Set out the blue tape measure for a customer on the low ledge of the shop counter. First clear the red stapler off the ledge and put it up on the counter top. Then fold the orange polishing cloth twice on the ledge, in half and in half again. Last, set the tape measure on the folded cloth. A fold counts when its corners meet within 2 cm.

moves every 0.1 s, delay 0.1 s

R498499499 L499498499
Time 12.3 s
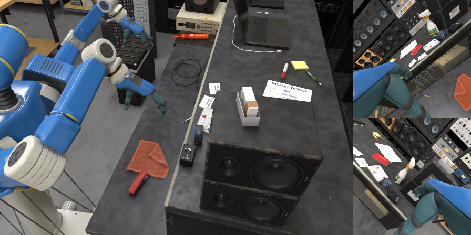C544 R475655416500600500599500485096t515488623i521606624m504606625e424629343 L456670537500600500401500515096t515512623i521394624m504394625e376678562

L499499499
L500502499
R499498499 L504507499500499500500
Re501500502 L508513498500498501500e503506500
L512519497500497501500e506508499
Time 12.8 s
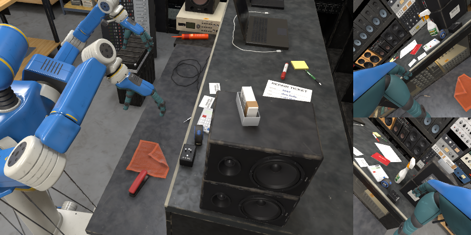C544 R475655416500600500599500485096t515488623i521606624m504606625e424629343 L457672537500600500401500515096t515512623i521394624m504394625e376679562

L515526496501497501500e507511499
L517532495501497502500e506511499
L519538492501498502500e506514499
L521541489501498502500e510516498
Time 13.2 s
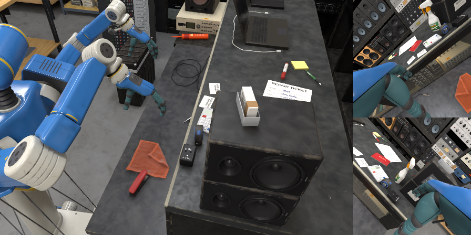C544 R475655416500600500599500485096t515488623i521606624m504606625e424629343 L464684536497600500401496510096t515512623i521394624m504394625e379684561

L521546485e511519497
L521550480501500501500e513520496
L520553475502501501500e512521496
L518553469502502500500e513522495
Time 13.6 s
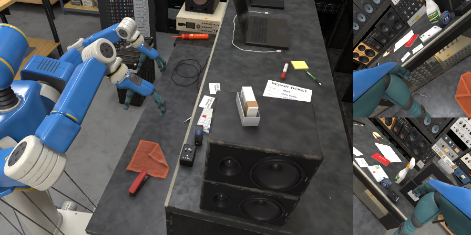C544 R475655416500600500599500485096t515488623i521606624m504606625e424629343 L472703530494600502401494509096t515512623i521394624m504394625e384691560

L516554464501504500500e514521494
L512553459501506499500e515521493
L509552454501508499500
L504549450500509498500
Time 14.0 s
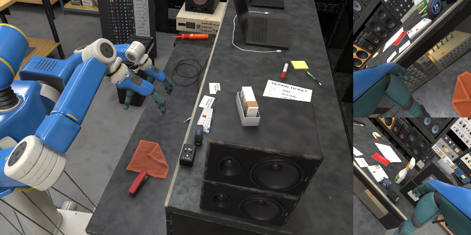C544 R475655416500600500599500485096t515488623i521606624m504606625e424629343 L478723518494600504401493514096t515512623i521394624m504394625e388697558

L501545448499510498500e516519490
L496541447498510498500e515517490
L493535449498510498500e514514491
L490531450498511498500e514513491
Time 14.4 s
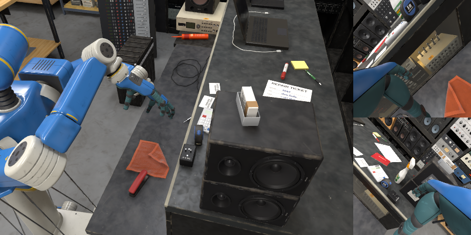C544 R475655416500600500599500485096t515488623i521606624m504606625e424629343 L480742498496600505404495526096t515512623i521394624m504394625e395704555

L488526454498511498500e513511491
L487522459497510499500e511510492
L487518464497508499500e510508493
L487514470498507499500e509506494
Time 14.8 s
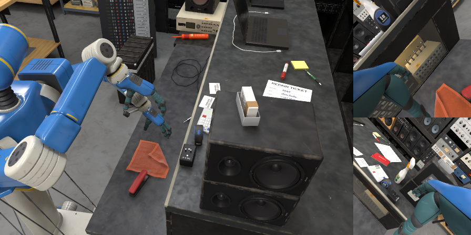C544 R475655416500600500599500485096t515488623i521606624m504606625e424629343 L476753480499600503408498540096t515512623i521394624m504394625e400709551

L489509477498506499500e506505495
L492506484499504499500e504503497
L495502491
L497500496
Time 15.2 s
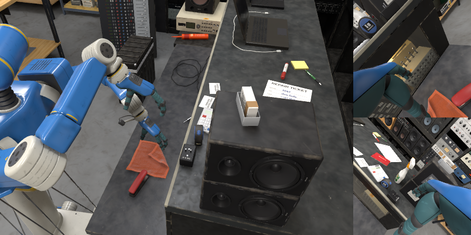C544 R475655416500600500599500485096t515488623i521606624m504606625e424629343 L472759469500600500412500548096t515512623i521394624m504394625e403711549

hold
hold
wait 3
L498497499
hold
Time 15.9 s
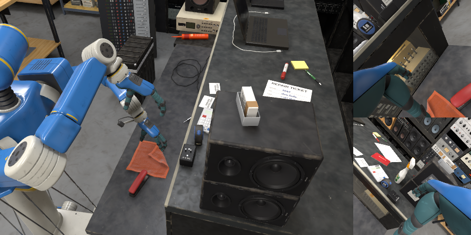C544 R475655416500600500599500485096t515488623i521606624m504606625e424629343 L472759469500600500412500548096t515512623i521394624m504394625e403711549

hold
hold
Rt500508501i500493501m500492500 L493499494t500492501i500507501m500508500
Rt500512501i500488501m500488500 L487500487t500489501i500512501m500512500
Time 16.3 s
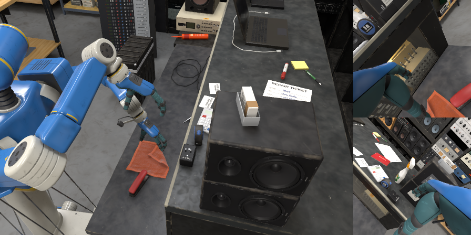C544 R475655416500600500599500485096t515488623i521605624m504606625e424629343 L472758469500600500412500547096t515512623i521395624m504394625e403711549

Rt500514501i500487501m500488500 L480503480t500486501i500514501m500512500
Rt500512500i500489500m500488500 L476505476499501500500t500488500i500511500m500512500
Rt500512500i500489500m500488500 L474510474t500488500i500511500m500512500
Rt500512500i500490500m500488500 L473515473t500495500i500502500m500502500
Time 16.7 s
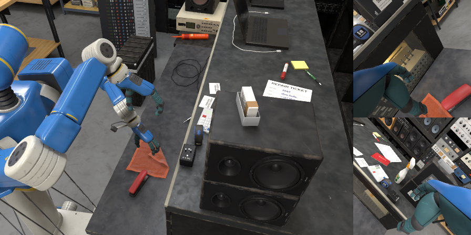C544 R475655416500600500599500485069t515505625i521588626m504590625e424629343 L464760461500600500412500548069t515495625i521412626m504411625e403716547

Rt500512500i500489500m500488500 L475521475t501482499i500511500m500506500
Rt500504500i500498500m500499500 L478526478t500495500i500503500m500502500
Rt501516498i500490499m500495499 L482531483t501484498i500512499m500508499
Rt500501500i500497500m500498500 L486535486t499506500i500498500m500501500
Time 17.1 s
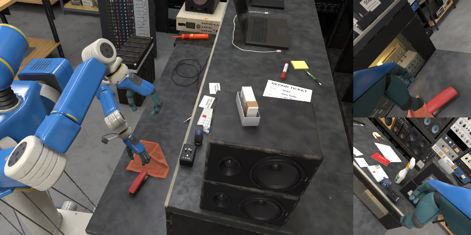C544 R475655416500600500599500485047t515517625i521579626m504580625e424629343 L455770452500600499412500548050t516483624i521420626m504416625e400726541

Rt501513497i500488498m500492499 L490538491i500496500
Rt499496500i500501500m500498500 L494538494
L497534497t500504500
L498529498
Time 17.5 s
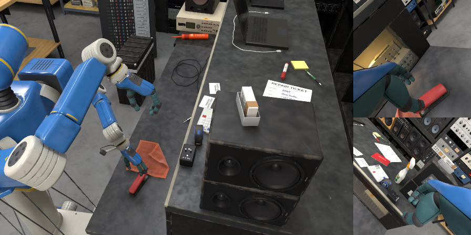C544 R475655416500600500599500485036t515522624i521573625m504574625e424629343 L452787448500600499412500548055t515488624i521418626m504417625e393735536

Rt500497501 L498522500e497505497
L499514500
L500506500
hold
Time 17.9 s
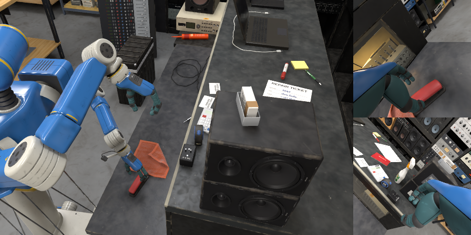C544 R475655416500600500599500485040t515519624i521575625m504575625e424629343 L452793448500600499412500548056t515488624i521418626m504417625e392736535

hold
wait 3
R497498498
hold
hold
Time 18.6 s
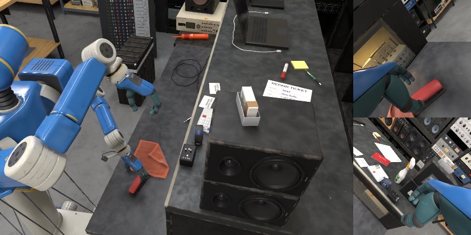C544 R475655416500600500599500485040t515519625i521575625m504575625e424629343 L452794449500600499412500548056t515488624i521418626m504417625e392737535

hold
L499508498t500497500i500503500m500503500
L499517498t500494500m500502500
L499523497t500498500m500503500
L499523497501500500500t500493499i500504499m500503499
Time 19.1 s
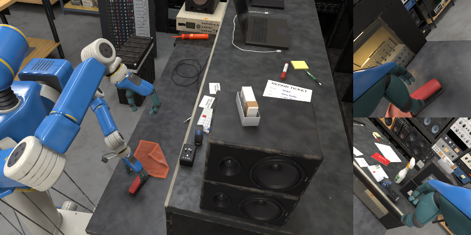C544 R475654416500600500599500485040t515519625i521575625m504575625e424629343 L452797448500600499412500548051t515486624i521420626m504419625e391738534

L499521497t500501500i500501500m500501500
L499517498i500499500
L499509499
hold
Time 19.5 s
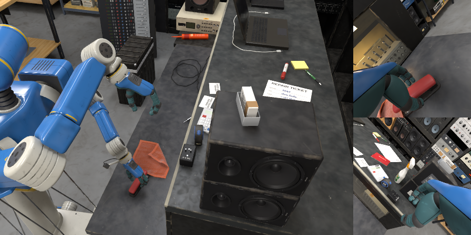C544 R475654416500600500599500485040t515519625i521575625m504575625e424629343 L452806447500600500412500548048t515484624i521422625m504421625e390741531

L499499499
Lt500495500i500505500m500505500
hold
Lt500495500i500505500m500505500
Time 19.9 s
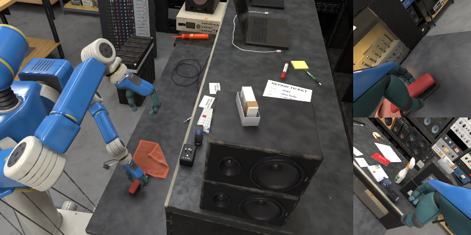C544 R475654416500600500599500485040t515519625i521575625m504575625e424629343 L452807447500600500412500548045t515483624i521423625m504423625e390741530

Lt500496500i500505500m500505500
Lt500496500i500505500m500505500
Lt500496500i500505500m500505500
Lt500496500i500505500m500505500
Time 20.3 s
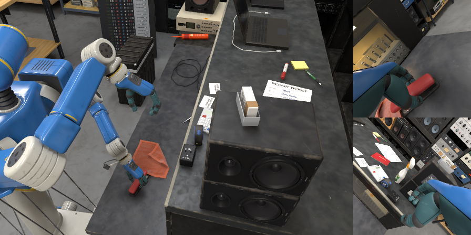C544 R475654416500600500599500485040t515519625i521575625m504575625e424629343 L452807447500600500412500548034t515478624i521429625m504430625e390741530

Lt500496500i500501500m500505500
Lt500497499i500503499m500501499
Lt501489497i500508498m500503498
Lt502481495i499513497m500505498
Lt502480495i499513497m500506498
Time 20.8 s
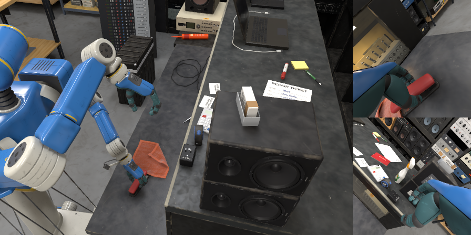C544 R475654416500600500599500485040t515519625i521575625m504575625e424629343 L452807447500600500412500548029t515476624i521432625m504432625e390741530

L499496499t501480495i499514496m500507498
L497488496i500514496
L496480493
L495478491
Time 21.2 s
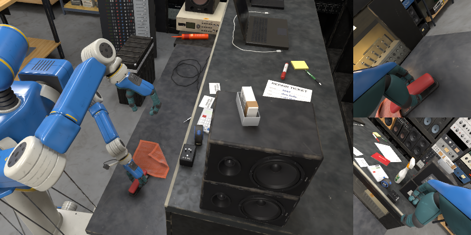C544 R475654416500600500599500485040t515519625i521575625m504575625e424629343 L452806447500600500412500548027t515474624i521432625m504433625e390741530

L496480492
L497487495
L498493498
hold
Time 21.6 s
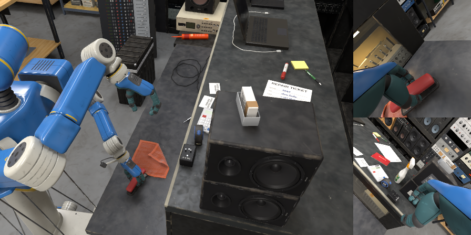C544 R475654416500600500599500485040t515519625i521575625m504575625e424629343 L450799444500600500412500548027t515475624i521433625m504433625e391741530

hold
hold
L503486503500498500500
L508473508500497500500e510490508
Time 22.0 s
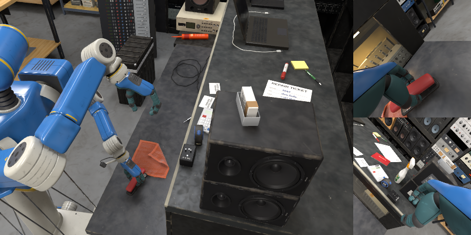C544 R475654416500600500599500485040t515519625i521575625m504575625e424629343 L450799444500600500412500548027t515475624i521433625m504433625e391741530

L513459512500496500500e515484512
L514451515500495500500e517481514
L515446516500495500500t503480494
L516445517500495500500
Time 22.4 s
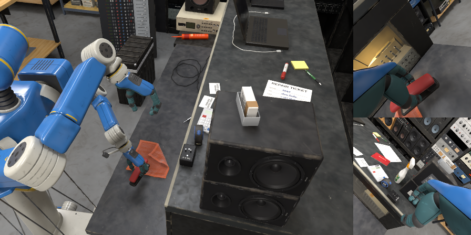C544 R475654416500600500599500485040t515519625i521575625m504575625e424629343 L455782449500600500410500543027t515475624i521433625m504433625e395736534

L516445517500495500500
L516445517501495500500
L516445516501495500500
L516445516500494500500
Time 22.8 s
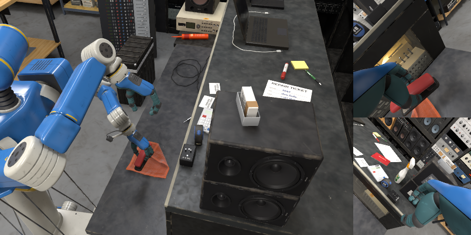C544 R475654416500600500599500485040t515519625i521575625m504575625e424629343 L462761457499600500407499536027t515474624i521433625m504433625e402728539

L516445516500494500500
L516445517500495500500
L516444517500495499500
L516445517500495499500
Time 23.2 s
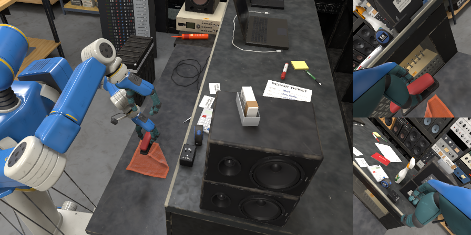C544 R475654416500600500599500485040t515519625i521575625m504575625e424629343 L470738464500600500404500529026t515474624i521432625m504434625e411716543

L516445516501495500500
L516444516501495500500
L516445516500494500500
L516445516500494500500
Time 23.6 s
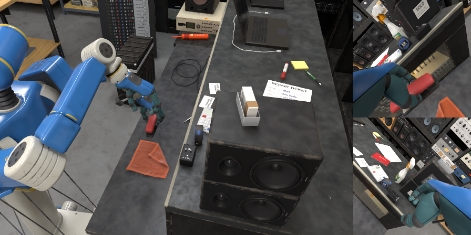C544 R475654416500600500599500485040t515519625i521575625m504575625e424629343 L475719470500600500403500523026t515474624i521432625m504434625e417708543

L515448516500495500500e516468500
L513451514500496500500e511460504
L510461511500496499500e506465505
L506472507
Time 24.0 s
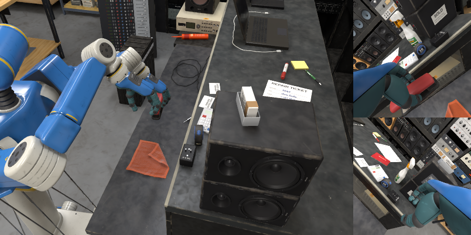C544 R475654416500600500599500485040t515519625i521575625m504575625e424629343 L482700477499600499401499516026t515474624i521433625m504434625e423695544

L503486503
L501493501
hold
L498498499
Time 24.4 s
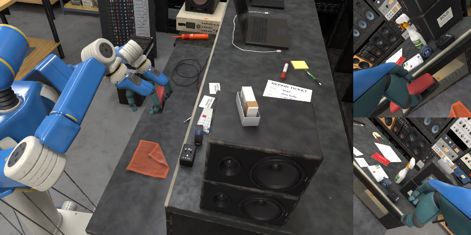C544 R475654416500600500599500485040t515519625i521575625m504575625e423629343 L483695478500600499401500514026t515474624i521432625m504434625e424690544

L498498499501499500500
hold
L498498499500500500500
B499502500
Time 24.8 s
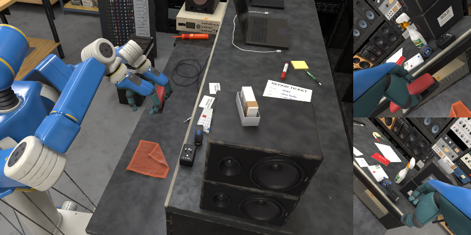C544 R475654416500600500599500485040t515519625i521575625m504575625e423629343 L483695478500600500401500514026t515474624i521432625m504434625e425689544

B498510498
B496521496
B493533494
L499499507 B491543493
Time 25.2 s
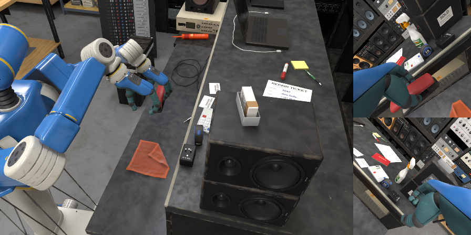C544 R475655418500600501599500485040t515519625i521575625m504575625e423629346 L483695480500600501401500515026t515474624i521432625m504434625e425690548

B489552491
B488560490
B486565489
B486568488
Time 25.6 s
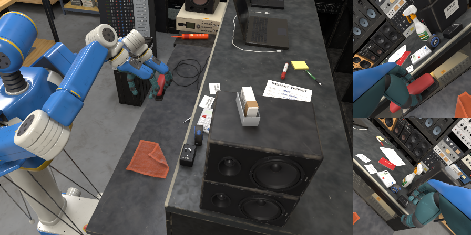C544 R473654443500600500598500482040t515519625i521575625m504575625e419629372 L483695505500600500402500518026t515474624i521432625m504434625e427690573

B486569488
R498498499 B486568488
B486565489
B487561489
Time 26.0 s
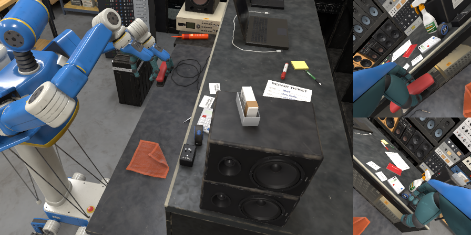C544 R472654464500600500598500479040t515519625i521575625m504575625e416629391 L485695526500600500402500521026t515474624i521432625m504434625e430689593

Lt501480495i499514496 B489554491
B491546492
B492536494
B494526495
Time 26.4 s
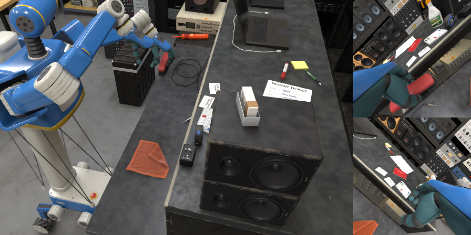C544 R472654484500600499597500476040t515519625i521575625m504575625e414629412 L486695545500600499403500523027t515474624i521433625m504434625e433689613

B497514497
hold
hold
hold
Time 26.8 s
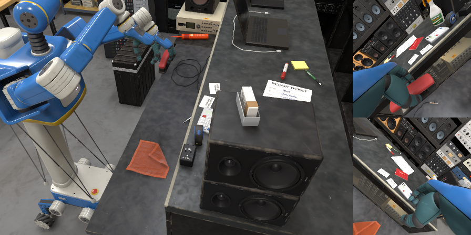C544 R472654487500600499597500475040t515519625i521575625m504575625e413629418 L486695549500600499403500524027t515474624i521433625m504434625e435689619

hold
hold
hold
hold
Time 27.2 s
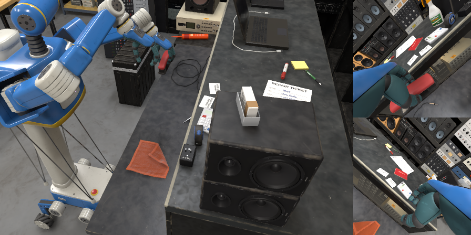C544 R472654486500600500597500475040t515519625i521575625m504575625e413629419 L486695547500600500403500524027t515474624i521433625m504434625e435689619

hold
hold
hold
R497512500500498500500t500502500 L505498502
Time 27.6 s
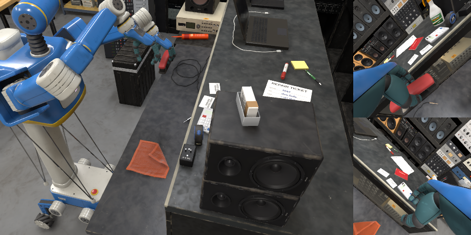C544 R472654487500600500597500475040t515519625i521575625m504575625e413629419 L486695548500600500403500524027t515474624i521433625m504434625e434689620

R496528503500495500500t500506499i500497500m500499500 L513498508
R497545505500492500500t500501500i500500501m500501500 L522499514
R497554505500490500500i500499500m500499500 L528499517
R497559506500490500500 L533499518
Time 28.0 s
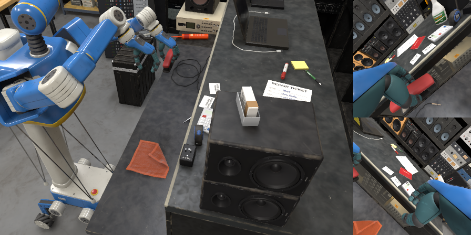C544 R471667488500600499599500483037t515522624i521574626m504575625e415633417 L493695552500600500403500524027t515474624i521433625m504434625e434690620

R495559506501489500500 L535498519
R495559506501489500500 L535498518
R495559506501489500500 L536498516
R496560506500490500500 L537499512
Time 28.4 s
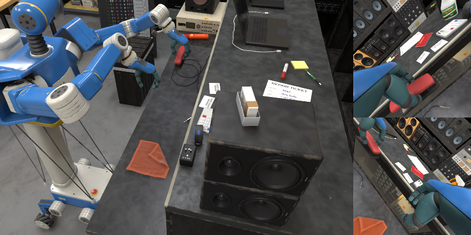C544 R470691491500600500600500498037t515521624i521573625m504574625e418645412 L507695560499600499403500524027t515474624i521433625m504434625e435689619

R496559506500490500500 L539499509
R496560506500489500500 L540500506
R495559506501489500500 L540499503
R495559506501489500500 L539499500
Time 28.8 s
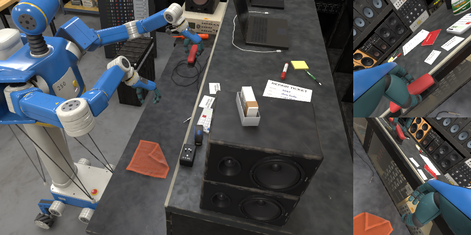C544 R469716494500600499599501512037t515521624i521573625m504574625e421658410 L523696564499600499403499524027t515474624i521433625m504434625e441689613

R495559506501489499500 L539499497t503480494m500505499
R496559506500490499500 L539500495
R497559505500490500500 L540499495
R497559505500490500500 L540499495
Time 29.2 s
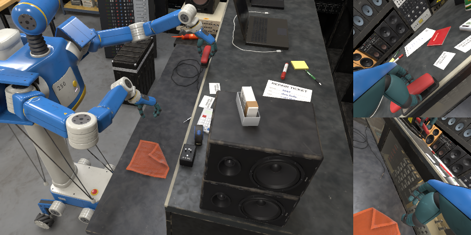C544 R468740497500600500596500527037t515521624i521573625m504574625e423673409 L540697563499600500403499524026t515474624i521432625m504433625e449687603

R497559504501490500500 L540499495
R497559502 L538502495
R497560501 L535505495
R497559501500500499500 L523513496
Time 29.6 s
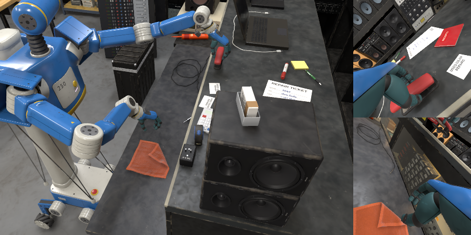C544 R468764498499600500593501537037t515521624i521573625m504574625e423688411 L557699562499600499403499524026t515474624i521432625m504434625e457680588

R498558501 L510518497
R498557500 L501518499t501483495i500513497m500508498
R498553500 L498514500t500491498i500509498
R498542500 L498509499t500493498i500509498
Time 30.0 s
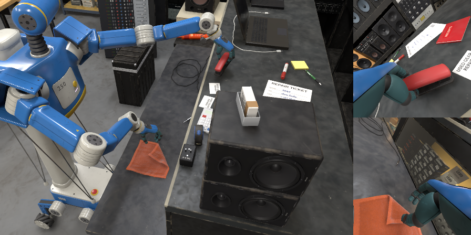C544 R467788499500600500593500537037t515521624i521573625m504574625e421703416 L562706562500600500403500524001t516458620i521444623m504442623e460679581

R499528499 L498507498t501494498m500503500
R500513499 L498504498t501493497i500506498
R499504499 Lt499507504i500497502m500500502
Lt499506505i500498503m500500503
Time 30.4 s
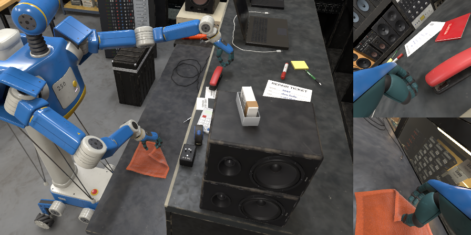C544 R467799499500600500593500537037t515521624i521573625m504574625e419712419 L562709561500600500403500524000t516457621i521446623m504445623e459682582

Li500499502m500502502
Lt500500501m500502500
L498493499t500515500i500486500m500485500
L498486499500501500500t500527500i500475500m500475500
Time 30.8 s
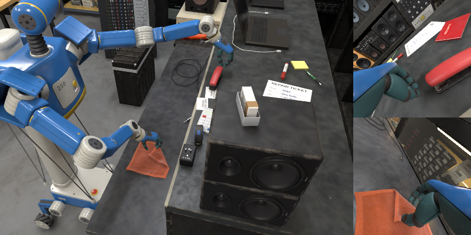C544 R467799499500600500593500537037t515521624i521573625m504574625e419712419 L562709562500600500403500524003t515462625i521444625m504445625e459682582

L498477498500502500500i500476500
L497470498500503500500m500486500
L493470491500503500500
L488475481500504499500
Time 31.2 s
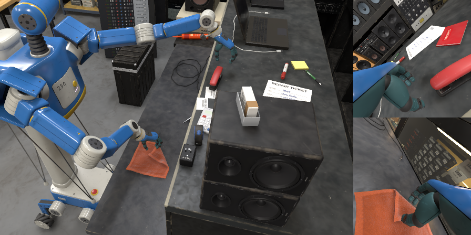C544 R467799499500600500593500537037t515521624i521573625m504574625e419712419 L561699561500600499404500527055t515488625i521418626m504419626e460676580

R499499500 L484484471501504500500
L482492467501504500500
L482497465500503500500
L482500465500503500500
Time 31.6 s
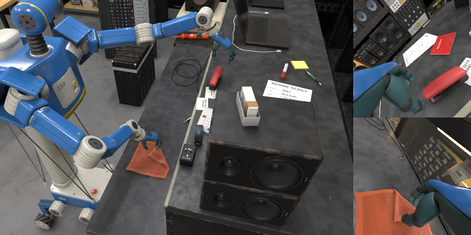C544 R467799499500600500593500537037t515521624i521573625m504574625e419712419 L556696550500600500405500532056t515489625i521418626m504418626e460677580

L483499467500503500500
L484499472500503500500
L488498479
L491498485
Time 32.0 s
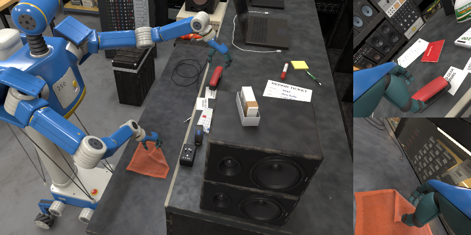C544 R467799499500600500593500537037t515521624i521573625m504574625e419712419 L550696538501600500406500535056t515489625i521418626m504418626e460682580

L494499491500501500500
hold
hold
hold
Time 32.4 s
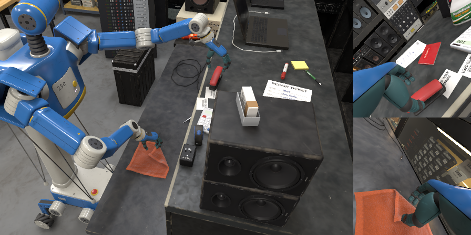C544 R467799499500600500593500537037t515521624i521573625m504574625e419712419 L549696535500600500407500536056t515489625i521418626m504418626e460683579

L499506499t501498500m500501500
L499515498t501493499i500504499m500502499
L498522498500500501500t500497500i500503500m500503500
L498522498t500493500i500504500m500503500
L499519499t500501500i500500501m500501500
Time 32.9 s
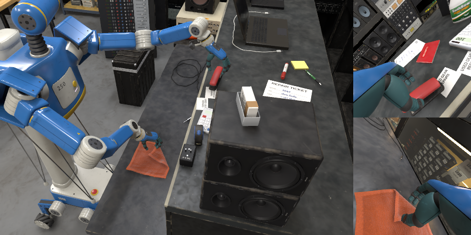C544 R467799499500600500593500537037t515521624i521573625m504574625e419712419 L549702535500600500407500536049t515484624i521420625m504420625e460686580

L499514499t500502500
L498507500i500499500
L498501499
hold
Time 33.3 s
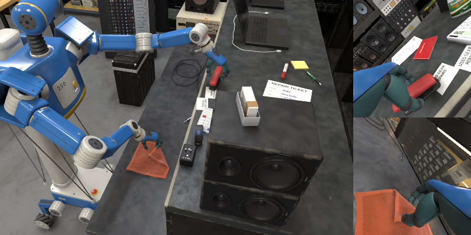C544 R467799499500600500593500537037t515521624i521573625m504574625e419712419 L549708535499600500407499536049t515485624i521421626m504421625e459690581

Lt500495500i500505500m500505500
hold
Lt500495500i500506500m500505500
Lt500496500i500506500m500505500
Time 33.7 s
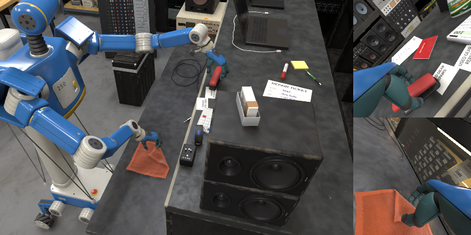C544 R467799499500600500593500537037t515521624i521573625m504574625e419712419 L549708535500600500407500536041t515481624i521425626m504425625e459690581

Lt500496500i500506500m500505500
Lt500496500i500506500m500505500
Lt500496500i500501500m500505500
Lt500499500i500502500m500501500
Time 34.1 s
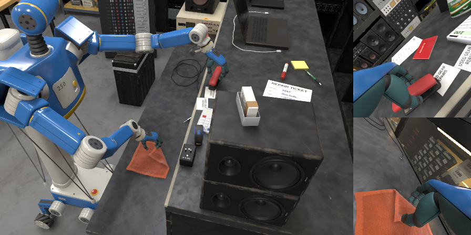C544 R467799499500600500593500537037t515521624i521573625m504574625e419712419 L549708535500600500407500536032t515478625i521431626m504431626e459690581

Lt501491498i500507498m500502499
Lt501484496i499512497m500505498
L498496500t502479494i499515495m500507497
L499487501499499500500i499514496
L501478505499498500500t502479494i499515496m501508498
L507477517500496500500
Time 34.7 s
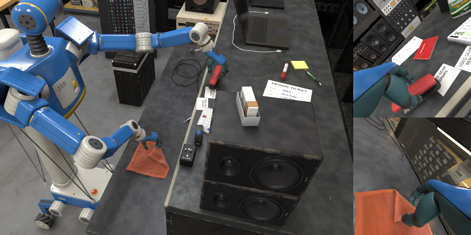C544 R467799499500600500593500537037t515521624i521573625m504574625e419712419 L549706535499600499407500535029t515476624i521432625m504431625e459689581

L512484530500495499500
L518492543500494499500
L521497548500495500500
L520500545501495500500
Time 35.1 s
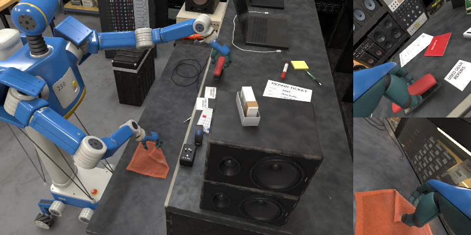C544 R467799499500600500593500537037t515521624i521573625m504574625e419712419 L555702548500600499404500529029t515476624i521432626m505432625e459684581

L516502535501496500500
L509506522501497499500
L503509511
L500512503
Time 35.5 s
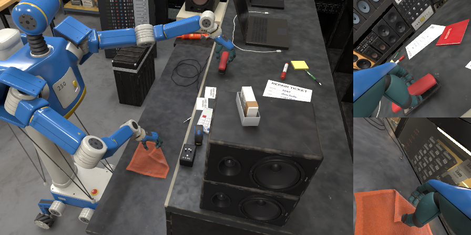C544 R467799499500600500593500537037t515521624i521573625m504574625e419712419 L561704561499600500403499524029t515476624i521432626m505432625e460679580

L499511501
L498507499
hold
hold
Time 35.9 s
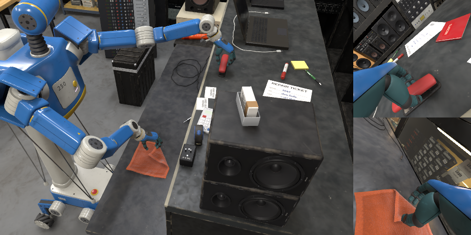C544 R467799499500600500593500537037t515521624i521573625m504574625e419712419 L562708562500600500403500524029t515476624i521432626m505432625e460681581

R500504499t500501500m500501500 Lt501484496i500511497m500505498
R500510499t501505499i500497500m500499500 Lt500495499i500504499m500502499
R501515500500499500500t500501500i500498500m500498500 L497497499t500501500i500499500m500499500
R501515500t500504499i500497499m500499500 L497494499t500503500i500497500m500497500
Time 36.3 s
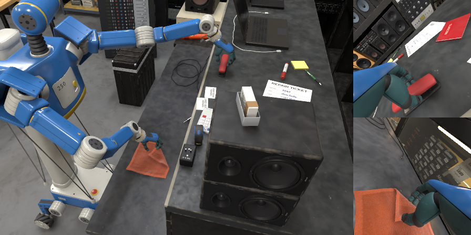C544 R468803499500600500593500537033t515523624i521571625m504573625e418714420 L562708562500600500403500524031t515477624i521431626m504431625e460681581

R500514500t500499500i500501500m500499500 L497483499t500505500i500495500m500495500
R499511500i500501500 L495471499t500501500i500497500m500498500
R499509499 L482468498499500499500t500502500i500496500m500497500e496496515
R499508500 L466474498e487511535
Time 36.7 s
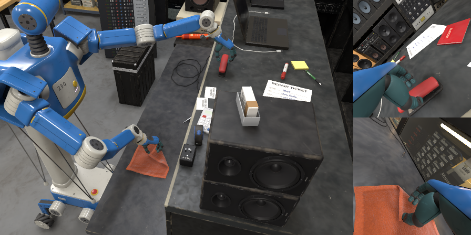C544 R468808499500600500593500538033t515523624i521571625m504572625e418717422 L561701562500600500403500524038t515480624i521427626m504427625e460678580

R499507500 L452485500i500499500e481521546
R499506501 L443493500500500500500
R499504499 L439499499500500500500
Rt500502500i500497500m500497500 L438501497
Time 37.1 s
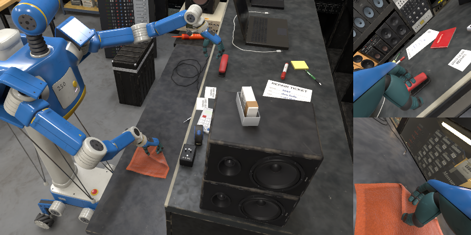C544 R468811499500600500593500538034t515523624i521571625m504572625e417719423 L540696562502600500403502524041t515481624i521425626m504425625e450687601

R500499499t500504500i500496500m500496500 L438504496499500500500
R502499500i500496500m500496500 L439508496
R503498501t500503500i500496500m500496500 L441515496499501500500
R502498501t500503500i500496500m500496500 L444522496
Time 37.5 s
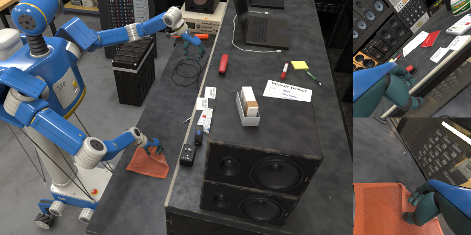C544 R469811499500600500593500538025t515526624i521567625m504567625e417719424 L517700560503600499403503524041t515481624i521425626m504425625e438693615

R502498501t500503500i500496500m500496500 L447530495500500500500
R502499501t500503500i500496500m500496500 L452535495500500500500
R503499501t500503500i500496500m500496500 L457541494
R503499501t500503500i500496500m500496500 L461544493
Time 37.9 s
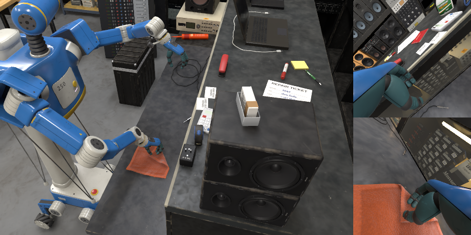C544 R470811500500600500593500538017t515530624i521561625m504562625e418719425 L497714558504600499403504525041t515481624i521425626m504425625e425700624

R503498501t500499500i500496500m500496500 L464546493500500500500
R503498500i500496500m500496500 L464547493
Ri500496500m500496500 L465547493499500499500
R500498500i500495500m500496500 L465547493
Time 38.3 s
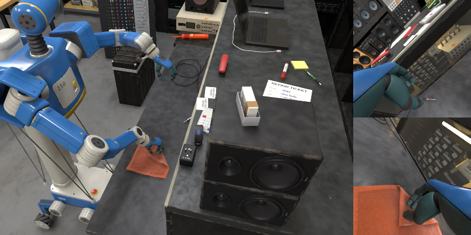C544 R471811500500600500593500538013t515529624i521557625m504558625e418719426 L485730556504600499403504525041t515481624i521425626m504425625e415707628

R501491501i500495500m500496500 L464547493
R504483502i500495500m500496500 L465546494500501499500
R507478502i500495499m500496500 L465547493
R506479502i500495499m500495500 L465547493
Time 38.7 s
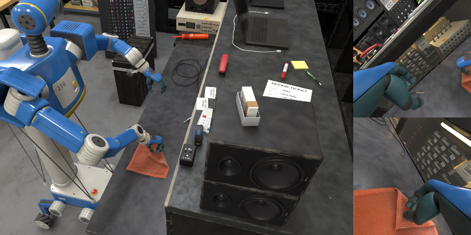C544 R473806501500600500593500538007t515529624i521550625m504552625e420716425 L470752553506600498403506525041t515481624i521425626m504425625e398718630

R503485501i500496499m500495500 L467548493
Rt500503500i500499500m500500499 L471551495500500499500
R499498500t500509499i499498499m500499499 L478553496
Rt500506500i500503500m500502500 L485555497e475518489
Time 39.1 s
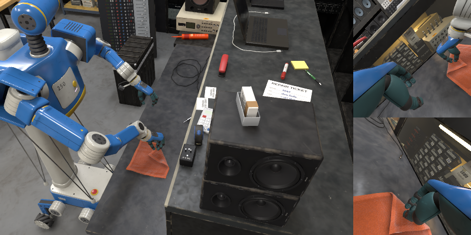C544 R474803501500600500593500538002t515531624i521548625m504549624e421713425 L460770551506600498404507525041t515481624i521425626m504425625e387724628

Rt500505501i500503501 L492555498
Rt500504501 L497553499
Rt500505500 L499542500
Rt500506500 L499530500
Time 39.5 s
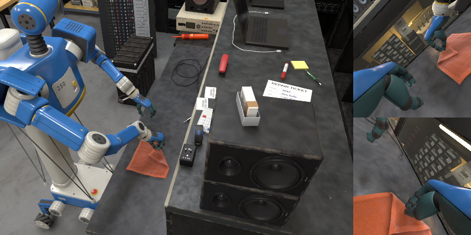C544 R474803501500600500593500538000t515537625i521551626m504550625e421713425 L457792550506600498404507525041t515481624i521425626m504425625e378732623

Rt500505499i500497499m500499500 L499515500
Rt501510496i500493497m500497499
Rt500504498i500496499m500499500
hold
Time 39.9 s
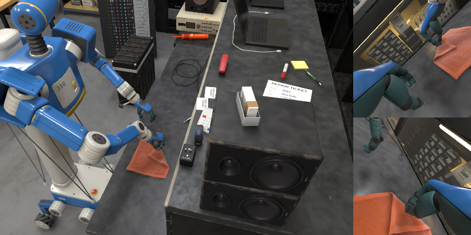C544 R474803502500600500593500538000t515541624i522550626m504549625e421713425 L457798551507600498404507526041t515481624i521425626m504425625e377735620

Ri499497499
hold
L499499499
hold
R500498499
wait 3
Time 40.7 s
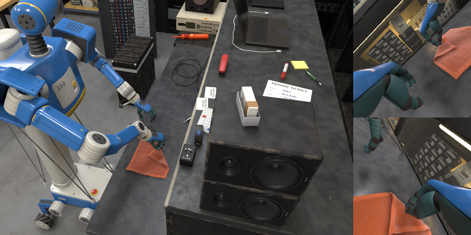C544 R475803501500600500593500538000t515540624i521550626m504549625e421713425 L457798550507600498404507525041t515481624i521425626m504425625e377735620

R496500499t500502499i500499499m500501500
R493502498t500495500i501507501m500508501
R489504496t500486501i501516501m500517502
R489504495t500483500i500519500m500518500
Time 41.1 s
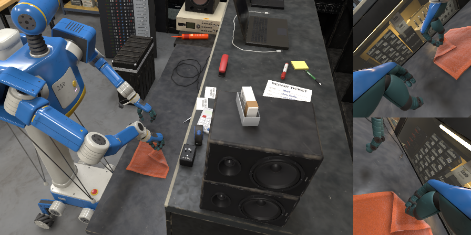C544 R473804501500600500593500538001t515538624i521554626m504554625e421714425 L457798550507600498404507525041t515481624i521425626m504425625e377735620

R489505495m500514499
R490506496
R492507497m500503500
R495507498i500501500
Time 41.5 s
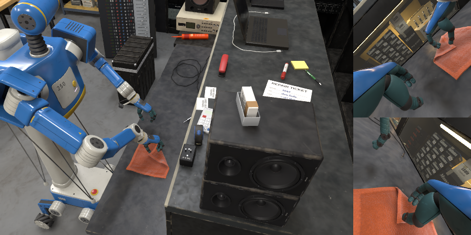C544 R469807499500600500593500538033t515523624i521571626m504571625e418716423 L457798550507600498404507525041t515481624i521425626m504425625e377735620

R497506499
R498505499
R499505499
R499506499
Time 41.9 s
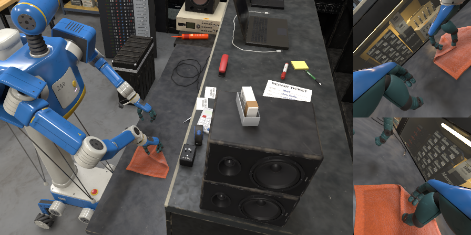C544 R468809499500600500593500538034t515522624i521571626m504571625e418718423 L457798550507600498404507525041t515481624i521425626m504425625e377735620

R499506500
R499505500
hold
R499500499
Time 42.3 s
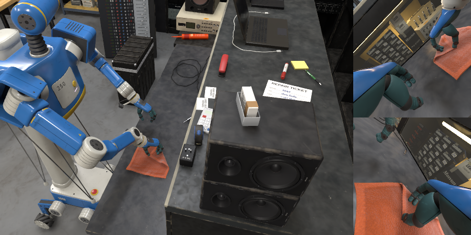C544 R468812499500600500593500538034t515522624i521571626m504571625e417719424 L457798550507600498404507525041t515481624i521425626m504425625e377735620

hold
hold
R499501500
R499502500
hold
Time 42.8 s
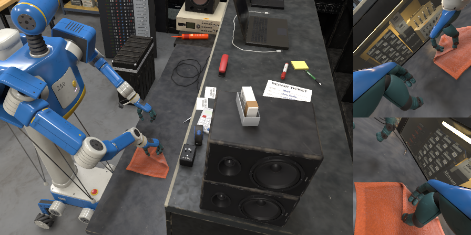C544 R468812499500600500593500538033t515522624i521571626m504571625e417720424 L457798550507600498404507525041t515481624i521425626m504425625e377735620

R499500499
Rt501500501
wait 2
R500500500t500506500i500495500m500495500
R502499500
R502499501t500506500i500494500m500495500
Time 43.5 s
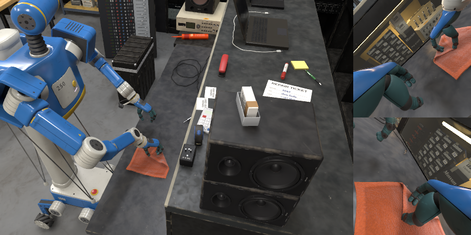C544 R469813499500600500593500538029t515525625i521569626m504569625e417720425 L457798550507600498404507525041t515481624i521425626m504425625e377735620

R502499501t500506500i500494500m500495500
R502499501t500505500i500494500m500495500
R503499500t500506499i500494499m500495500
R503500500t500506499i500494499m500495500
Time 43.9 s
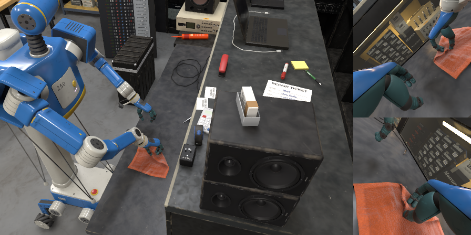C544 R470812500500600500593500538017t515530625i521563626m504563625e418720425 L457798550507600498404507525041t515481624i521425626m504425625e377735620

R503500500t500505500i500495500m500495500
R502499501t500504500i500496500m500495500
R502499501t500505500i500495500m500495500
Rt500506499i500495500m500495500
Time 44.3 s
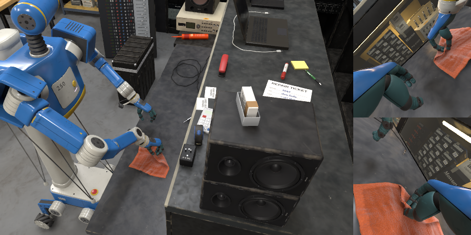C544 R471812500500600500593500538007t515535625i521556625m504557625e418719426 L457798551507600498404507525041t515481624i521425626m504425625e377735620

R501498500t500507499i500495500m500495500
R501493500t500503499i500494499m500494500
R502487501i500493498m500494499
R502483501t500505499i499495499
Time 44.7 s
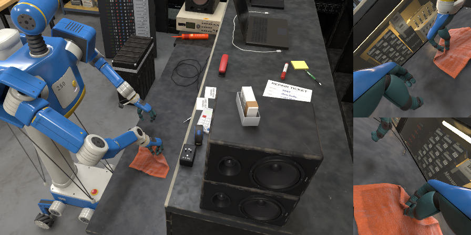C544 R472811500500600500593500538003t515534626i522552626m504552627e419718426 L457798550507600498404507525041t515481624i521425626m504425625e377735620

R501484501t501511497i499495498m500498498
R501489500t501517495i498492497m500497497
Rt502520494i499489496m501495497
Ri499489496
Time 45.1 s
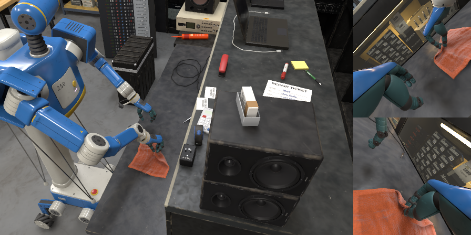C544 R473806501500600500593500538002t515535625i521552626m504552626e420715425 L457798550507600498404507525041t515481624i521425626m504425625e377735620

R499499499
Rm500494497
R499498499
R503495501
R507492503
R509491504
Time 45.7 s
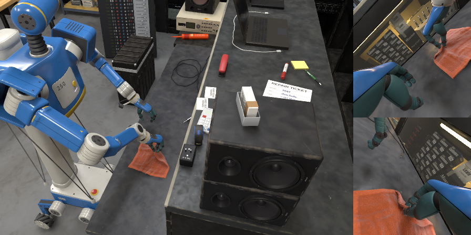C544 R474806501500600500593500538002t515535626i522552626m504552626e421714426 L457798550507600498404507525041t515481624i521425626m504425625e377735620

R508492503
hold
R501497500
hold
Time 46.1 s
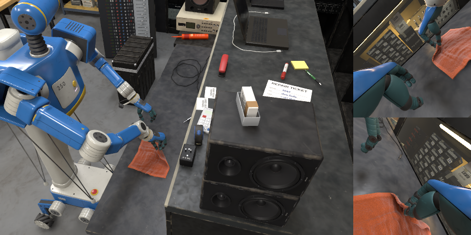C544 R476803502500600500593500538001t515535626i522552626m504552626e422713427 L457798551507600498404507525041t515481624i521425626m504425625e377735620

hold
R509499504500499500500
R519501509500498499500
R524503511500498499500
R523507510500498500500
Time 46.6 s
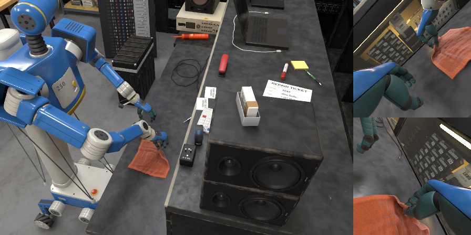C544 R480804504500600500592500539001t515535626i522552626m504552626e424713431 L457798550507600498404507525041t515481624i521425626m504425625e377735620

R520510508
R518512507500499500500
R515512506500499499500
R513510506
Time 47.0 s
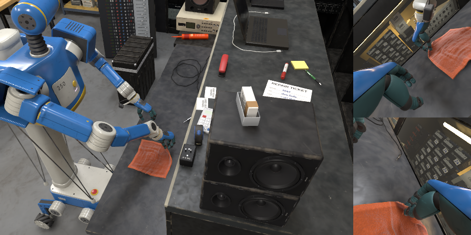C544 R490809508500600500591500541001t515535626i522552626m504552626e425714443 L457798551507600498404507525041t515481624i521425626m504425625e377735620

R508506503500499499500t501511496i499496498m500500499
R504502501t500498498i499510500m500511499
R502499500t500488499i499518499m500517500
R501498501t500486500i500518499m500516500
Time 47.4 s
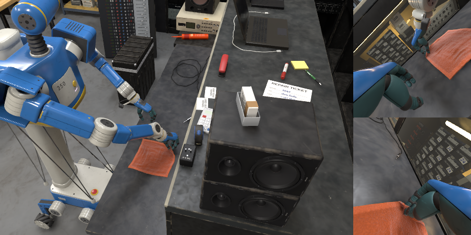C544 R493811509500600500591500542004t515536625i521554626m504556625e425715447 L457798551507600498404507525041t515481624i521425626m504425625e377735620

R501498500
R502498501i500504500
R507498503t500499500
R513498505
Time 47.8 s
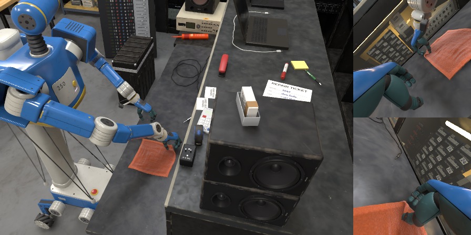C544 R494811510501600500591500542034t515522625i521572625m504571625e425715449 L457798550507600498404507525041t515481624i521425626m504425625e377735620

R516498506
R517498507
R517496507e492510531
R515493506e491509530
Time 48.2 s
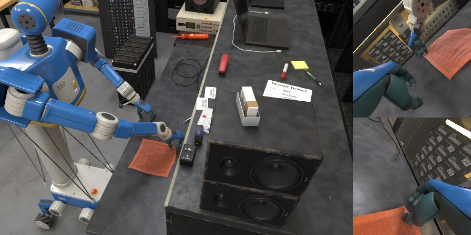C544 R500811512500600500591500542034t515522625i521571625m504571625e425716458 L457798550507600498404507525041t515481624i521425626m504425625e377735620

R508485502e500498506
R501475500t500496500i500503500m500503500e510486479
R489469494e515479454
R479469491t500497500
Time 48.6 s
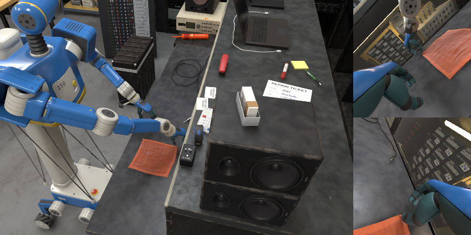C544 R504806514500600500591500542035t515522625i521572625m504572625e425715461 L457798551507600498404507525041t515481624i521425626m504425625e377735620

R477475490501500500500m500501500
R480484493
R488492496
hold
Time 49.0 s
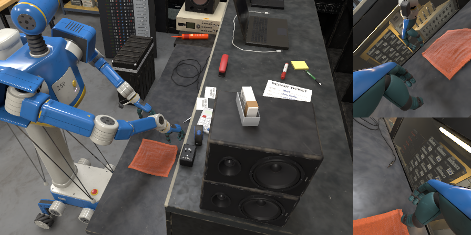C544 R496797511501600500591499542040t515519625i521574625m504575625e428708442 L457798550507600498404507525041t515481624i521425626m504425625e377735620

hold
hold
hold
R487499493500504500500 L498498494
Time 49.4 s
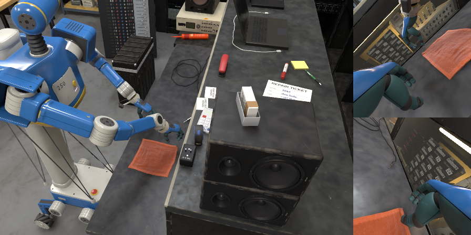C544 R496797511500600500591499542040t515519625i521574625m504575625e428708442 L457798551507600498404507525041t515481624i521425626m504425625e377735620

R474500487500509499500 L497499487
R461501479500514499500 L496499479500501500500
R453500475500517498500 L496500474
R449500473500519498500 L495500471501501500500
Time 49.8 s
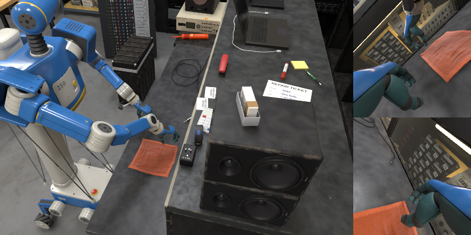C544 R486797505502600500596499529040t515519625i521574625m504575625e423712430 L457798545506600498404507526041t515481624i521425626m504425625e377739616

R447500474500520498500e481513470 L495501468501501500500e508517480
R448500475500520499500e499488483 L495501467500502500500
R447501474500520499500e515468495 L495502467
R449501472499520499500e519465503 L494502469500501500500
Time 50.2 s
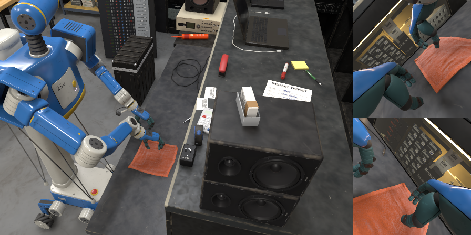C544 R467798496504600500600496506040t515519625i521574625m504575625e419714422 L455799534506600498404507527041t515481624i521425626m504425625e380744610

R448502472499520499500e512479505 L495503471500501500500
R454505475499518499500e506492506 L496506478
R461510479499515500500e503501508 L497510485
R475516486499510500500e503504511 L498511492
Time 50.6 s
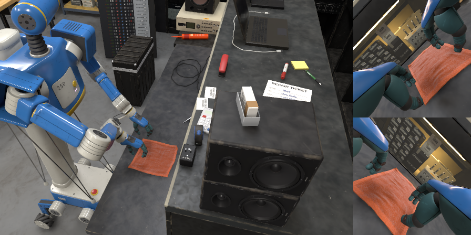C544 R446799485507600499597493477040t515519625i521574625m504575625e424705423 L454801522506600498404506529041t515481624i521425626m504425625e381750600

R488518493e504503514 L499509497
R497512498e504501511 L499505500
R499504500
L499499500
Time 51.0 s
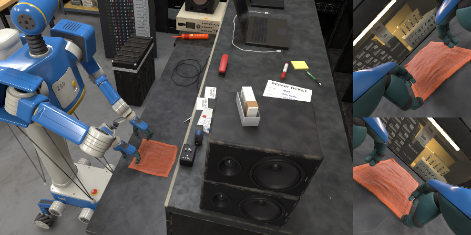C544 R442805482507600498595493471040t515519625i521574625m504575625e425706427 L453805521506600498404506529041t515481624i521425626m504425625e381751599

hold
hold
R502509499e501502506 L502509499500500499500
R504519499e502505512 L504519499
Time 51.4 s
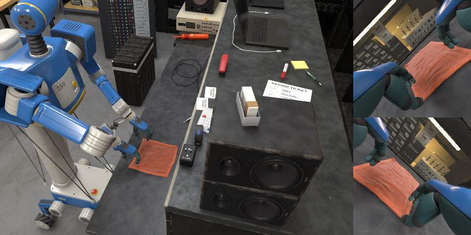C544 R442805482507600498595493471040t515519625i521574625m504575625e425706427 L453805521506600498404506529041t515481624i521425626m504425625e381751599

R503523499e502507515 L503522499
R501519500e501506512 L501518499
R499510500e500504507 L499510500
R499503500e500501503 L499504500
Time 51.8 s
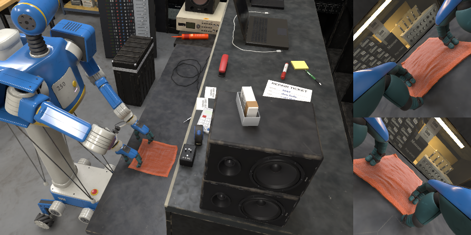C544 R443813482506600498595493471040t515519625i521574625m504575625e426708432 L455813521507600498405507529041t515481624i521425626m504425625e381752597

Rt501500500 L499501500
hold
hold
R501502499t501505500i500495500m500495500 L501501499t500495500i500506500m500505500
L502501499
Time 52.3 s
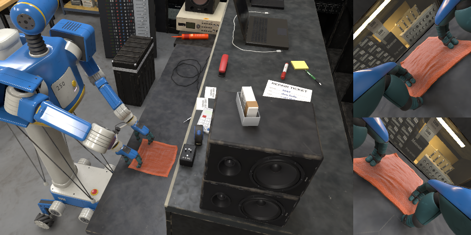C544 R443813482506600498595494471040t514519624i521574625m504575625e426708433 L455813521507600498405507529040t515481624i521426626m504425625e381752597

R503501498i500495500m500495500 L503501499i500507500m500505500
R504502498t501505500i500495500m500495500 L503501499t501495500i500507500m500505500
R505502498t501505500i500495500m500495500 L503501499i500507500m500505500
R504502498t501501500i500495500m500495500 L503501499t500495500i500507500m500505500
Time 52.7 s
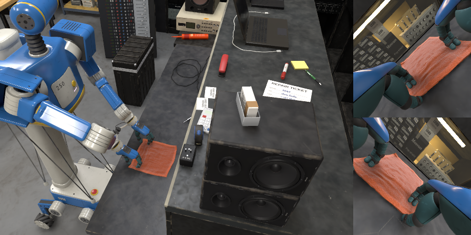C544 R444813482506600498596494471032t514520625i521567625m504568625e426708432 L456813520507600498405507529029t515477624i521435626m504432625e382752596

R504502497i500495500m500495500 L503501499t500495500i500507500m500505500
R504502497i500495500m500495500 L503501499t500494500i500507499m500505500
R504502498i500495500m500495500 L503501499t500494500i500508499m500505500
R503502498i500494500m500495500 L503501499t500494500i500507500m500505500
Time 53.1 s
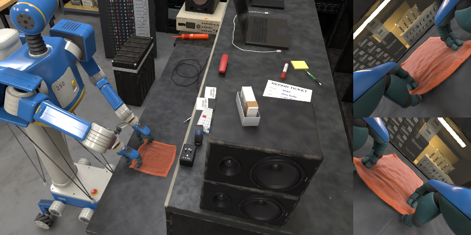C544 R445813481506600498596494471028t515519625i521562626m504562625e426707432 L457813520507600498405507529019t515474625i521442626m504438625e383752596

R503502498i500494500m500495500 L503501499t500493500i500506500m500505500
R503502498i500494500m500494500 L503501499t500493500i500507499m500505500
R504502498i500494500m500494500 L503501499t500492499i500506498m500505500
R504502498i500493500m500494500 L503501499t501491499m500505500
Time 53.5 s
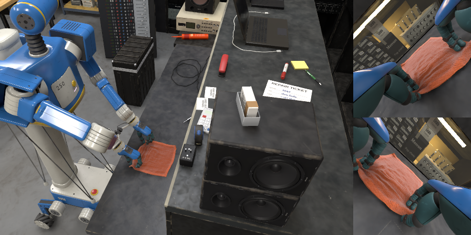C544 R446813481506600498596494471021t515519625i521555626m504555626e427707432 L458813520507600498405507529006t514469625i521450625m504445626e384752595

Ri500493499m500494500 L502501500t501491499m500505500
R502500498m500494500 L501499500t501496499m500506500
R503490497500500500500t501511499i500496499m500499499 L503489500t501494499m500504500
R506477497t501516497i499495498m500499498 L507476498501500501500t501488497i499504498m500502498
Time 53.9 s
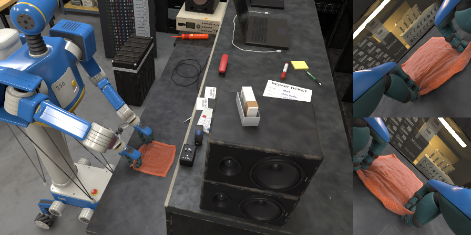C544 R447813481506600498596494471013t515519625i521547624m504548626e427707432 L459813519507600498405507529002t514467626i521452625m504449626e384752595

R511464496500500501500t501517497i499492497m500498498 L512464496t502482495i499507497m500502497
R514459494t501513497m500496499 L516459493501500502500t502479493i499509496m500504497
R523464490501500501500t501513497i499492497 L525465490e533497493
R532475488501500502500t500514497m501496499 L533475487500500502500t502480494
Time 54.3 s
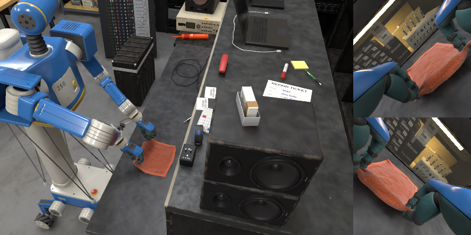C544 R451802479505600498596495471002t516528624i521545624m504547624e429697428 L463802518505600499404506529000t514466626i521453624m504451625e390752595

R539489485501500502500 L540489485500500502500
R541500485501500502500 L541500484501500502500
R535510486t500514496m500496498 L536510486
R527517490500500501500 L528516489500500501500
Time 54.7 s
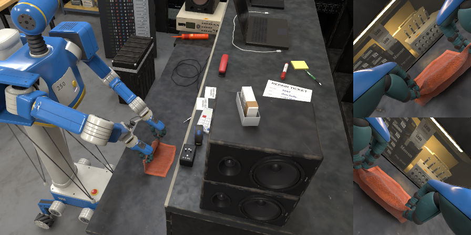C544 R466797474502600499596498471002t516529624i522546624m505546625e430688425 L478796513503600499404503529000t514465626i522452625m504451625e404751588

R518523493500500501500 L520522492500501501500
R514525494 L516524494
R510523496 L511524495500500500500
R507519497501500500500 L508519496500500500500
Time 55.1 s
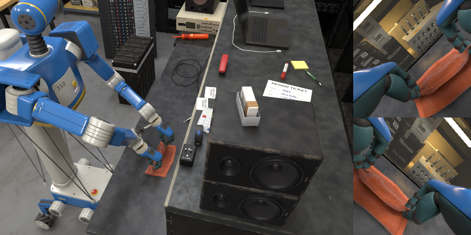C544 R475806471500600500596500471002t516529624i522546624m504546625e429696428 L488806509501600500405501530000t514465626i522452625m504451625e412750580

R503511499 L503511498
L501503500500500500500
hold
hold
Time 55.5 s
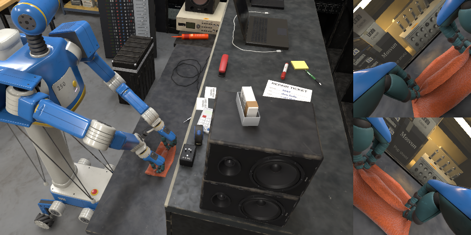C544 R477811470500600500596500471002t516529624i522546624m504546625e429699429 L490810508500600500404500530000t514465626i522452625m504451625e412751579

hold
R501499499t500513497i498495498m500499499 L500499499t502484495i498507497m500501499
R502499499t500505499i499507501m500510501 L501499499t501496497i499495500m500492500
R502499499t499496500i500519502m500519501 L502498499t501508499i500482501m500486500
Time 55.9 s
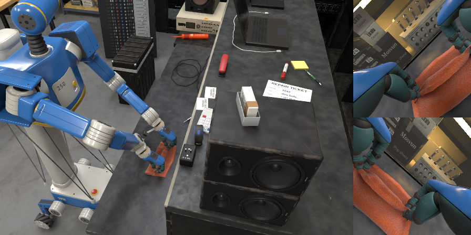C544 R477811470500600500596500471002t516529624i521547625m504547625e429699429 L490810508500600500404500529000t514465625i522451625m504450625e412751579

R501499499t499493500i500522501m500522501 L502498499t501514499i500479500m500482500
R502498499t500492500i500520500m500515500 L502498499t501515500i500482500m500485501
R503498498t500495500i500511499m500508500 L503499498t500508500i500491500
R509498497t500498500i500504499 L509498497t500502500i500497500m500497500
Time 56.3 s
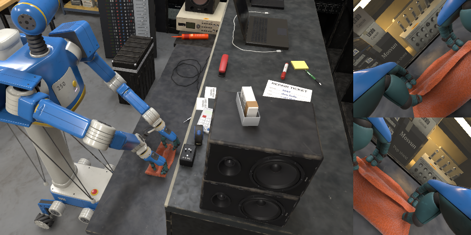C544 R478811470500600500596500471031t515523624i521570626m504569625e429699429 L492810508500600500404500529032t515477624i521430625m504430625e413750578

R516498495 L516498495
R520498493 L520497493
R521497493 L521498493
R520496493 L520496493
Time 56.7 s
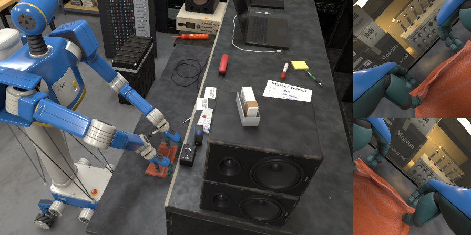C544 R485810468500600500596500471034t515522624i521572625m504571626e429699430 L498810506500600500404500530035t515478624i521428625m504429625e417749575

R519492494 L518493494
R514482495 L512481496
R509469496t500495500i500505500m500506500 L507471498500501500500t500506500i500494500m500494500e512492505
R502454495500499500500t500489500i500511500m500511500 L500471501499506499500t500508500i500492500m500492500
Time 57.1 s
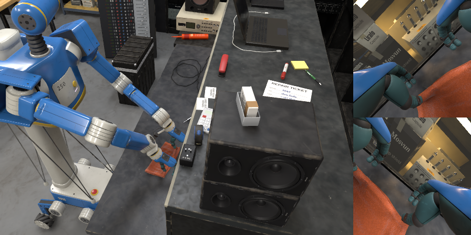C544 R492806466500600501596500471034t515522624i521572625m504571626e430697431 L505806504500600500404500530035t515478624i521428625m504429625e423746571

R497444494500497500500 L494480503499513499500
R495438492499497500500e499446481 L491489505498518499500
R493439491499497500500e495446483 L492493504498520499500e504495514
R492439491500497501500e491447483 L493495504498520499500e507488521
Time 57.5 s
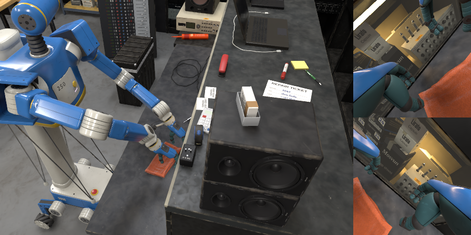C544 R491782463501600500597499475055t515511624i521582625m504582626e430674422 L503799505501600498413502549050t515485624i522421625m504421625e425743580

R492440490500496501500e488449484 L492495505498521499500
R492439490500496500500 L491495506498521499500
R492440491500496500500 L490497505497520499500
R492438491500497500500 L491497504497520499500
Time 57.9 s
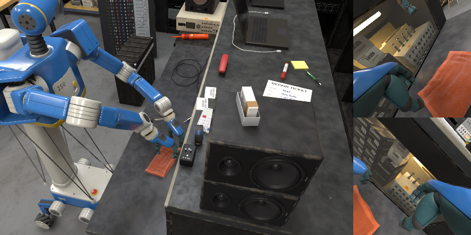C544 R489761459501600500598499479056t515511624i521582625m504582626e426659417 L500798507502600495428504569050t515486624i522421625m504421625e428739587

R492439491500497501500 L491497504498520499500
R492440491500497501500e474457491 L492498504498521499500
R493439490500496500500e471459492 L492500505498521499500
R493440491500496500500e470463492 L493500504498520499500
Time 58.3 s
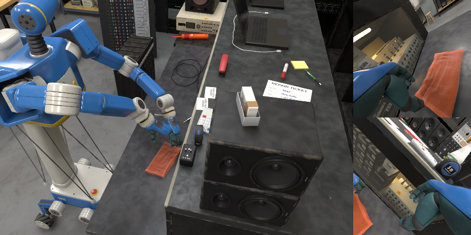C544 R486737456500600500599500483056t515511624i521582625m504582626e416641411 L497798508501600492450508586050t515486624i522421625m504421625e431733592

R493439491500496500500e468467492 L493500503498520499500
R492439491500497501500e468471492 L494501502498521499500
R492440490500497500500e468476491 L495503502498521499500
R493441490500497500500 L496504501498521499500
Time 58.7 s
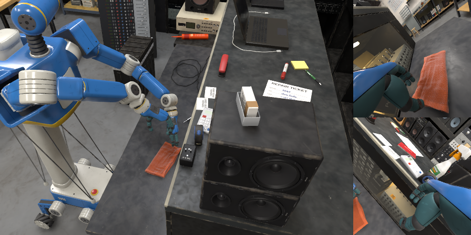C544 R483714452500600500599500488056t515511624i521582625m504582626e403627408 L495798510500599489476511596050t515486624i522421625m504421625e433731593

R493446491500497500500 L495505501498521499500
R494457493500497501500 L497505501498521499500
R496470496 L498505501498520499500
R498484498 L499507501499519499500
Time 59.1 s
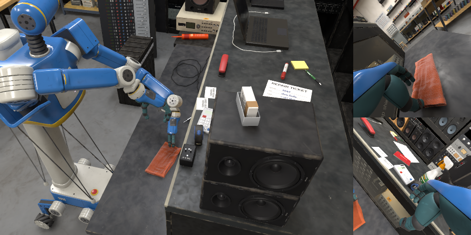C544 R481694449500600500600500493056t515511624i521582625m504582626e392621404 L494801510498599486504514599050t515486624i522421625m504421625e436731587

L499507501499518499500
L499506500499515499500
L499503500499510499500
hold
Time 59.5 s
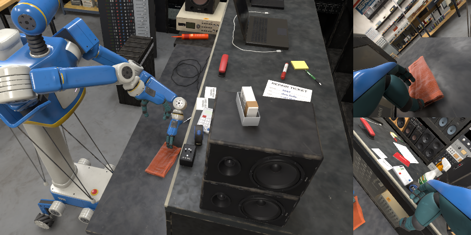C544 R481692449499600500600501493056t515511624i521582625m504582626e390621403 L493804510496599485527516595050t515486624i522421625m504421625e439731578

L498499501500502500500
hold
hold
hold
R499498500
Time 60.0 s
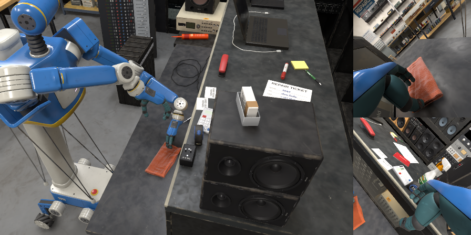C544 R481692449499600500600500493056t515511624i521582625m504582626e390621403 L493804510495599485530516594050t515486624i521421625m504421625e440730576

Re499503502 L499498500e501504502
Re497507502 Le501508505
Re496512501 L499498500e502511508
Re497513501 Le502511507
Re498512501 Le502510506
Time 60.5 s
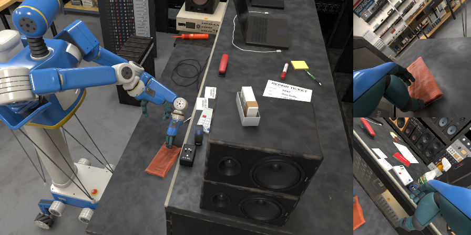C544 R481692449500600500600500493056t515511624i521582625m504582626e389623404 L493804510495599485529516594050t515486624i522421625m504421625e440733579

R499499499 L499499500
hold
hold
R498499500
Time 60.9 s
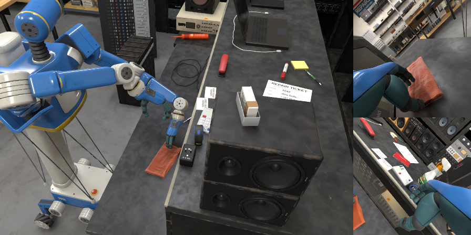C544 R481692449500600500600500493056t515511624i521582625m504582626e388626404 L493804510495599485529516594050t515486624i522421625m504421625e441736581

hold
hold
L502501498500503500500
L505504496500507500500
R499499500 L507507494500509500500
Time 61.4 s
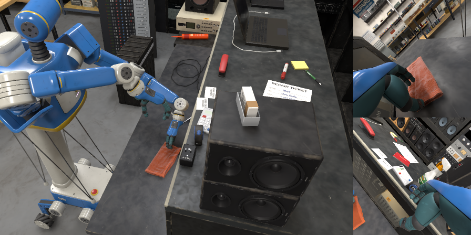C544 R481692449500600500600500493056t515511624i521582625m504582626e388626404 L494805510495599485532516593050t515486624i522421625m504421625e441735580

L507509495501509500500
L505511496501507500500
L503512497
L501513499e504499477
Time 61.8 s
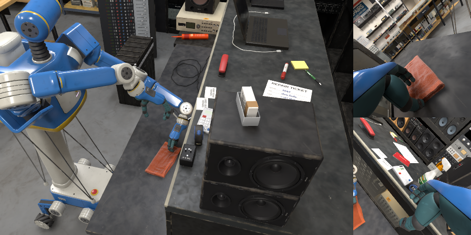C544 R481692448499600500600501493056t515511624i521582625m504582626e388626404 L497809508493599486542516589050t515486624i522421625m504421625e446733567

L500511500
L499507501
L498503501t500494500i500505500m500505500
L497503499
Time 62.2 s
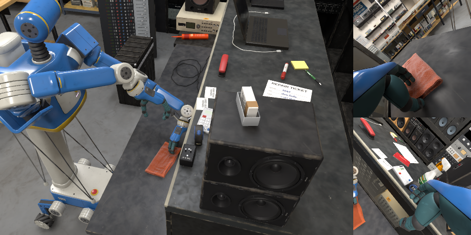C544 R481692449500600500600500493056t515511624i521582625m504582626e388626404 L497813508493599486542515590049t516485624i521421625m504421625e447732560

L496503498499501500500i500505500m500505500
L496503496i500505500m500505500
L495503496i500505500m500505500
L495503496t499496500i500505500m500505500
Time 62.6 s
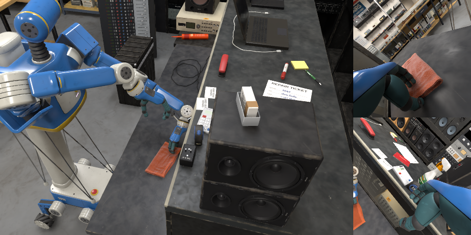C544 R481692449500600500600500493056t515511624i521582625m504582626e388626404 L497813507494599486543515589040t516483624i521428625m504428625e447732560

L495503496t499500500i500505500m500505500
L495503496i500505500m500505500
L495503496i500505500m500505500
L495503496i500505500m500505500
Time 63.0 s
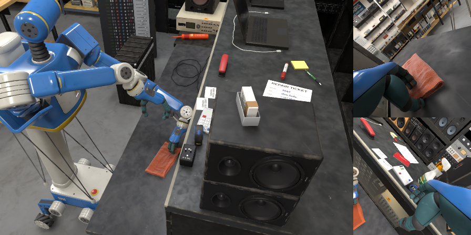C544 R481692449500600500600500493056t515511624i521582625m504582626e388626404 L497813506494599487543515589037t516485624i521434625m504434625e447733560

L495503496i500505500m500505500
L495503496t500497500i500506500m500505500
L495503496i500506500m500505500
L495503496i500506500m500505500
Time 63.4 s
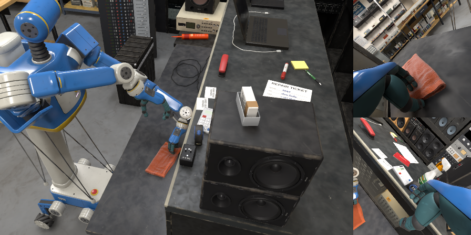C544 R481692449500600500600500493056t515511624i521582625m504582626e388626404 L496813505494599487543515589031t515486624i521440626m504440625e446733560

L495503496i500506500m500505500
L495503497i500506500m500505500
L495503497i500507499m500505500
Li500507498m500505500
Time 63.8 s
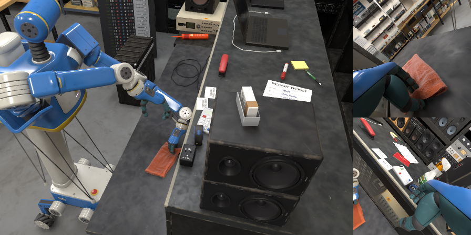C544 R481692449500600500600500493056t515511624i521582625m504582626e388626404 L495813503494599486543515589024t515487624i522448626m504447626e446734560

L496501498m500506500
L495491496501499500500t500492500i499502500m500501500
L493479492503499499500t500487499i499504499m500501499
L492467488505500498500t501483498i499508497m501503498
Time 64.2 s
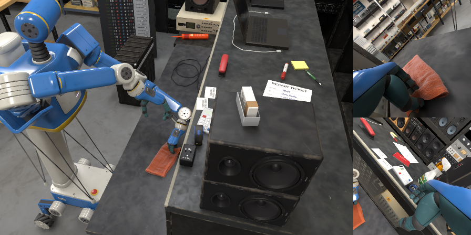C544 R481692448499600500600501493056t515511624i521582625m504582626e388626404 L494811502494599488542514590015t515482624i521452625m504451625e445734562

R498498501 L490463484506500497500t501484497i499509496m501506498
L487467477506500497500t500486497m500506498
L484474471507500496500m500505498e507490499
L483485466507500497500t500487497e507491488
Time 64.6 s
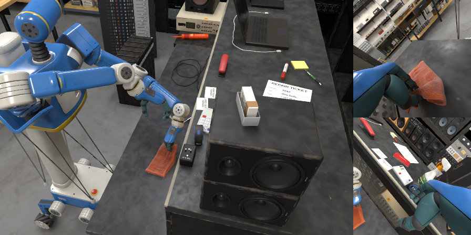C544 R481692449500600500600500493056t515511624i521582625m504582626e388626404 L491798495498600496543504590006t516475624i522454624m504454625e446733570

L482494464507500497500t500486497
L482504465506500497500
L484510469506500497500
L487516477505500497500
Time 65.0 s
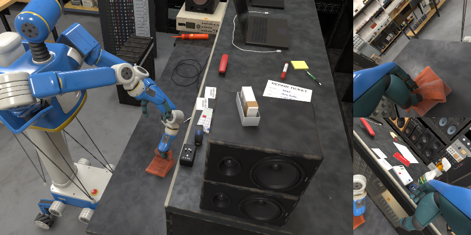C544 R481692448499600500600501493056t515511624i521582625m504582626e388626404 L484798480503600507542493590006t516474624i522454624m504454625e448731561

L490519482505500497500
L493520487504500497500
L495517491503500498500
L496511496502500499500
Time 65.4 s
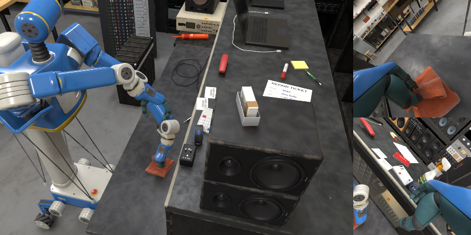C544 R481692448500600500600500493056t515511624i521582625m504582626e388626404 L481805474506599512542486590006t516474624i522454624m504454625e447732554

hold
hold
hold
hold
hold
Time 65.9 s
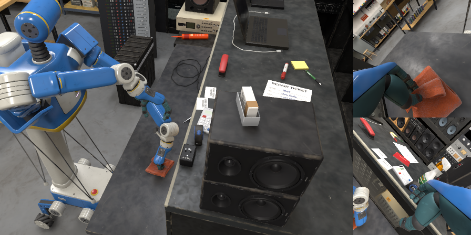C544 R481692448500600500600500493056t515511624i521582625m504582626e388626404 L481808474506599514542485589006t516474624i522454624m504454625e446732552

L500499501
hold
hold
L499498501
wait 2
R504498500 L498498499
R510498499 L498498498
R516498498 L497499497t500490498i499500500m500497500
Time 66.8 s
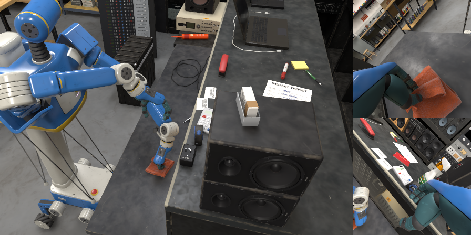C544 R482692448500600500600500493056t515511624i521582625m504582626e390627404 L481807474506599514542485589006t516474624i522454624m504454625e446732551

R519498498 L498499497t499498500i500483503m500486501
R523498498500500499500 L498499497t499503500i500478501m500474502
R525498497 L498498498t499505500i500479500m500480500
R527498496 L498498498
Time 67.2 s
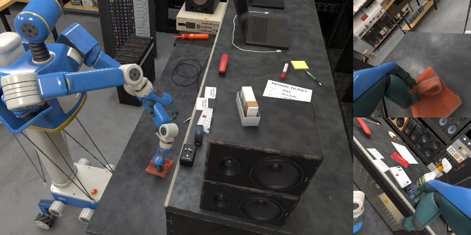C544 R491692447500600500600500493056t515511624i521582625m504582626e396629407 L480808472506599514542485589024t515475624i521437626m504435626e446732550

R529497496 L497498497i500495499
R529498497e522508513 L495498492
R528498497 L492498487
R528497496 L490497483
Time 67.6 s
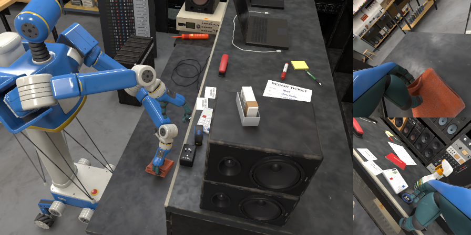C544 R501691445500600500600500493056t515511624i521582625m504582626e402631410 L479807471506599514542485589034t515478624i521429625m504429625e446732549

R528497496 L490497482
R528497496 L490497482
R528499496 L490497482
R526501496 L491492485
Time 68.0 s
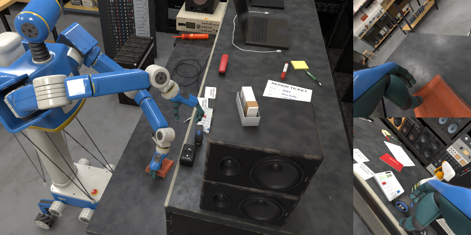C544 R513691444500600500600500493056t515511624i521582625m504582626e410636415 L476807463506599514542485589035t515478624i521429625m504429625e445732544

R521504497 L493484488
R514508499 L495473493
R507510500 L497465496e511487506
R502510501 L498467499
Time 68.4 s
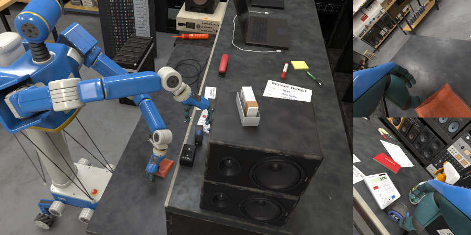C544 R522693442500600500600500493056t515511624i521582625m504582626e417642419 L473802458506599514542485589035t515478624i521429625m504429625e445731541

R500507501 L498475500
L498487500
L499494500
hold
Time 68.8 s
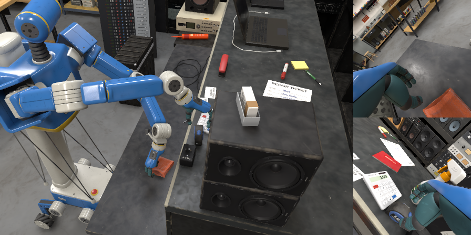C544 R523697442500600500600500493056t515511624i521582625m504582626e418644419 L473792457506599514542485589035t515478624i521429625m504429625e449727544

hold
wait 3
R498499502
hold
hold
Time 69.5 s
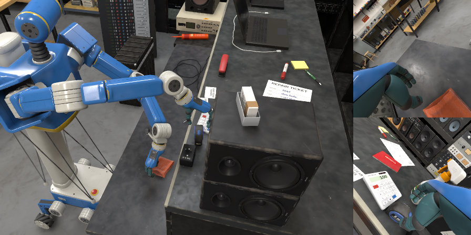C544 R523697442500600500600500493056t515511624i521582625m504582626e418644419 L473792457506599514542485589035t515478624i521429625m504429625e449727544

hold
R499506501t500504500i500498500m501499499 L499498509500499500500
R499515501t501510499i500495500m501497499 L498498519499497500500
R499521501t500504500i500498500m500499500 L497498531498494500500
R499520501t500508499i500495500m500496500 L496497537498493500500
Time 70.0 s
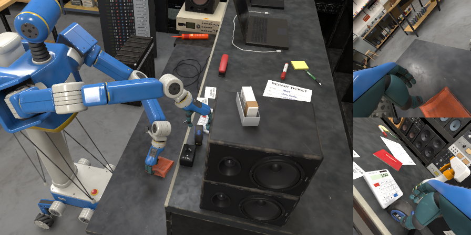C544 R523702442500600500600500493047t515518624i521579625m504580625e419645418 L472792463506599513539486591035t515478624i521429625m504429625e449729552

R499518501t500496500i500500501m500499500e504505502 L496497542498492500500
R498515501499499500500t500503500i500495500m500495500e503504502 L495497543498492501500
R499507501i500495500m500495500 L495497544498492501500
Ri500494499 L495497544498492500500
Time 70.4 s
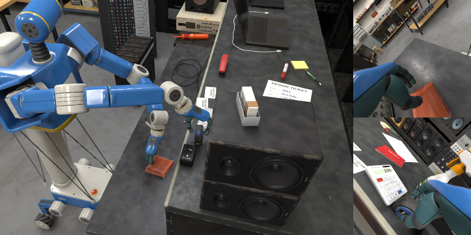C544 R523708442500600499600500494040t515520624i521575625m504575625e419646418 L470791480504599510528489595035t515478624i521429625m504429625e447731572

R499499500t500503500i500495500m500495500 L495497544499492500500
Rt500503500i500495500m500496500 L495498544499492501500
Ri500496500m500496500 L496497543498491501500
Rt500503500i500495500m500496500 L495498544498491500500
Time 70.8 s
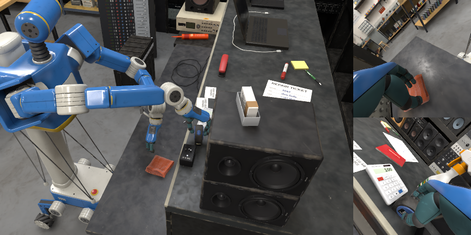C544 R523708442500600499600500494032t515523624i521569625m504570625e419646418 L469790495503600509519491598035t515478624i521429625m504429625e442731586

Rt500503500i501500500m500496500 L495497543498492500500e483490541
Rt500503500i500501500m500496500 L495497543499492500500
Rt500499500i500499500m500501500 L496496543498492501500
Rt500506499i500494499m500498499 L495497543498492501500
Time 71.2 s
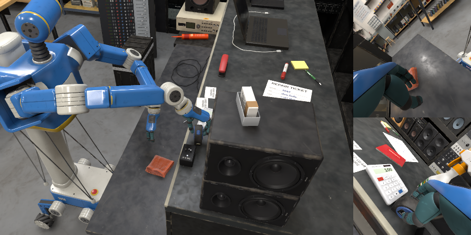C544 R523708443500600499600500494028t516524624i521568625m504567625e419647418 L467789514502600506505494600035t515478624i521429625m504429625e432727607

Rt501514497i500489498m500496499 L495497544498492500500
R498497500t501519495i499487496m500494498 L495498544499491500500
R498489500 L495497544499491500500
R498480500t502519495i499487496m500493498 L495497543498492500500
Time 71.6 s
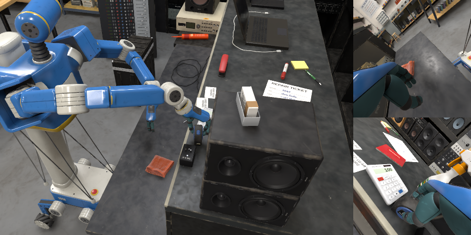C544 R523708443500600499600500494025t515526624i521565625m504566625e419647418 L466789530501600504495496600035t515478624i521429625m504429625e425722618

R495473500 L495497543498492500500
R488473502 L495497542498492500500
R480476505 L495497538499492500500
R474482506 L495497532499494500500
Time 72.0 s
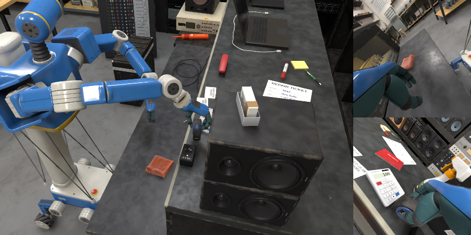C544 R521699443500600499600500493025t515526624i521565625m504566625e417643418 L464788547501600501484499599035t515478624i521429625m504429625e414713629

R475489504 L496497523499496500500
R480493503 L498498516499497500500
R489496501 L499499508
R495498500 L499499503
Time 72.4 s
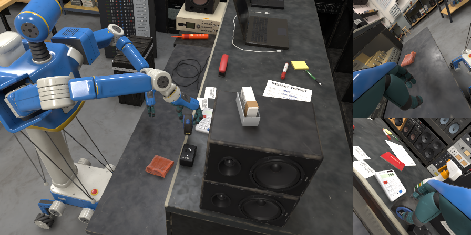C544 R512696445500600499600500493025t515526624i521565625m504566625e410637414 L463788556500600500478500598035t515478624i521429625m504429625e408706634

hold
hold
hold
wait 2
R498497498 L498498498
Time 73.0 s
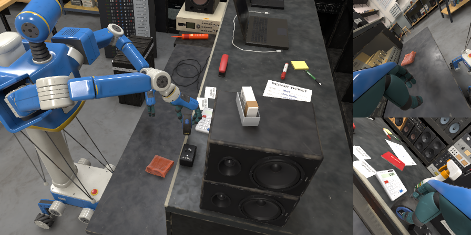C544 R512696445500600499600500493025t515526624i521565625m504566625e410637414 L463788556500600500478500598035t515478624i521429625m504429625e408706634

hold
hold
hold
R488498507500502500500
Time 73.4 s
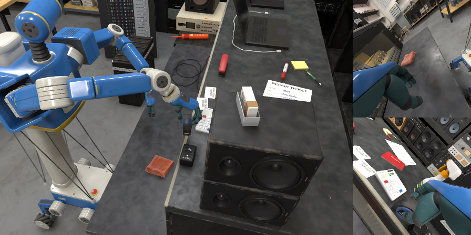C544 R512696445500600499600500493025t515526624i521565625m504566625e410637414 L463788556500600500478500598035t515478624i521429625m504429625e408706634

R477498515500503500500e489485503
R464498525500504500500e483478504
R457500530500505499500e482476506
R455510532500506500500e486479508
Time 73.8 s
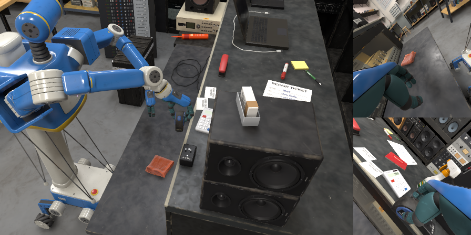C544 R500696453500600499599499488025t515526624i521565625m504566625e404629415 L463788556500600500478500598035t515478624i521429625m504429625e408706634

R459522530501507500500e493485512
R469536525501507501500e504493515
R478545521500506500500
R486551516500506501500
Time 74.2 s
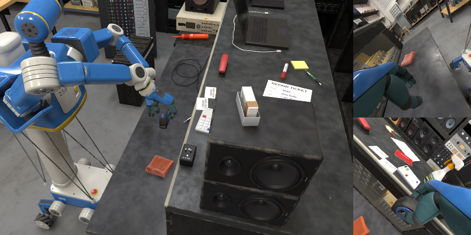C544 R488707463500600500598500480025t516526624i521565625m504566625e402625419 L462788556500600500478500598035t515478624i521429625m504429625e408706634

R490553512500506500500
R492555510501506500500
R492554509501505500500
R492554509501505500500e528527518
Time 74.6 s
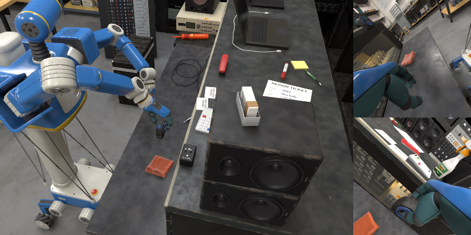C544 R485729468500600500596500473025t516526624i521565625m504566625e411630425 L463788556500600500478500598035t515478624i521429625m504429625e408706634

R492554510500506500500
R493553510500506500500
R493553510500506500500t501519495i500488497
R493554510500505499500
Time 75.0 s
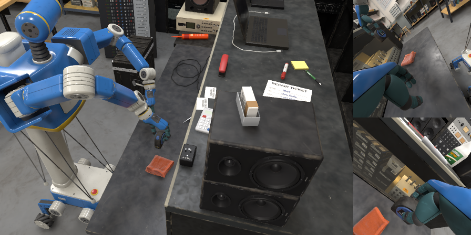C544 R482751472500600500594500466025t516526624i521565625m504566625e422642432 L463788556500600500478500598035t515478624i521429625m504429625e408706634

R492554510500505499500
R493554509500505500500
R494554508500505500500e516546516
R495553505e513547516
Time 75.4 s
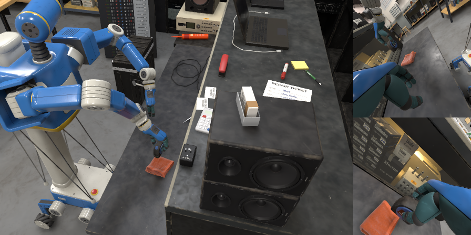C544 R480774476500600500591500459025t515526624i521565626m504566625e431659438 L463788556500600500478500598035t515478624i521429625m504429625e408706634

R496551502e509545513
R497543500
R499532500
R499522499
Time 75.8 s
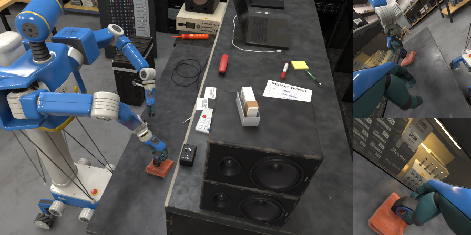C544 R479794478500600500590500457025t515526624i521565626m504566625e435677443 L463788556500600500478500598035t515478624i521429625m504429625e408706634

R499516499
R498511500
R499509500e499516496
R499505500e499511496
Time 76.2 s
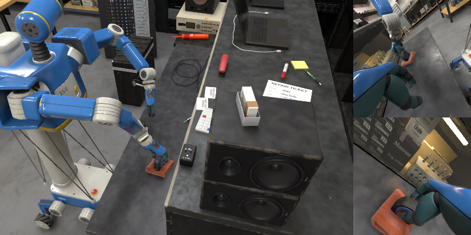C544 R479801478500600500591500457025t515526624i521565626m504566625e435684444 L463788556500600500478500598035t515478624i521429625m504429625e408706634

Re500506499
hold
hold
hold
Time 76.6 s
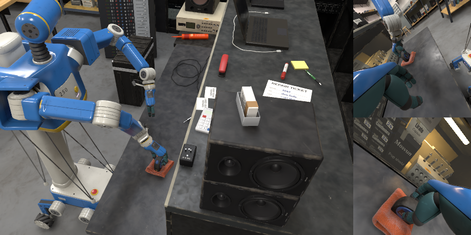C544 R479802478500600500590500457025t515526624i521565626m504566625e435687443 L463788556500600500478500598035t515478624i521429625m504429625e408706634

R499499499t500510498i499494499m500497499
R499498499t500501500i500499500m500499500
Rt500498500i500502500m500502500
R499495499t500496500i500504500m500504500
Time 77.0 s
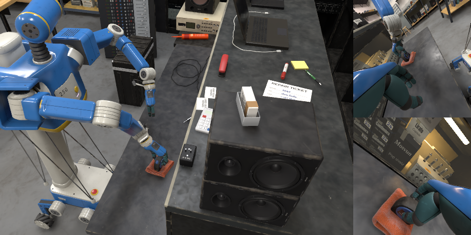C544 R479802478500600500591500457027t515524625i521566626m504566626e435687443 L463788556500600500478500598035t515478624i521429625m504429625e408706634

R499486499t500491500i500512500m500511500
R499474499t500485500i500516500m500516500
R496466498t500489500m500512500
R492463496t500495500
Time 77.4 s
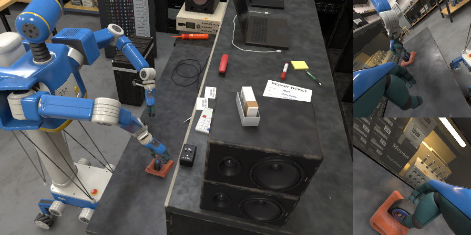C544 R479795478500600500590500457052t515513625i521580626m504580626e435682442 L463788556500600500478500598035t515478624i521429625m504429625e408706634

R482464490501501500500
R472466483
R465470479500500500500
R464474479
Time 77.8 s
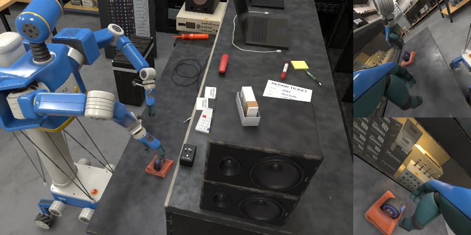C544 R471782473500600500590500457058t515510625i521584626m504583626e433670436 L463788556500600500478500598035t515478624i521429625m504429625e408706634

R471480483
R480486488e494485491
R489492493
hold
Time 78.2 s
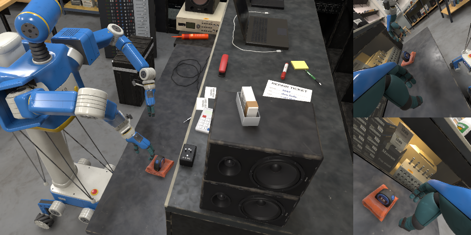C544 R461775467501600500590500457058t515510625i521584626m504583626e429661429 L462788556500600500478500598035t515478624i521429625m504429625e408706634

hold
hold
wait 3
R500499500
hold
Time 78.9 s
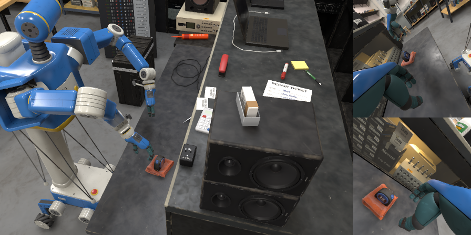C544 R461775467500600500590500457058t515510625i521584626m504583626e429660429 L463788556500600500478500598035t515478624i521429625m504429625e408706634

hold
hold
hold
R499499499
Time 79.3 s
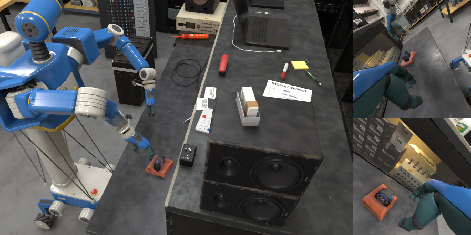C544 R461775467500600500590500457058t515510625i521584626m504583626e429660429 L463788556500600500478500598035t515478624i521429625m504429625e408706634

hold
hold
hold
hold
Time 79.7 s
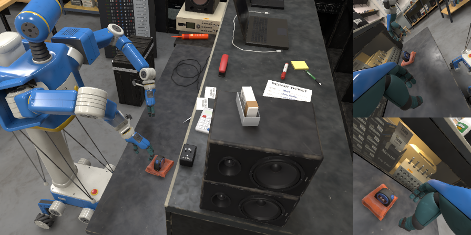C544 R461775467500600500590500457058t515510625i521584626m504583626e429660429 L463788556500600500478500598035t515478624i521429625m504429625e408706634

done
